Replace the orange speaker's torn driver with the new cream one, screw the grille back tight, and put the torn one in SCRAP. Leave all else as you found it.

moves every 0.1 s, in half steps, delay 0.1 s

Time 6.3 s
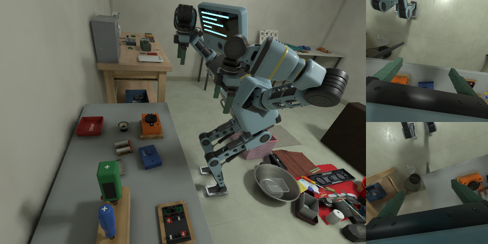C535 R506569490500600500516500401110e515543559 L548582401499600500516500401110e619545377

hold
B500501498
B502505494
B503510488
B505515482
B507520477
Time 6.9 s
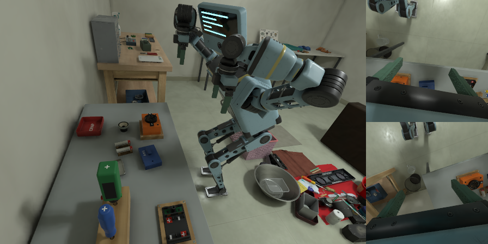C535 R504569489500600500513500401110e516543559 L544582400499600500513500401110e614545373

B508524472
B509528467
B511531463
B512534459
B513535457
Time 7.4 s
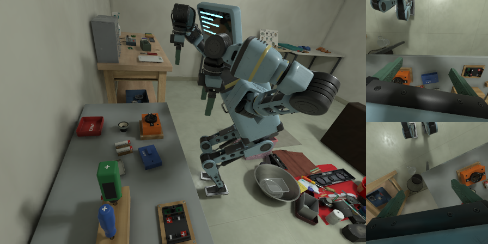C535 R500569487500600500500500400110e520543555 L528582393499600500500500400110e594545358

B513536456
B513537456
B513537456
B513536456
B512535458
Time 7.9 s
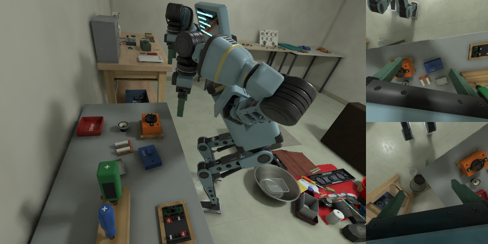C535 R493569485500600500484500401110e524543549 L505582388499600500484500401110e565545343

B512533461
B511529465
B509526468
B507522473
B506518478
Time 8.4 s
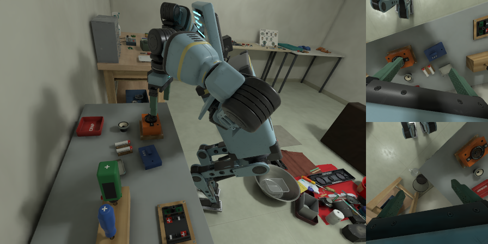C535 R488569485500600500471500404110e527543544 L487582387499600500471500404110e541545334

B504513484
B503508490
hold
hold
hold
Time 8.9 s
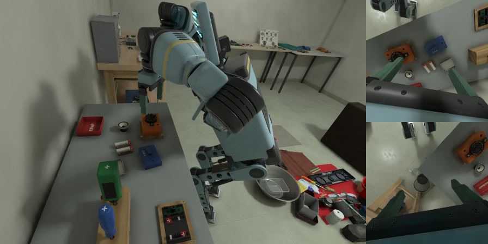C535 R486569485500600500468500405110e527543543 L483582387499600500468500405110e535545333

hold
hold
L496500487500490500462
L495498475500480500500
L493498464500470500500
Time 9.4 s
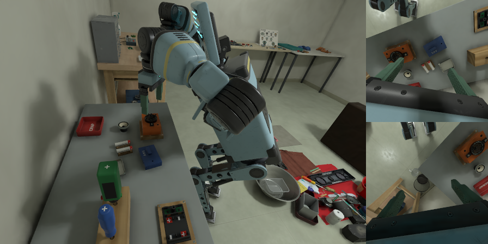C535 R487569485500600500468500405110e527543543 L482582385499600500475500403091e536546332

L490498459500464500500
L490498457500462500500
L490498455500464500500e519502496
L490498455500464500500
L490498455498462500500
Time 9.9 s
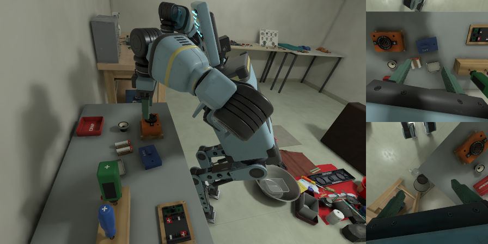C535 R487569485500600500468500405110e527543543 L480581373499600501508501400072e540548330

L489498455498462500500
L489496455500462500500
L490496455500462500500
L490498455498464500500
L490498455498464500500e515492505
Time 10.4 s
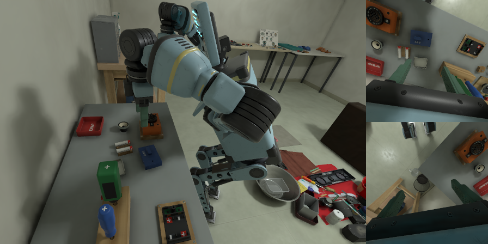C535 R487569485500600500468500405110e527543543 L477581360500600500545500411072e544548329

L490498455500462500500e515490507
L490496455500462500500
L490498455500464500500
L490498455498464500500
L489498455498462500500
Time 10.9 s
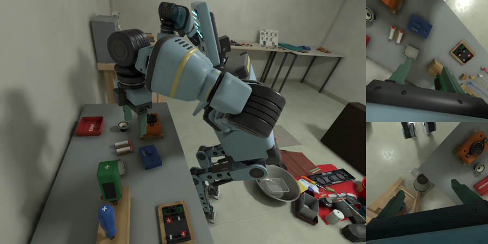C535 R487569485500600500468500405110e527543543 L474580349500600500571500429072e546546331

L488498457500462502500
L490498455500462502500
L490498455500464500500
L490498455498464500500
L489498455498462500500
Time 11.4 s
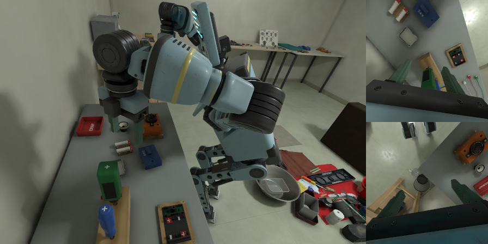C535 R487569485500600500468500405110e527543543 L472579337500600500591500458072e546544332

L490496455500462500500
L490498455500462500500e492488511
L490498455500464500500
L490498457500464500500
L490498457500462500500
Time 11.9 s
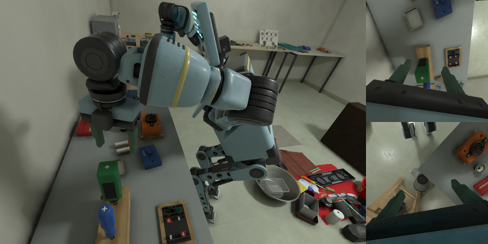C535 R487569485500600500468500405110e527543543 L469579325500600501600500491072e543542334

L489498455498462500500
L490498457498466500500
L492498466500472500500
L494498476500480500500
L496500487498490500500
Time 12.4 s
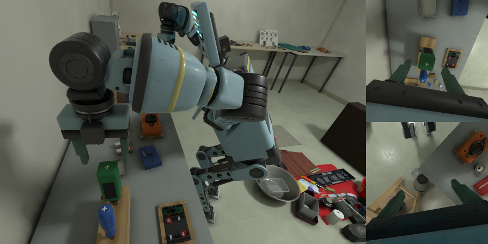C535 R487569485500600500468500405110e527543543 L467578315500600500598500521072e539542335

L499500496
hold
hold
L502514502
L505530507
L503544505
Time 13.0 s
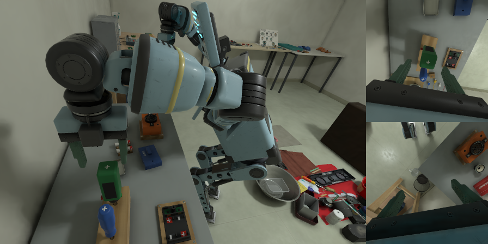C535 R487569485500600500468500405110e527543543 L467580315500600500598500521072e540542334

L502550502
L500554500
L500554500
L500548500
L500540500502498500460
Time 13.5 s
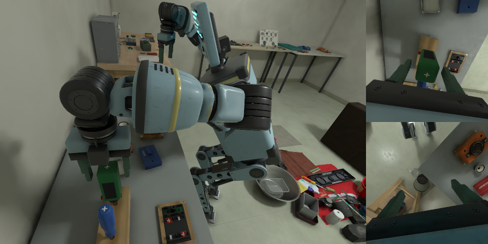C535 R487569485500600500468500405110e527543543 L467594315500600500598500521072e542547331

L500524500502498500460
L500510500500500500460
L500502500500500500460
L500500500500500500460
L500500500500500500490
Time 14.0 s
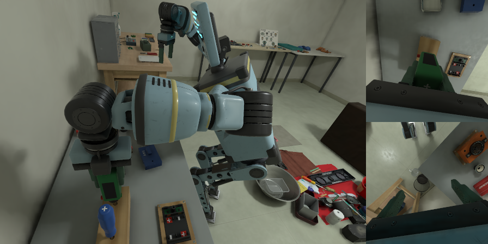C535 R487569485500600500468500405110e527543543 L467598315500600500598500521042e543548330

L500500500500500500490
L500500500500500500490
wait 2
R489506494498494508475 L500472500
R478512487495486515500 L500442500
R471518484494478521500 L500412500
R467522481491474527500 L499402506500502502500
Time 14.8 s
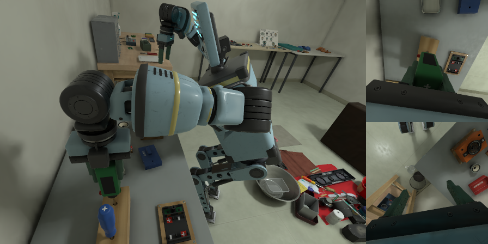C535 R482572482488599497480494402085e527545544 L467585315500600501598500521042e541545332

R465522479490474529500 L489414535500510502500
R463522479490474529500 L479442565498518500500e482466531
R462522478493474527500e484534519 L472476588498524500500e482472527
R463520479493474527500e480542518 L468500600500526500500e482482519
R466520477490474529500 L467510604502526500500e478486516
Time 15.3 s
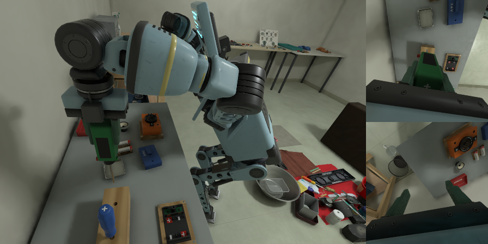C535 R472577476466592483507485401085e523553549 L461576336500600500600500502042e537538339

R466520475490474529500 L467512606502526500500e474486519
R470520476490474529500 L469512606502528500500e469486522
R477518473491474527500 L469514606500528500500e460496517
R486518469493474527500 L469512606500528500500e455502511
R493518464492474529500 L471512604502528500500e454500517
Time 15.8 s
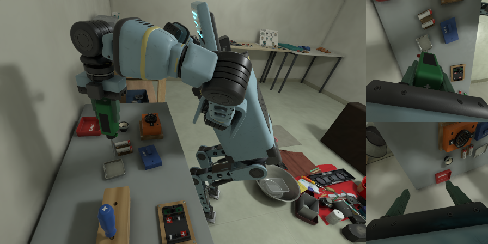C535 R466582470451581468532482407085e521561555 L453579361500600499598500480042e527535344

R501518464490474529500 L479508606502528500500e454502517
R505520462491474527500 L490506610502528500500e457500522
R508518461490474529500 L501504610502528500500e459502520
R508518461490474529500 L509502610500528500500e464498526
R508518461491474527500 L511500608500528500500e462498529
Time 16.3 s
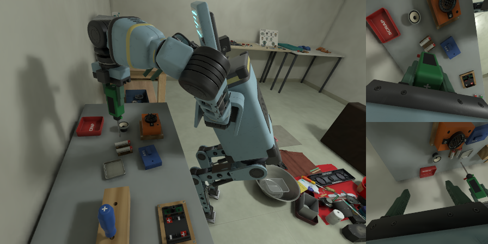C535 R467587459442563449558487419085e520571559 L451581390500600500589500455042e516535350

R510518461493474527500 L513500611502528500500e457500532
R510518461493474527500 L511500610502528500500e454502536
R509516463491476527500 L511500608502528500500e449504541
R508514471492480521500 L511500608500526500500e446508546
R504510478495486515500 L512500604500526500500e447508551
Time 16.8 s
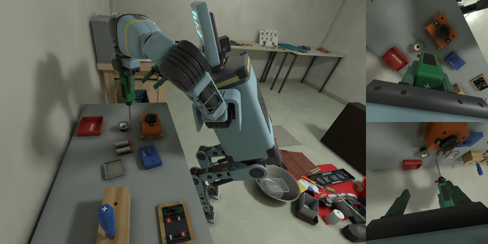C535 R469592449443544431577498436085e517581560 L455582422500600499573499432042e503536360

R502504488498492510500 L510500584502522500500e459506545
L507498558502516500500e475502534
R502500498 L504498529
hold
L500498500
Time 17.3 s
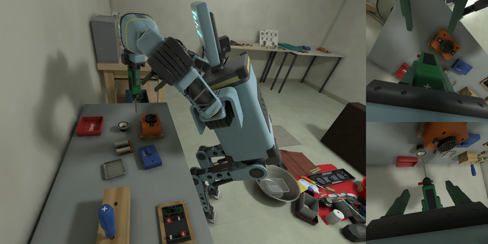C535 R469592448443542429578500438085e517583560 L456582433500600500566500425042e497536368

hold
R496500497
R483506480
R469514461
R458518445
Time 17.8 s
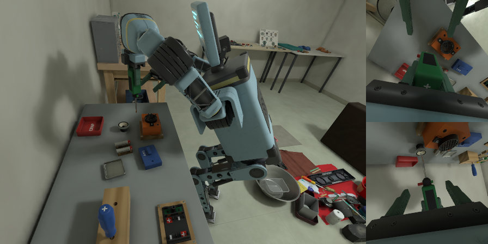C535 R466594444443542429578500438085e515584556 L456582433500600500566500425042e497536368

R452518442
R459516449500498500500
R472512458
R492506470498500500500
R506502481
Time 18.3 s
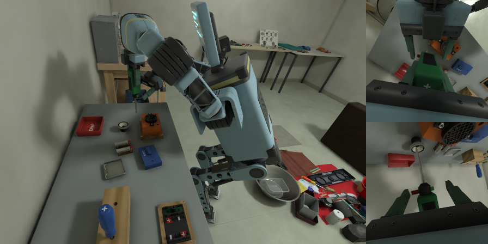C535 R457597431444542429579500438085e509587543 L456582433500600500566500425042e497536368

R513500484e498496491
R515500487
R513500488
hold
hold
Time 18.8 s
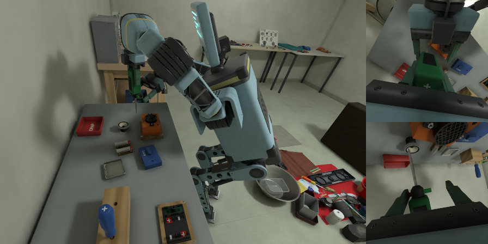C535 R459598428444542429579500438086e509586541 L456582433500600500566500425042e497536368

hold
R495498505
R491498513
R501496525
R516494532
R531488541
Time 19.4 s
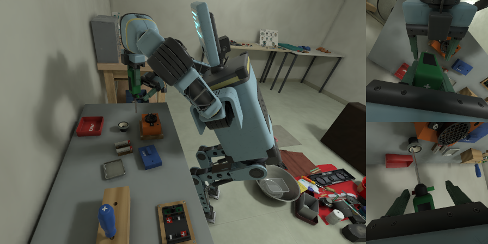C535 R461597434444542429579500438085e510586545 L456582433500600500566500425042e497536368

R539486551502500498485 L502494500
R546490564509500494500e529472559 L516482501
R552498576516500489500e538456565 L536472501
R555510580522500482500 L559476501
R554520578527500477500 L571488502
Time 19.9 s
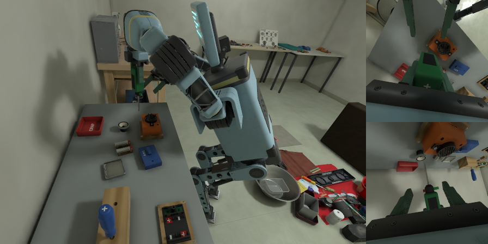C535 R473596451448553434578500438070e518579561 L463578433500600500566500425042e500534366

R548524575529500475500 L559502501
R546524574531498476500 L540512502
R544524574531498476500e531466527 L520510502
R546522574531500476500e529472526
R546520574531500476500e528476524 L500498498
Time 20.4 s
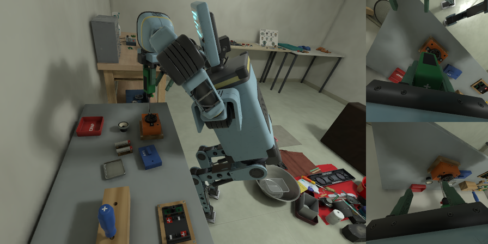C535 R485602471462579452578500438070e527571570 L473580433500600500566500425042e504533363

R546520574531500476500
R546522574531500476500
R548520575531500476500
R548520575531500476500
R546520574531500476500e522484514
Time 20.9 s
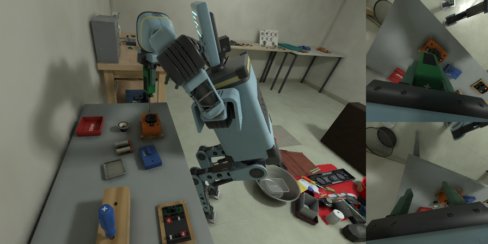C535 R498607490481595476578500438070e533568575 L472580433500600500566500425042e504533363

R546518574531500476500
R545516572529500477500
R537512558524500482500
R526508542517500487500
R514504521510500492500
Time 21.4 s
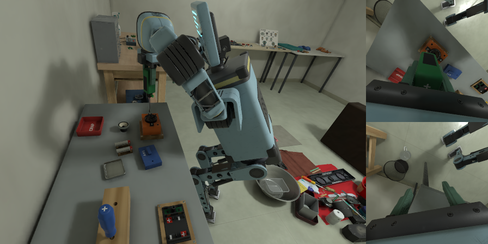C535 R509611507499600498578500438070e538566578 L472580433500600500566500425042e504533363

hold
hold
L502502500
L504506499
hold
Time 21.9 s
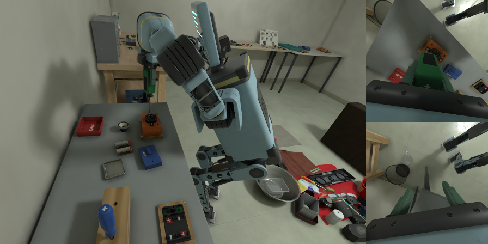C535 R509611508500600500578500438070e538566578 L473581433500600500566500425042e504533363

L502500498
hold
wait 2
L500504500
L500510500
L500512500
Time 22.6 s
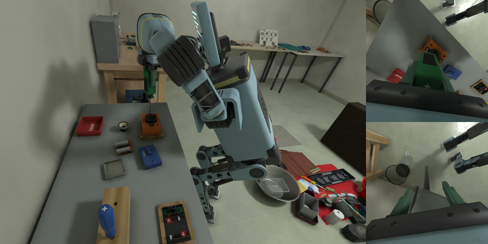C535 R509611508500600500578500438070e538566578 L473582433500600500566500425042e504534363

L500514500
L500516500
L498518500
hold
hold
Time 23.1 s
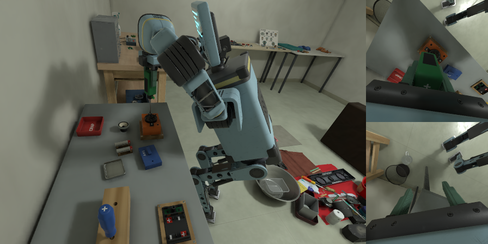C535 R510611508500600500578500438070e538566578 L473581433500600500566500425042e504534362

hold
hold
hold
L498518502
hold
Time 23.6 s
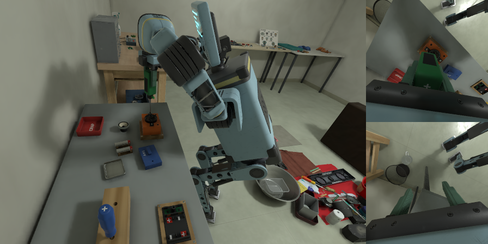C535 R510611508500600500578500438070e538566578 L473581433500600500566500425042e504534363

L498518500
L498518500
hold
hold
hold
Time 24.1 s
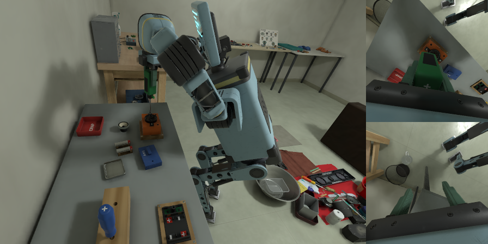C535 R510611508500600500578500438070e538566578 L473581433500600500566500425042e504533363

L498518500
hold
hold
hold
L498518500
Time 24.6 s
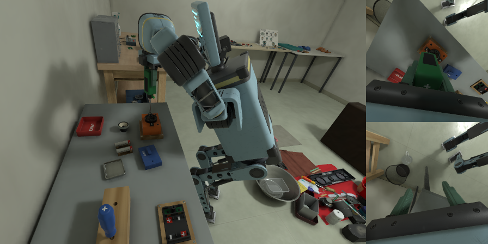C535 R510611508500600500578500438070e538566578 L473581433499600500566500425042e504533363

hold
hold
hold
hold
hold
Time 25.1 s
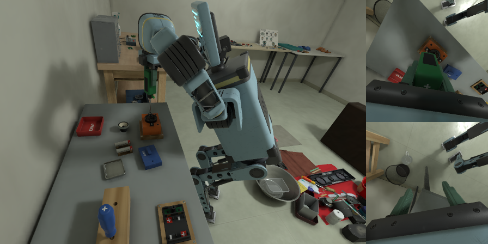C535 R510611508500600500578500438070e538566578 L473581433499600500566500425042e504533363

hold
hold
hold
hold
L498510502
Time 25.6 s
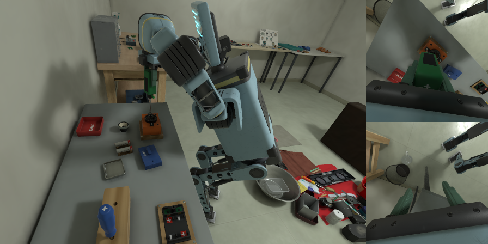C535 R510611508500600500578500438070e538566578 L473581433499600500566500425042e504533363

L498502500
L498494500
L498488500
R500500500 L500488500
hold
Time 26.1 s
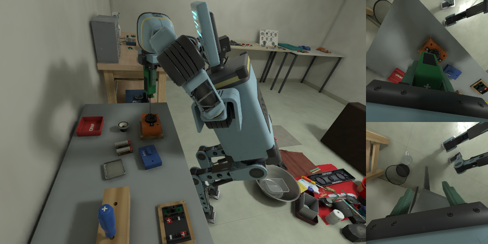C535 R509611508500600500578500438070e538566578 L473579433500600500566500425042e504533363

hold
hold
L500496500
L500490500
L502472492
L506458479
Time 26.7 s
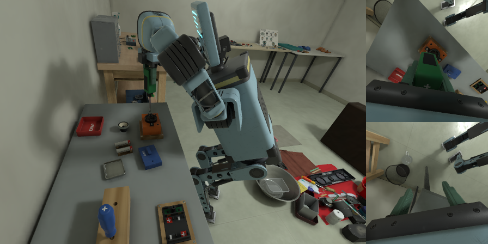C535 R509611508500600500578500438070e538566578 L473578433500600500566500425042e505533363

L513470454
L517494434
L517518426
L515530434
L514528452
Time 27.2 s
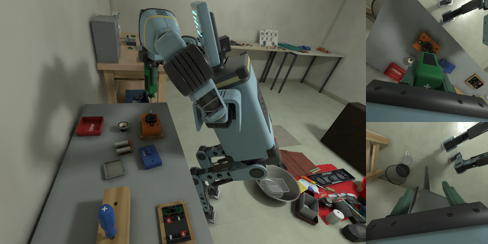C535 R509611507500600500578500438070e538566578 L477576418500600501566501425042e510539349

L511520467498502500500
L505510483
hold
hold
hold
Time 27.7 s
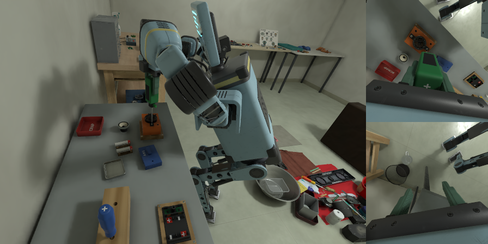C535 R509611508500600500578500438070e538566578 L478580412500600500566500425042e511543345

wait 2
L500504500
L500510500
L500512500
L500512500
L500512500
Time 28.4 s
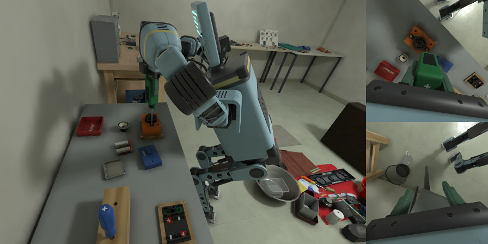C535 R509611508500600500578500438070e538566578 L478582412500600500566500425042e511543344

L498516500
L498516500
hold
hold
hold
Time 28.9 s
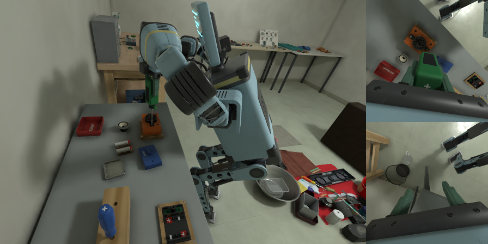C535 R509611508500600500578500438070e538566578 L478582412500600500566500425042e510543344

hold
hold
L498516500
hold
hold
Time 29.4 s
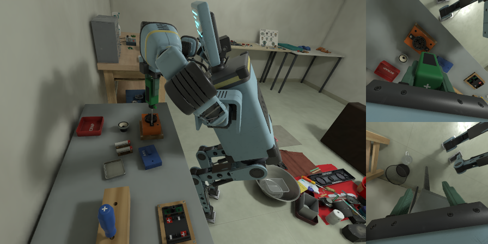C535 R509611508500600500578500438070e538566578 L478582412500600499566500425042e511543344

L498518500
hold
L498518500
hold
L498516500
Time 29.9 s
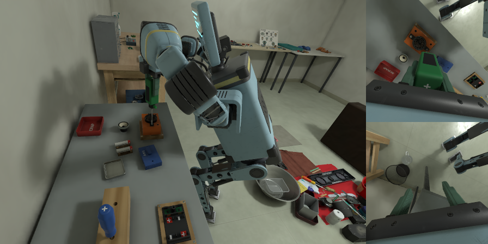C535 R509611508500600500578500438070e538566578 L478581412500600499566500425042e511543345

hold
hold
hold
hold
hold
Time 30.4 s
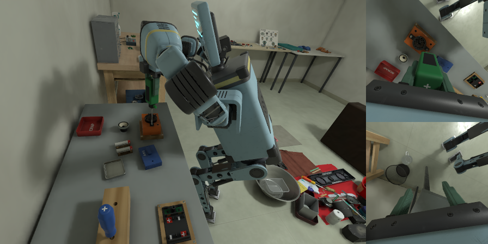C535 R509611508500600500578500438070e538566578 L478581412500600499566500425042e511543345

hold
L498518500
hold
L498516498
hold
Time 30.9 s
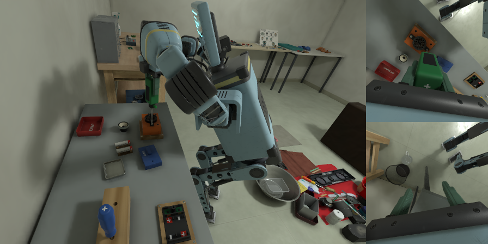C535 R509611508500600500578500438070e538566578 L479581412500600499566500425042e511543345

hold
L498516500
hold
hold
hold
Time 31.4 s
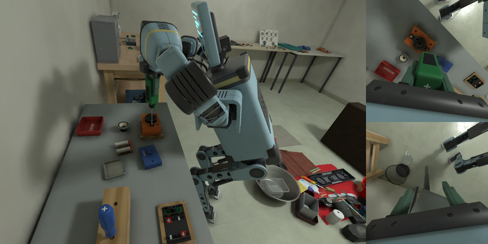C535 R509611508500600500578500438070e538566578 L479581412500600500566500425042e511543345

L498508500
L498502500
L498494500
L500486500
L500486500
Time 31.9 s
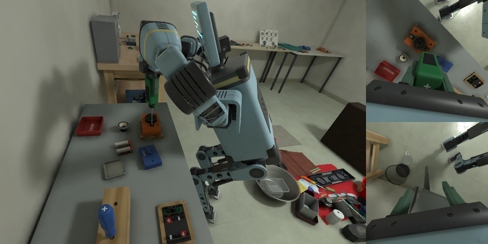C535 R509611508500600500578500438070e538566578 L478581412500600500566500425042e511543345

hold
L500498500
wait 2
L500496500
L499492496500498500500
L496484469500494500500
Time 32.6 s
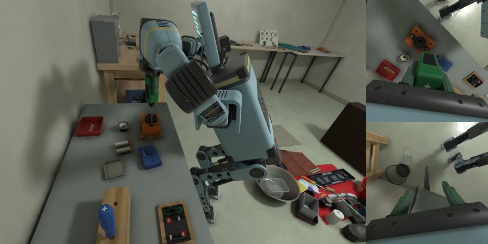C535 R509611508500600500578500438070e538566578 L478579412500600500566500425042e511542345

L494482438500490500500
L491488411500486500500e526542450
L488496396500486500500e539540449
L487498389500486500500e549536450
L487500389500484500500e551530457
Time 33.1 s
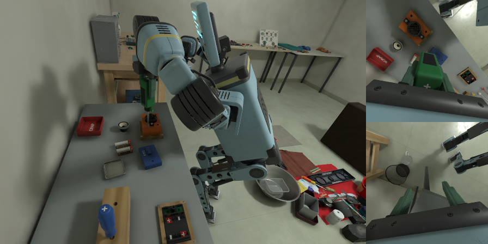C535 R509611508500600500578500438070e538566578 L476577392500600500573500432042e519552333

L487500389498484500500e550528465
L488500387498484500500e548522473
L487500389498484500500e551512479
L488500387500484500500e554498486
L488500387500484500500e554484496
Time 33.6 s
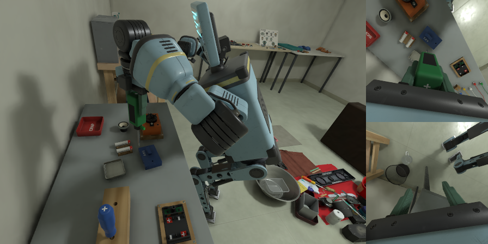C535 R509611508500600500578500438070e538566578 L472577362501600500583500444042e532557326

L488500387498484502500e552470506
L488500387498482502500e544460517
L490498388498482500500e532454525
L490498388498484500500e517452530
L489498392498484502500e500464522
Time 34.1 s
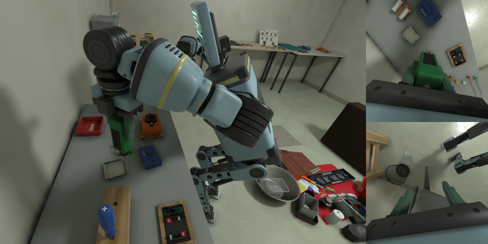C535 R509611508500600500578500438070e538566578 L469578332501600501590500457042e541548330

L489498412498488502500e490488510
L492498437498492502500e485500503
L496498467498494500500
hold
L500496500
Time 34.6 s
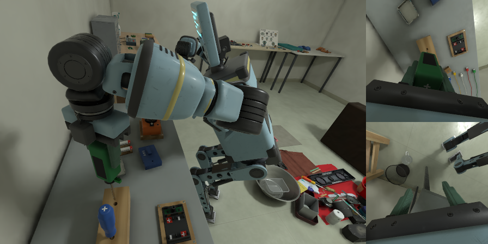C535 R509611508500600500578500438070e538566578 L467578315501600500594500465042e539547331

hold
hold
hold
L500508502500502502500
L500518502
L500522500
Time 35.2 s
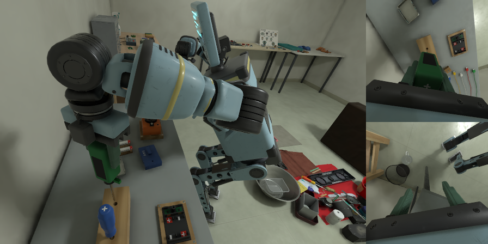C535 R509611508500600500578500438070e538566578 L467580316500600500593500464042e540547330

L500522500
L500526500
L502534500
L500542500
L500546500
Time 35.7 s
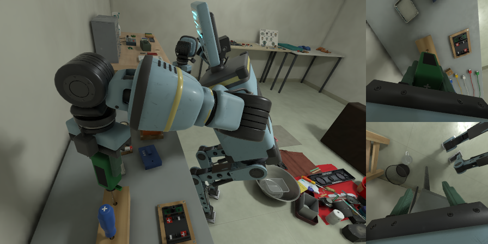C535 R509611508500600500578500438070e538566578 L467588316500600500593500464042e541551328

L500544500
L500536500
L500522500
L500510500
hold
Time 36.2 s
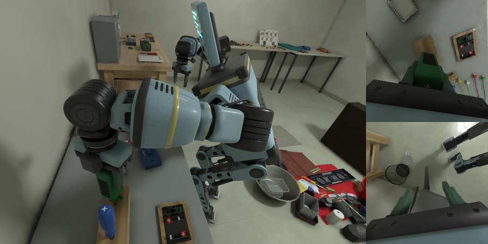C535 R509611508500600500578500438070e538566578 L467597316500600500593500464042e543554326

hold
hold
L500500502500500500530
hold
L500500500
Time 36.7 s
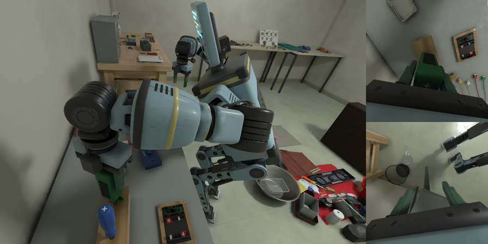C535 R509611508500600500578500438070e538566578 L467598316500600500593500464063e543554326

hold
hold
hold
L500486500
L500462500
L500434500
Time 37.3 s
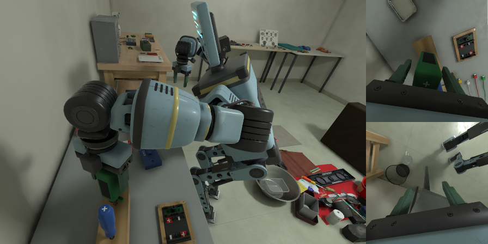C535 R509611508500600500578500438070e538566578 L467594315500600500593500464072e542553327

L500412502
L502418521500496500504
L503446558500490500500
L507482587500486500500
L508514602500484500500e524476515
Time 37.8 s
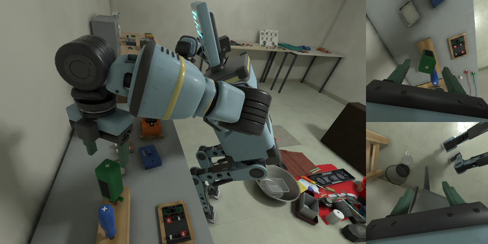C535 R509611508500600500578500438070e538566578 L468578326500600500595500470076e542545332

L510534606500484500500e522480513
L509540608500482500500e516482513
L509540608502482500500e506486511
L509540608502482500500e494500501
L509540608502482500500e485498503
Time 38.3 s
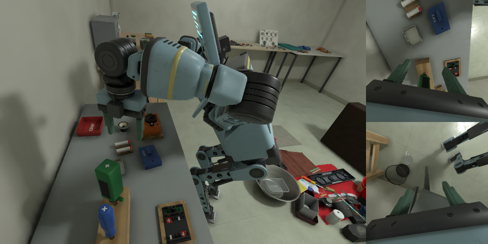C535 R509611508500600500578500438070e537566578 L470587355500600499599500485076e544541335

L507540607502482500500e473498503
L509540608502482500500e466496508
L509540608502482500500e460490515
L509540608500482500500e451490519
L507538607500482500500e446484528
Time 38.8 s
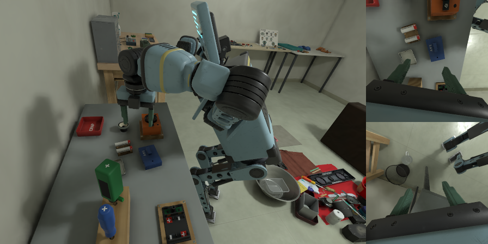C535 R509611508500600500578500438070e538566578 L472597380500600499600500500076e535538338

L507540607502482500500e437488530
L507538607502482500500e428494533
L509540608502482500500e427494541
L510540606502482500500e423494550
L508534595502486500500e428500547
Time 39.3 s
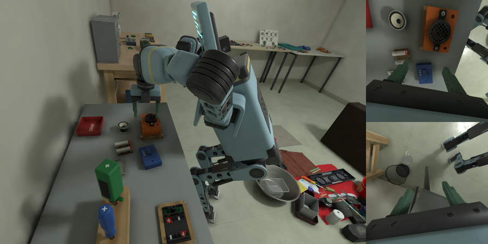C535 R509611508500600500578500438070e537566578 L475607409500600498599500517076e516535350

L504526574502488500500e442504537
L501516545e465504524
L500506520
L501502506
L500500500502498500500
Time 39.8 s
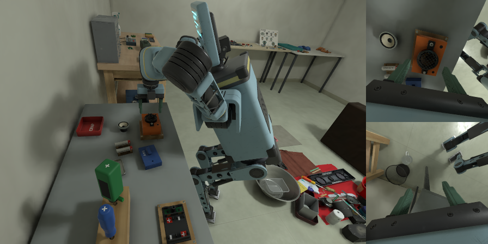C535 R509611508500600500578500438070e538566578 L476612422500600499597500523076e508535356

hold
hold
L500522500e483516493
L502542500e469530490
L500550500
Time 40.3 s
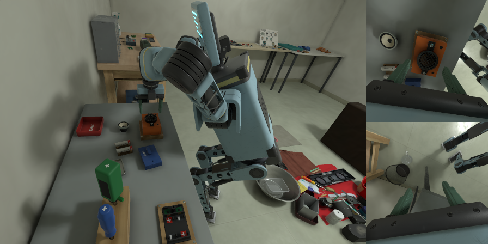C535 R509611508500600500578500438070e538566578 L476615422500600500597500524076e505538355

L500544500500500500478
L500526500
L500510500
L500504500
hold
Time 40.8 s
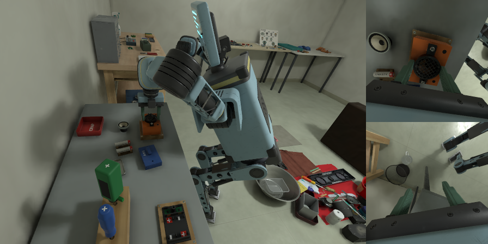C535 R509611508500600500578500438070e538566578 L476622422500600500597500524059e502540356

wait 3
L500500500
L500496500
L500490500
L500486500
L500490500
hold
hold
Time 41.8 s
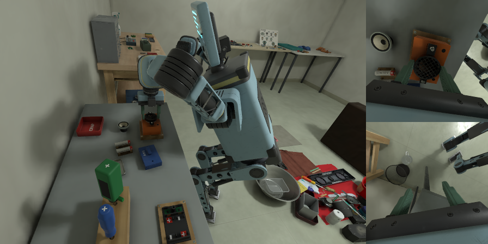C535 R509611508500600500578500438070e538566578 L476620422500600500597500524059e503539355

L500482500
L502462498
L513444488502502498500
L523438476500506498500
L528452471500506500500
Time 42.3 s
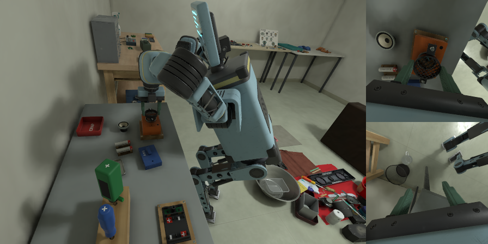C535 R509611508500600500578500438070e538566578 L477611421500600501597500523060e509539350

L526474472500506500500
L516490483
hold
hold
hold
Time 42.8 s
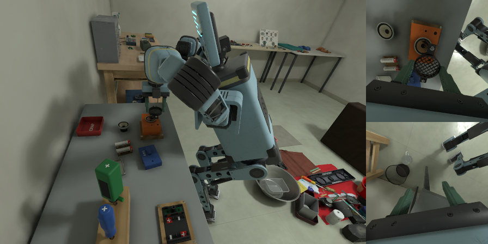C535 R509611508500600500578500438070e538566578 L482606416500600501598500520059e512541346

hold
R500500500 B500501503
B502505513
L500500500 B505511527
B507518541
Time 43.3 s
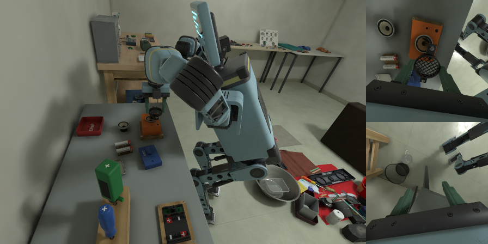C535 R506611503500600500581500441070e531566574 L482606411500600500597500524059e515541341

B509523553
B510527563
B511530570
B511532574
B512533575
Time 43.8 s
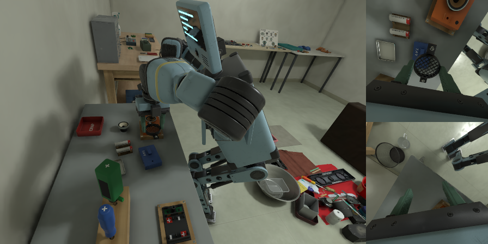C535 R487611469500600500592500462070e495566545 L485606374500600501589500546059e534541314

B511532573
B511530569
B509526562
B508522552
B506517540
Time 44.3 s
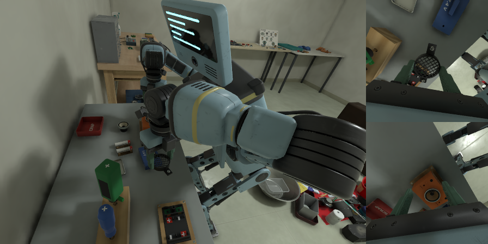C535 R476611431500600500599500485070e466566506 L498606337500600501575500566059e559541292

B505511527
B502505513
hold
hold
hold
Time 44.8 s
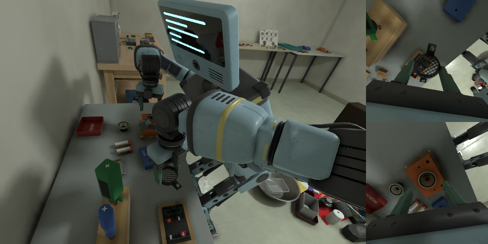C535 R476611423500600500599500490070e462566497 L502606331500600500572500569059e565541288

hold
hold
hold
R500502500
R502514500
R504528503
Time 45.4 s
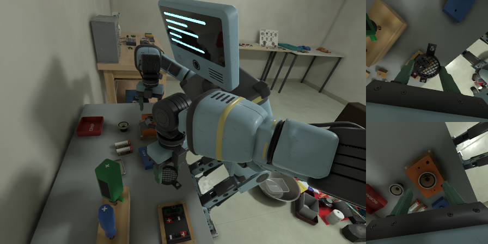C535 R476611423500600500599500490070e461567497 L502606331500600500572500570059e565541288

R502538502
R500542500
R500540500
R500532500500500500478
R500518500
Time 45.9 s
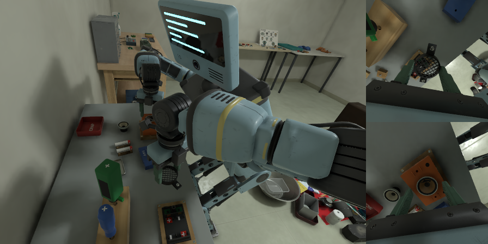C535 R476621423500600500599500490070e460572498 L502606331500600500572500570059e565541288

R500508500
hold
hold
hold
hold
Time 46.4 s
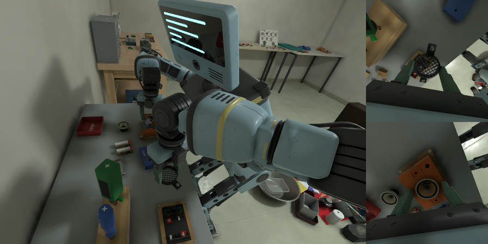C535 R476623423500600500599500490052e460573498 L502606331500600500572500570059e565541288

hold
hold
R500488500
R500474500
R500460500e508474500
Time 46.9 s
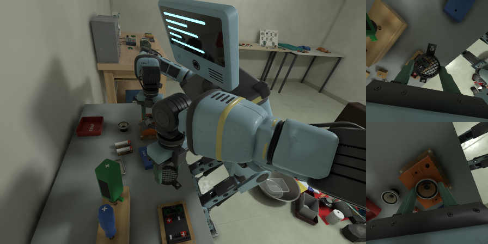C535 R476620423500600500599500490052e460571498 L502606331500600500572500570059e565541288

R496454499
R466458497
R432470493
R408494492
R398512490e491520492
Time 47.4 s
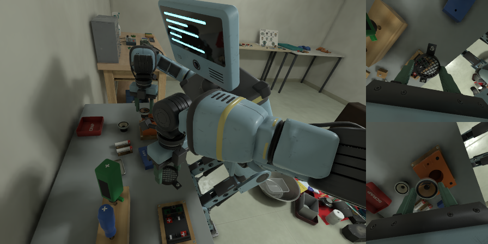C535 R464612422501600500599499490052e460570497 L502606331500600500572500570059e565541288

R394516491e493512486
R392510489
R390504488
R390504488
R392506491
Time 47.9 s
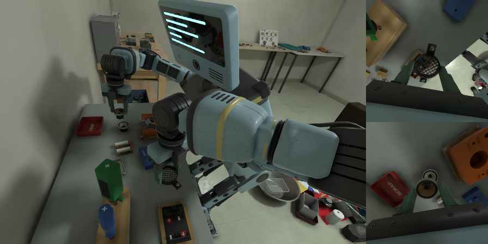C535 R435614419501600500599499490052e458574491 L502606331500600500572500570059e565541288

R392512491e491506453
R394520489e492510447
R400524488e492512439
R420524492
R442516495
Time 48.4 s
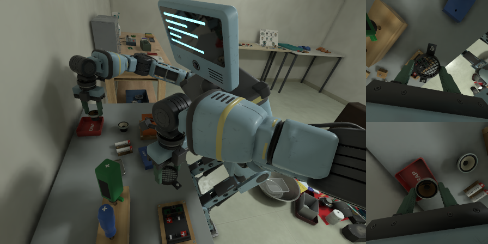C535 R409619417502600500599498490052e455577476 L502606331500600500572500570059e565541288

R470512496
hold
R500500500500500502500
hold
hold
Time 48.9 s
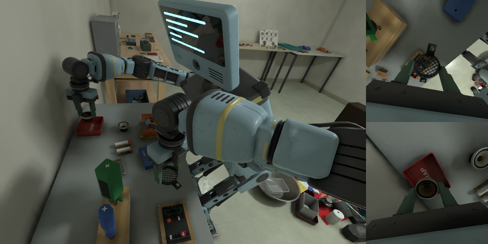C535 R405621417500600500600500490052e455578474 L502606331500600500572500570059e565541288

R502512498
R506528501
R504538503
R502536502
R500532498
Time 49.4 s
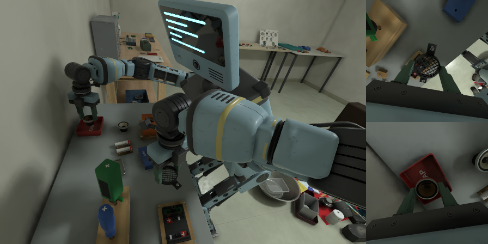C535 R406627417500600500599500490052e454581476 L502606331500600500572500570059e565541288

R500526498
R500516500
R500508502
R500504500
R500502500500500500514
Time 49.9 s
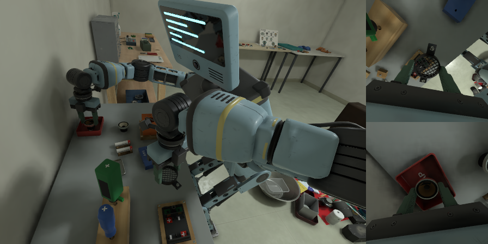C535 R406632417500600500599500490052e454584476 L502606331500600500572500570059e565541288

hold
hold
hold
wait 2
R500486500
R506472499500500500508
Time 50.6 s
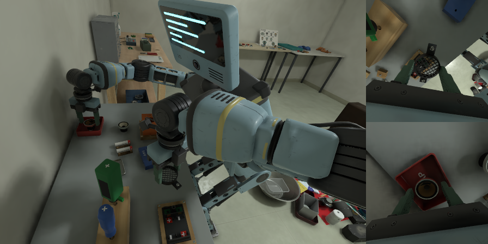C535 R406631417500600500599500490066e454583476 L502606331500600500572500570059e565541288

R538468501e505476527
R575474505e506474552
R598484509
R606492509
R607500507
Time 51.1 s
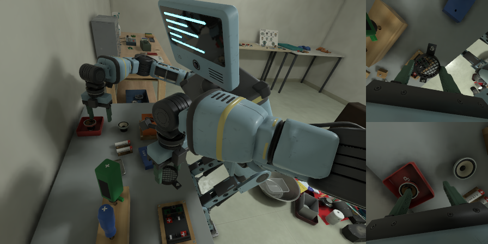C535 R425625418500600500599500490074e456579488 L502606331500600501572500570059e565541288

R603500506e509490536
R586500507e509488528
R562500504e505496517
R532502502
hold
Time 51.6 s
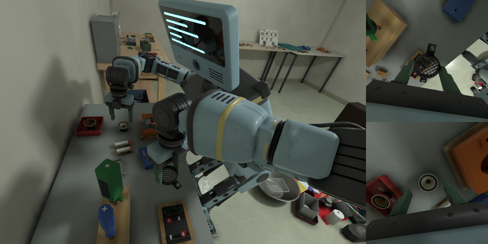C535 R444625419499600500599500490074e457577494 L502606331500600500572500570059e565541288

hold
R500500500
R500502500
R500514500
R498528502500498500500
R498534502
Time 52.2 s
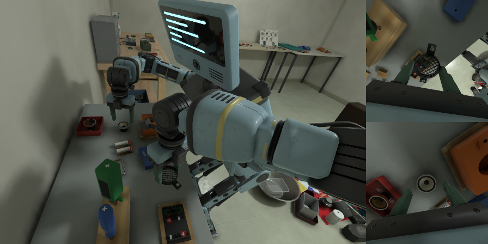C535 R444628419500600500600500491074e457579495 L502606331500600500572500570059e565541288

R500530500500500500474
R500520500
R500508500
R500502500
hold
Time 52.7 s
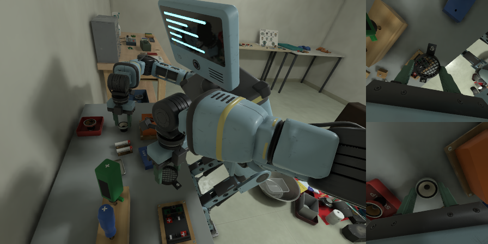C535 R444633419500600500600500491052e457582495 L502606331500600500572500570059e565541288

hold
R500488500
R502470500
R512442500
R526424503e510456502
R542420504
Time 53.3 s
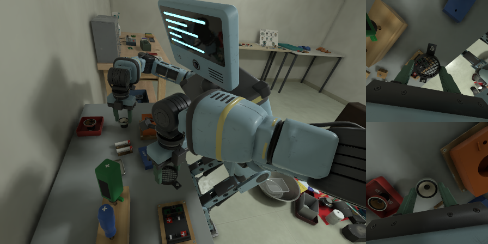C535 R447622420500600500600500490052e458576495 L502606331500600500572500570059e565541288

R556424507
R570438508
R580456510
R584482508e511476508
R584502508e509482508
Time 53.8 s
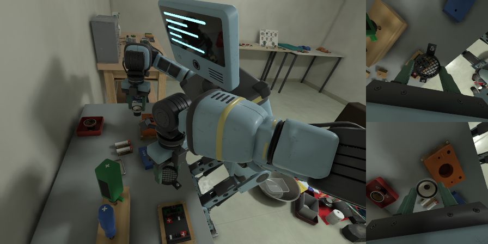C535 R465608422499600500600501491052e461567497 L502606331500600500572500570059e565541288

R568514507e503494505
R546514505e502496500
R524510503
hold
hold
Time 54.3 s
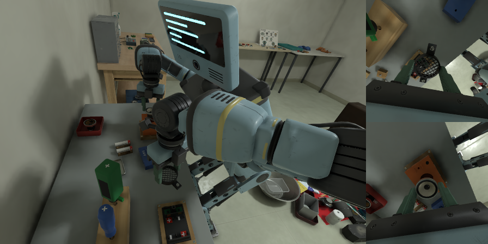C535 R476611423500600500600500490052e462566498 L502606331500600500572500570059e565541288

hold
R500512500
R500526500
R500534500
R500532500
R500530500
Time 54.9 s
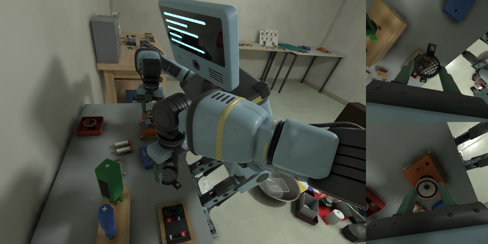C535 R476616423500600500600500491052e461569498 L502606331500600500572500570059e565541288

R500528500
R500524500
R500518500
hold
hold
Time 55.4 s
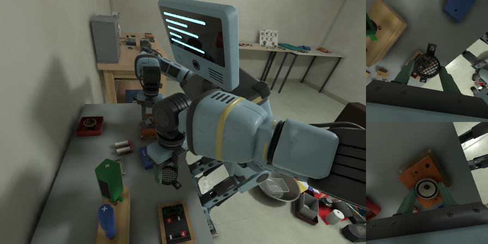C535 R476623423500600500600500491052e460572498 L502606331500600500572500570059e565541288

hold
R500500500500500500515
hold
hold
hold
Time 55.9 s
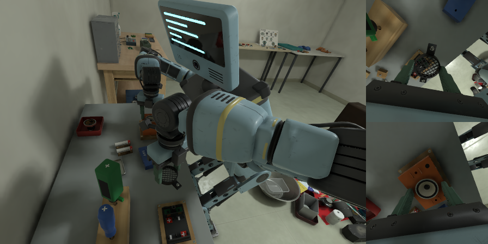C535 R476623423500600500600500491067e460572498 L502606331500600500572500570059e565541288

R500492500
R500478500
R502464502
R503456505
R509462508
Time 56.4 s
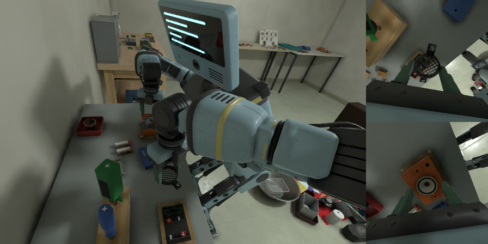C535 R476616424500600500600500490067e461569498 L502606331500600500572500570059e565541288

R512474511e510480512
R510488510
R505496507
R502500502
hold
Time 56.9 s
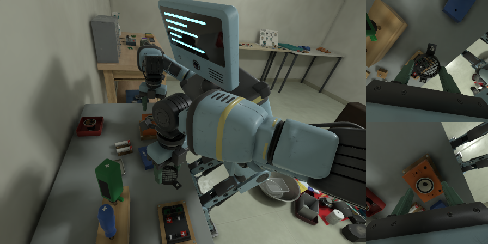C535 R478612426500600500600500490067e462567500 L502606331500600500572500570059e565541288

hold
B499498497
B498494491
B495489481
B493483470
B490477460
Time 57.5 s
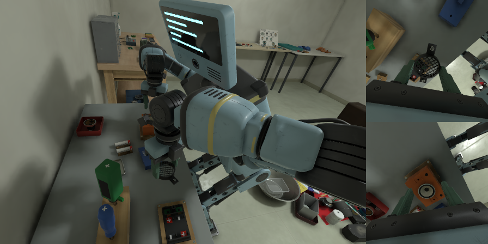C535 R480613435500600500599500485067e467567510 L498606339500600501575500566059e559541293

B488472453
B486469447
B485467442
B484466440
B484465439
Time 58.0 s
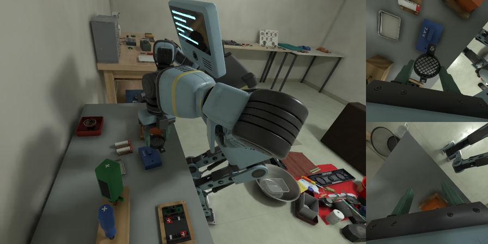C535 R489613471500600500594500466067e492567547 L488606374500600500587500549059e539541316

B485466440
B486467443
B487470447
B488474454
B490478462
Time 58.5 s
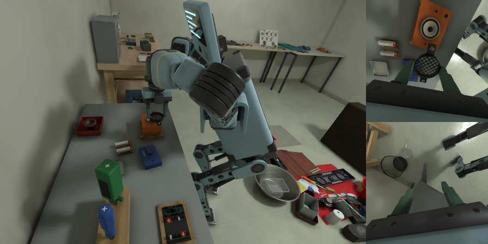C535 R507613508500600500584500446067e524567579 L485606413500600500596500529059e523541344

B493483471
B496489481
B498495491
hold
hold
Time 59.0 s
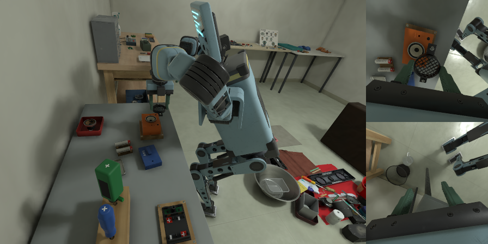C535 R512613515500600500582500442067e535567587 L485606421500600500597500525059e519541352

hold
hold
hold
hold
L479510504
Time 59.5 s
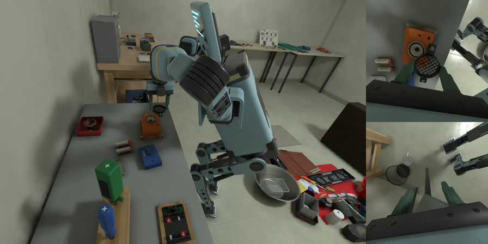C535 R512613515500600500582500442067e535567587 L485606421500600500597500525059e519541352

L459522510
L453524511
L462520509
L478510506
hold
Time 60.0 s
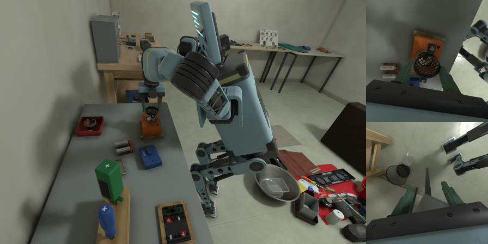C535 R512613515500600500582500442067e535567587 L476611423500600500597500525059e513540357

L498500500
hold
L500500500
hold
L500506500
L501520496504500501500
L501530494506500501500
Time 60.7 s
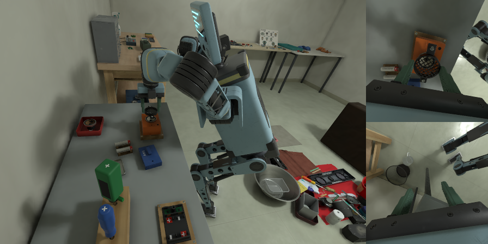C535 R512613515500600500582500442067e535567587 L476613423500600501597500525059e512541356

L501532494
L500526498502500500500
L500516500
hold
L500502500
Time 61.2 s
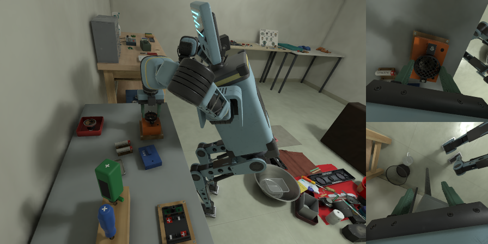C535 R512613515500600500582500442067e535567587 L476618422499600504597500525059e511544355

hold
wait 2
L500502498500500500509
L500504498
L498506500
L498506500
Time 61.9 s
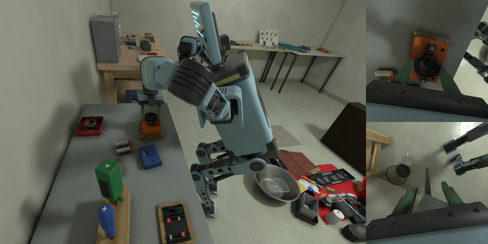C535 R512613515500600500582500442067e535567587 L476619422499600504597500525060e511544355

hold
hold
hold
L502500500500502500500
hold
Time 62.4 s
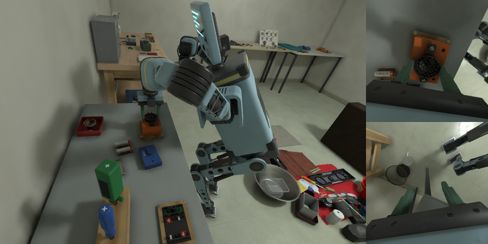C535 R512613515500600500582500442067e535567587 L476619422500600504597500524060e511544355

L500502500500502500500
L500504500
L500504500
L500504500
L500504500
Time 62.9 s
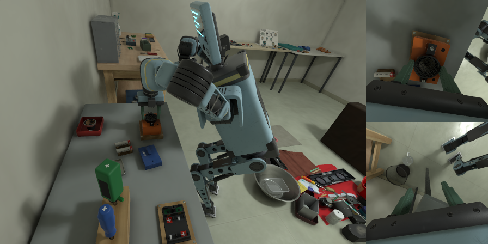C535 R512613515500600500582500442067e535567587 L476620422500600504597500523060e511544355

L500504500
L500504500
L500504500
hold
hold
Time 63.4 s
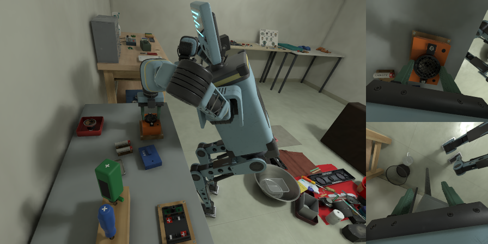C535 R512612515500600500582500442067e535567587 L476621422499600504597500523060e510545355

L500502500500500500516
hold
hold
hold
L500488500
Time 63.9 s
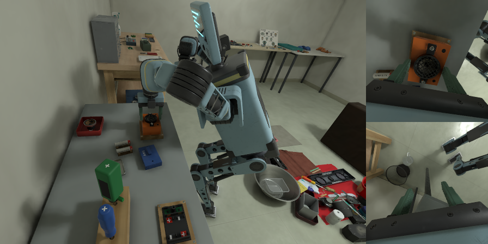C535 R512613515500600500582500442067e535567587 L476621422499600504597500523076e510545355

L500468500
L500446490500504500496
L498428469500508500500
L495424444500510500500
L493432423500514500500
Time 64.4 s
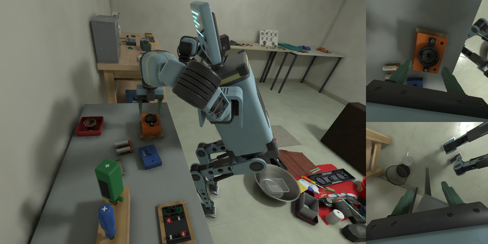C535 R512613515500600500582500442067e535567587 L475607416499600504598500519072e517546349

L493442411498516500500
L492448407498516500500
L492448409498516500500
L492448407498516500500
L492448407496516499500e529520479
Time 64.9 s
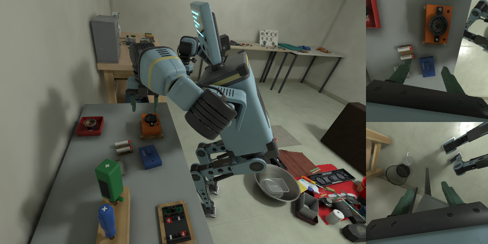C535 R512613515500600500582500442067e535567587 L473590389500600504600500503072e525558337

L490448406496516501500e539494489
L490450404498516502500e545478497
L491458402498516500500e545472501
L492470398496516499500e542472504
L490482394496516501500e539472508
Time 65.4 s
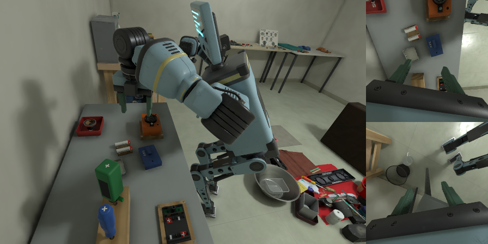C535 R512612515500600500582500442067e535567587 L471580366500600503599500489072e536554335

L491490392498516502500e537470511
L491496390498516502500e530468514
L489498390496514501500e519466518
L489500390496514501500e506466522
L491500390496514499500e495468524
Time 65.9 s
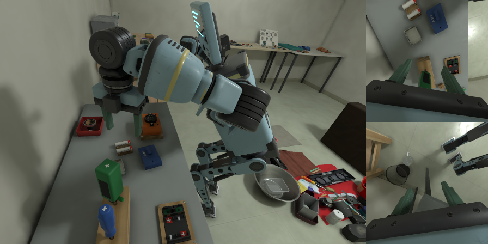C535 R512613515500600500582500442067e535567587 L469579338500600502597500475072e542547339

L491500392496516501500e481486513
L490500406498514502500
L492502427498510500500
L495500452496506499500
hold
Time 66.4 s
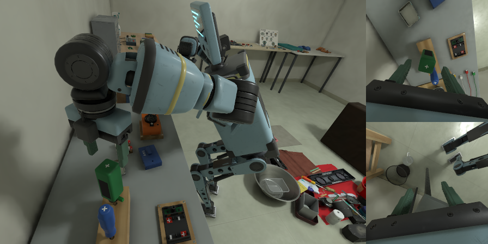C535 R512613515500600500582500442067e535567587 L467579316500600501594500465072e537547340

hold
hold
hold
L498514500
L498530500
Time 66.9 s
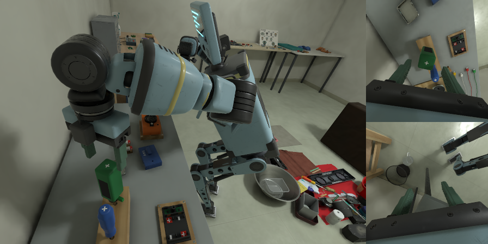C535 R512613515500600500582500442067e535567587 L467580316500600500593500464072e537547340

L498544500
L500550500
L500554500
L500552500
L500546500
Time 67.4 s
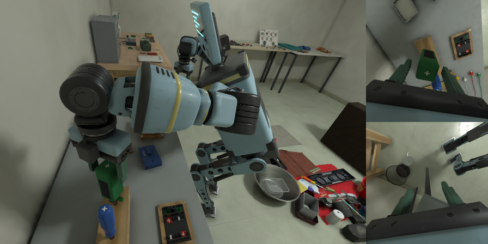C535 R512613515500600500582500442067e535567587 L467593316500600500593500464072e540553336

L500538500500500500460
L500524500500502500460
L500510500500502500460
L500502500500500500460
L500500500500500500490
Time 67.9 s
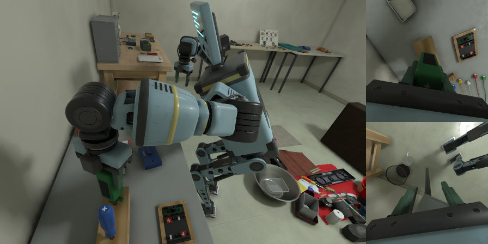C535 R512612515500600500582500442067e535567587 L467598316500600500593500464042e541555334

L500500500500500502490
L500500500500500502490
hold
hold
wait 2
R490492478491498504518 L498474500
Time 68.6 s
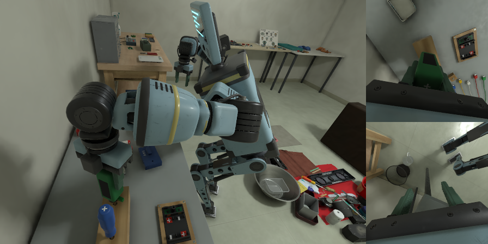C535 R512613515500600500582500442067e535567587 L467598316500600499593500464042e541555334

R481484453480494508500 L498442500
R472478433473492513500 L500412500
R468474422468490516500 L501402506
R468472416466490516500e479504482 L503412535500498502500
R468472416464490515500 L505432566500494500500
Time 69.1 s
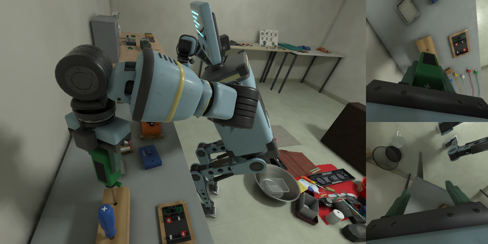C535 R505607497490596476586496449085e530568583 L467578319499600500593500464042e538547340

R465470418464490517500 L510462592500492500500
R465468418464490517500 L512486604500492500500
R467468418466490518500 L513498609502494500500e529474518
R468468416466490518500e476518479 L513500611502492498500
R469468418464492515500e474520475 L513500611502492498500
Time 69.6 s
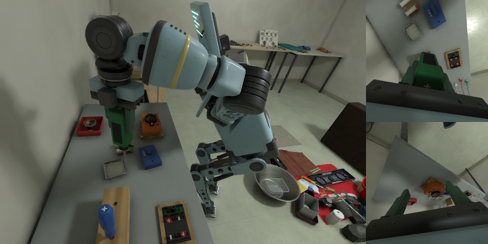C535 R496599475479582446591496459085e523573577 L470574345500600500596500471042e544539345

R467466418464492515500e472526474 L511500610500492500500
R469466418464490517500e471530470 L511500610500492500500e503482517
R469468420464490517500e472532468 L513500611502492500500e493494507
R469466420466490518500 L513500611502492500500e483498503
R470468425468492516500 L511500608500492500500e474498507
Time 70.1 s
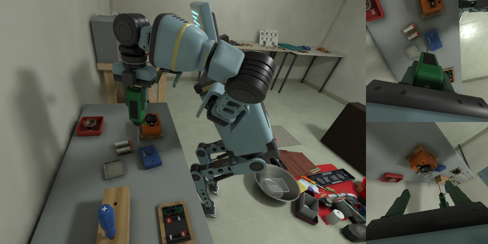C535 R487590453475557421595498468085e515580568 L473574375500600499598500478042e544535349

R477474440473494513500 L511500610502492500500e469492514
R484482458480494508500 L511500610502492500500e462492517
R492488478489496506500 L513500611502492500500e455492520
L511500610502492500500e453488530
L511500610502492500500e448488535
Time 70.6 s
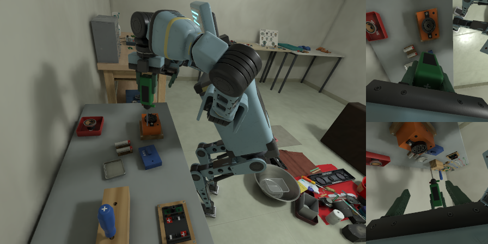C535 R483585443475542413596500473085e511585563 L477574407500600499599500486042e534532355

R500500502 L510500604500492500500e444492536
L508500585e451496531
L506498560502496500500e465498524
L504498531e480500510
L500498510e493500503
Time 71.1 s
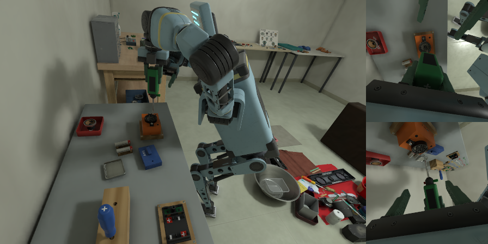C535 R483585443475542413596500473085e511585563 L479575424499600499599500490042e524530362

hold
hold
hold
hold
R492506476
R485512450
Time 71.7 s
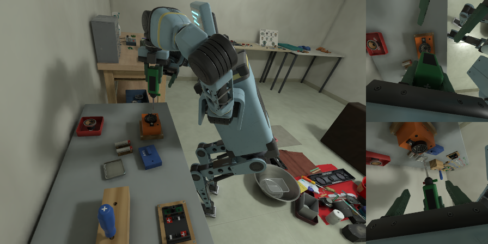C535 R483586442475542413596500473085e511585561 L478575424499600500599500490042e523530362

R481518431500502498500
R480520427
R482516437
R483512454
R482506476
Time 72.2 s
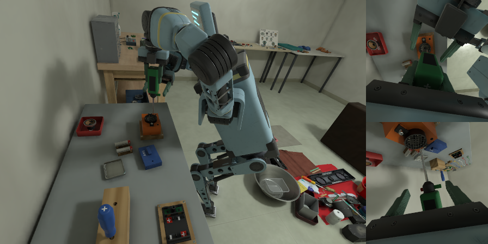C535 R477590425475543413596500472085e506586545 L478575424499600500599500490042e524530362

R481502494
R479500502e500502500
R481500502e500500500
R485500501e500500500
hold
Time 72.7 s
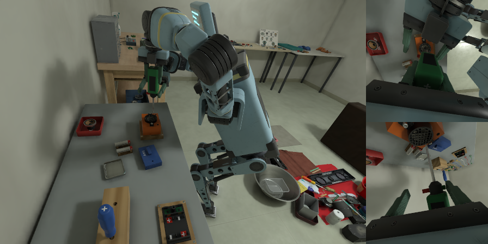C535 R473590424475543413596499472085e505587544 L478575424499600500599501490042e524531362

L502498500500500498500
hold
R502498500 L502498500
R508498500
R516498501
R516496513
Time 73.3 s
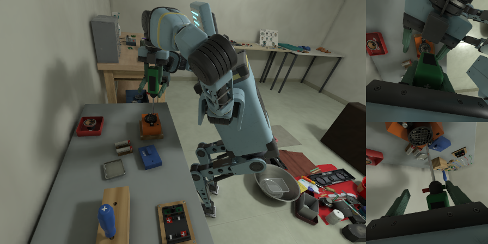C535 R474590424475543413596500472085e505586544 L478575424500600500599500490042e523531362

R514492531
R515488550
R518486563e517498558 L497500504
R525490578e526500576 L488508518502500500500e480502508
R535494592e536506589 L479516537e460508515
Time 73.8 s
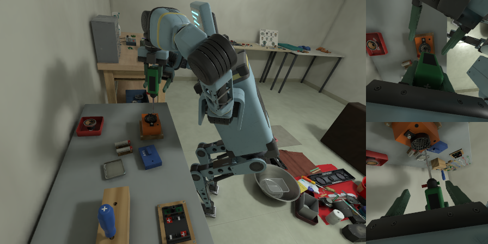C535 R479587438474542413596500472085e509586558 L478575425500600500599500490042e522531363

R540502598e543514594 L475520542502500500500e454514517
R541506592e546518589 L479516537504500501500e458514514
R535508572e541516569 L488508520
R525506550e533512551
R513506525
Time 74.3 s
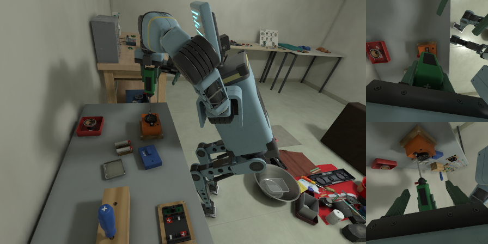C535 R489588459474542413596500472085e520589578 L473579432500600502599501490042e514533366

R505502507
R500500500
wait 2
L500504500
L500510500
L500512500
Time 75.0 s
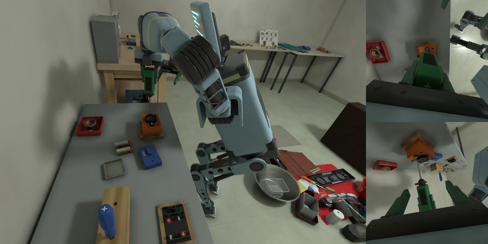C535 R489589460475543413596500472085e521590579 L473580432500600502599501490042e513533366

L500512500
L500514500
L500516500
L498518500
L498518500
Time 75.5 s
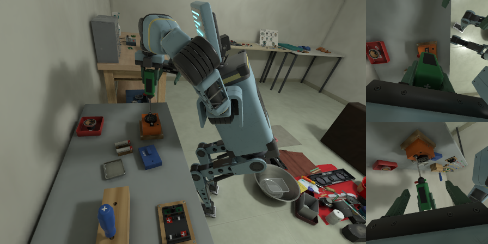C535 R490589460475543413596500472085e521590579 L473581432499600502599501490042e513533365

hold
hold
hold
hold
L498518500
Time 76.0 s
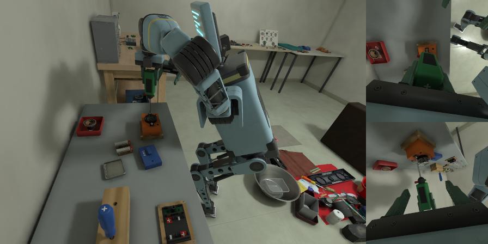C535 R490589460475543413596500472085e521590579 L473581432499600502599501490042e513533366

hold
hold
L498518500
hold
hold
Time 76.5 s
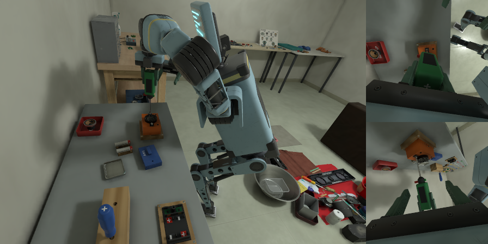C535 R490589460475543413596500472085e521590579 L473581432499600502599501490042e513533366

L498518500
hold
L498518500
hold
L498518500
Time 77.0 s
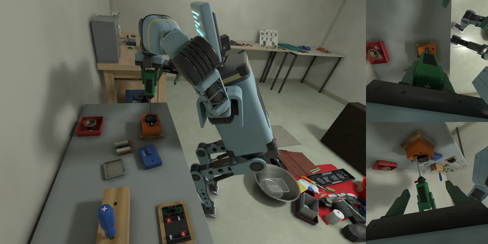C535 R490589460475543413596500472085e521590579 L473582432499600502599501490042e513534366

hold
hold
hold
L498516500
L498518500500502498500
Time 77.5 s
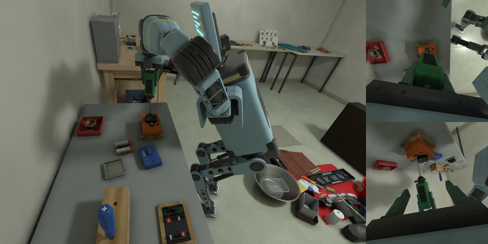C535 R490589460475543413596500472085e521590579 L473582432499600502600501490042e513534365

hold
hold
hold
hold
hold
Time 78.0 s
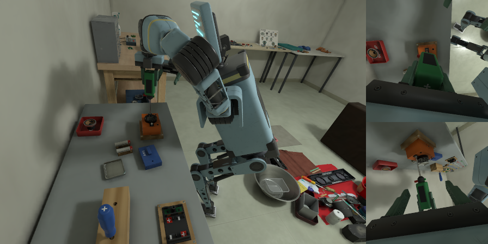C535 R490589460475543413596500472085e521590579 L473582432500600502600500491042e513533366

hold
hold
L498516498500500500500
L498512498500496500500e489512492
L498508500500496498500e485514491
L498502500500496498500e489510496
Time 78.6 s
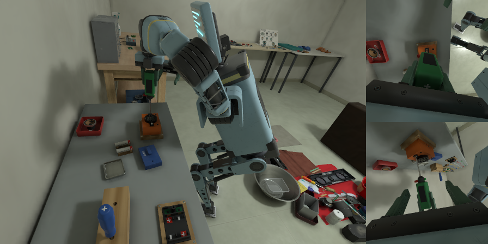C535 R489589460475543413596500472085e521590579 L473582432500600502600500493042e512535365

L500496500e496504499
L500488500
hold
hold
L500498500
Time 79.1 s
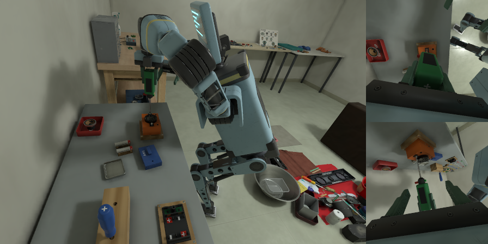C535 R489589460475543413596500472085e521590579 L473581432500600502600500494042e511535365

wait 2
L502494500
L503488496
L506470481
L510456461500502500500
L517476432500506500500
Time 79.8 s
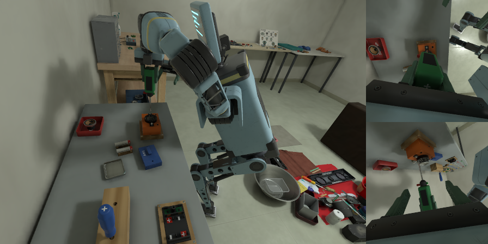C535 R489589460475543413596500472085e521590579 L474575428500600502600500493042e514535363

L523508413500506500500
L520526420500504500500
L513524443500504500500
L507516473
hold
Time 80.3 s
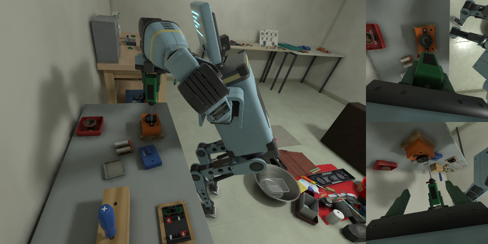C535 R489589460475543413596500472085e521590579 L478579411500600503599500489042e519546348

hold
hold
L498498500
L498498498
L498498498
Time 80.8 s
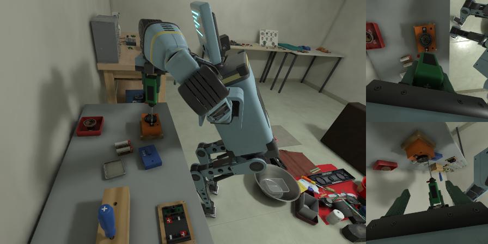C535 R489589460475543413596500472085e521590579 L478580411500600502599500489042e519546348

hold
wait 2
L500500500
L500506502
L500512502
L502512500
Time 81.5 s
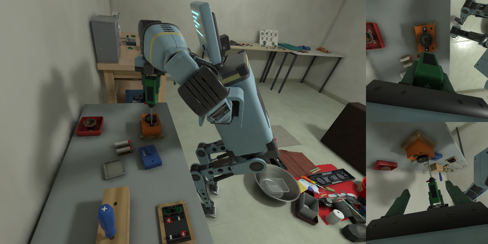C535 R489589460475543413596500472085e521590579 L478581411500600502599500489042e519546348

L500512500
L500516500
hold
L498516500
hold
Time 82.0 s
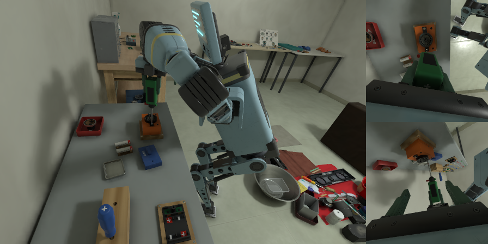C535 R490589460475543413596500472085e521590579 L478581411500600502599501489042e519546348

L498518500
hold
hold
hold
R498500500
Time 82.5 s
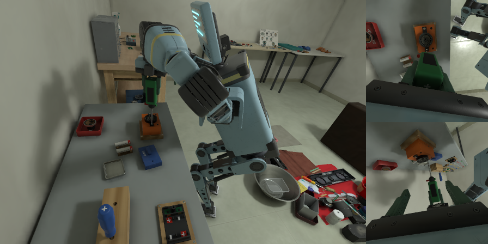C535 R490589460475543413596500472085e521590579 L478581411500600502599501489042e519546348

hold
hold
hold
L498518500
hold
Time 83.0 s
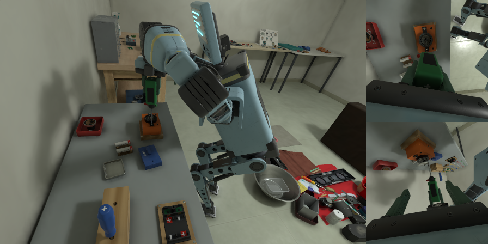C535 R490589460475543413596500472085e521590579 L478582411500600502599501489042e519546347

hold
hold
hold
hold
hold
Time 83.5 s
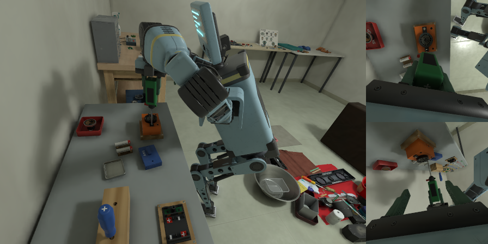C535 R490589460475543413596500472085e521590579 L478582411500600502599500489042e519547347

L500516500
hold
hold
L498514500
hold
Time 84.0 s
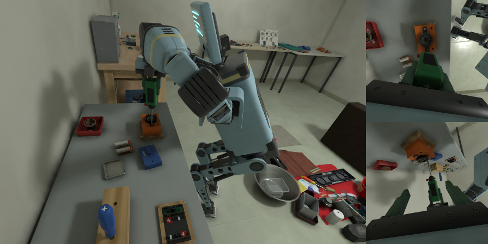C535 R489589460475543413596500472085e521590579 L478582411500600502600500490042e519547347

L498516500500502500500
hold
hold
L500514500500500500500
L500510500500498500500
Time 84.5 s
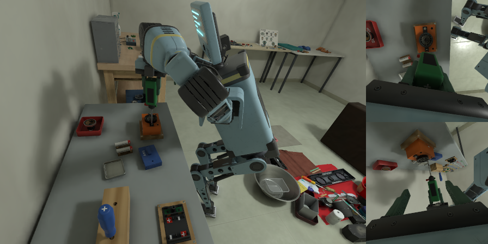C535 R490589460475543413596500472085e521590579 L478582411500600502600500492042e519546347

L498506500500496500500
L498500500
L498492500500498500500
L500486500
hold
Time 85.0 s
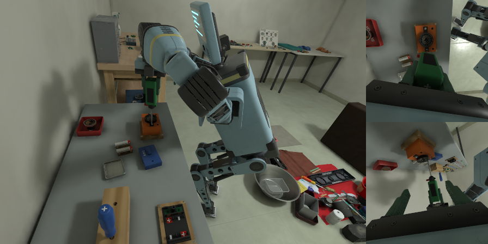C535 R489589460475543413596500472085e521590579 L478581411500600502600500494042e519546348

hold
L500496500
hold
hold
L500496500
L499492496
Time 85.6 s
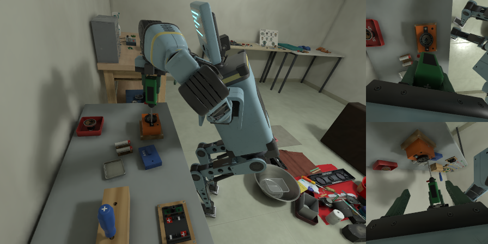C535 R489589460475543413596500472085e521590579 L478580411500600502600500494042e519545348

L496486469500496500500
L494482438500494500500
L491486411500492500500e524538460
L488494396500492500500e534536460
L487500389500492500500e544528464
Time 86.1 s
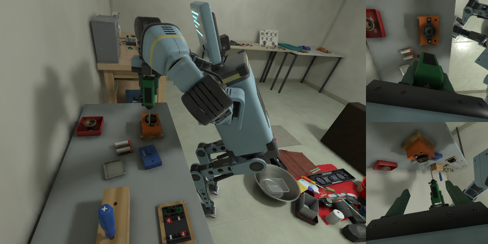C535 R489589460475543413596500472085e521590579 L476577397500600502600500498042e524553340

L487500389498492500500e547520470
L489498390498490500500e545514478
L487500389498490500500e544508484
L487500389498492500500e545496490
L487498389500492500500e543484498
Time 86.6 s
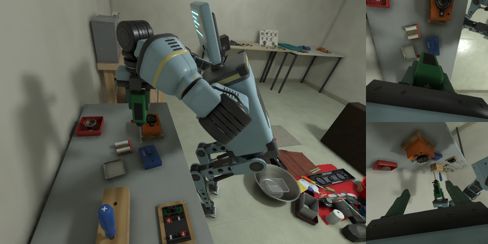C535 R489589460475543413596500472085e521590579 L473578364500600502600500507042e536556335

L488498387500490500500e541472508
L488500387498490500500e533462517
L488498387498490502500e522458523
L488498387498490502500e507458528
L490498388498490502500e489470522
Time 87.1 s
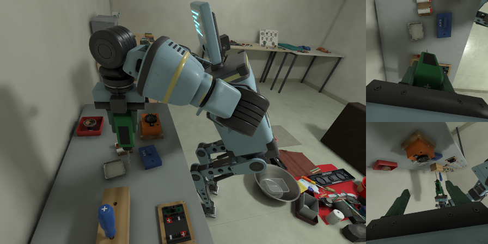C535 R489589460475543413596500472085e521590579 L470578338500600503599499515042e542548338

L488496394498492502500e473490511
L490496415498494502500
L494498438498494500500
L496498467
hold
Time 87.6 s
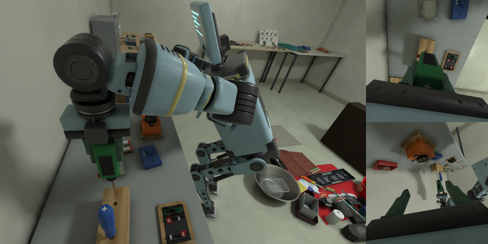C535 R489589460475543413596500472085e521590579 L467579315500600503598500522042e536548340

L500496500
hold
hold
hold
L500508502
L500520502500502500500
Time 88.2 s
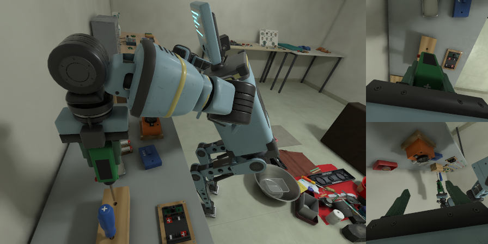C535 R489589460475543413596500472085e521590579 L467579315500600502598500522042e536548340

L500524500
L500522500
L500526500
L500534500
L500542500
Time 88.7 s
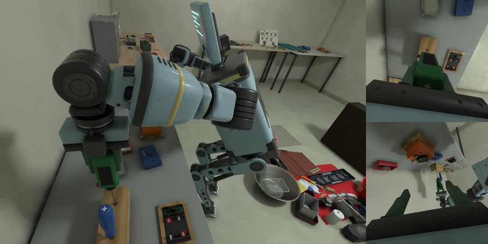C535 R489589460475543413596500472085e521590579 L467586315500600502598500521042e538551337

L500546500
L500542500
L502536500
L502522500
L500510500
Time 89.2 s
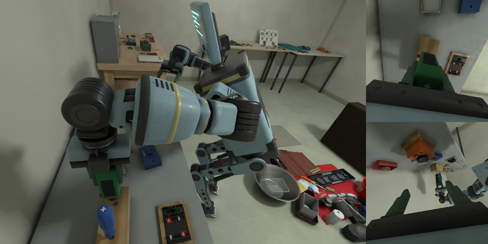C535 R489589460475543413596500472085e521590579 L467597315500600502598500521042e541556334

L500502500
hold
hold
hold
L500498500500500500530
hold
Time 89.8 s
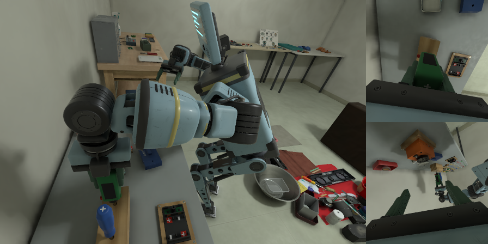C535 R489589460475543413596500472085e521590579 L467598315500600502598500521042e540556334

hold
hold
hold
hold
L500490500
L500470500
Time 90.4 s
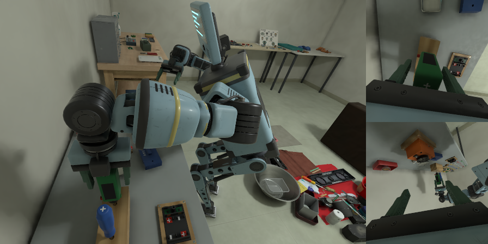C535 R489589460475543413596500472085e521590579 L467598315500600502598500521072e540556334

L500450500
L500438500
L500432500
L500432500
L500440502
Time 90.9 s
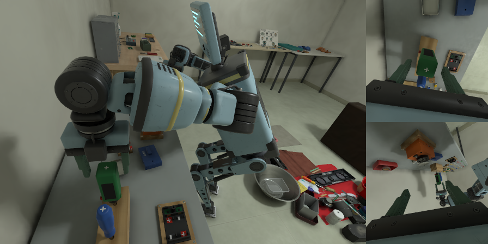C535 R489589460475543413596500472085e521590579 L467583315500600502598500521072e536549339

L500454500e486466528
L500470500e491470525
L500486500
hold
hold
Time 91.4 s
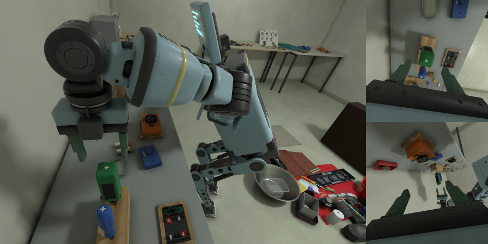C535 R489589460475543413596500472085e521590579 L467574315500600502598500521072e534544343

hold
hold
hold
hold
hold
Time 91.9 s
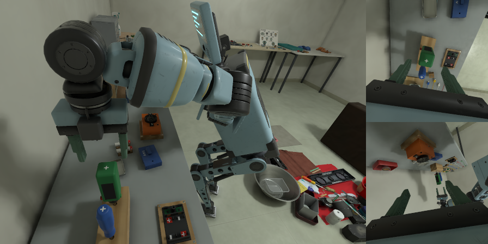C535 R489589460475543413596500472085e521590579 L467574315500600502598500521072e534544343

hold
hold
hold
hold
hold
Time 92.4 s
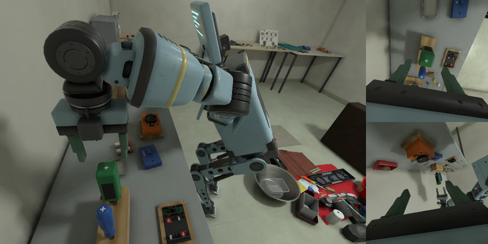C535 R489589460475543413596500472085e521590579 L467574315500600502598500521072e534544343

done
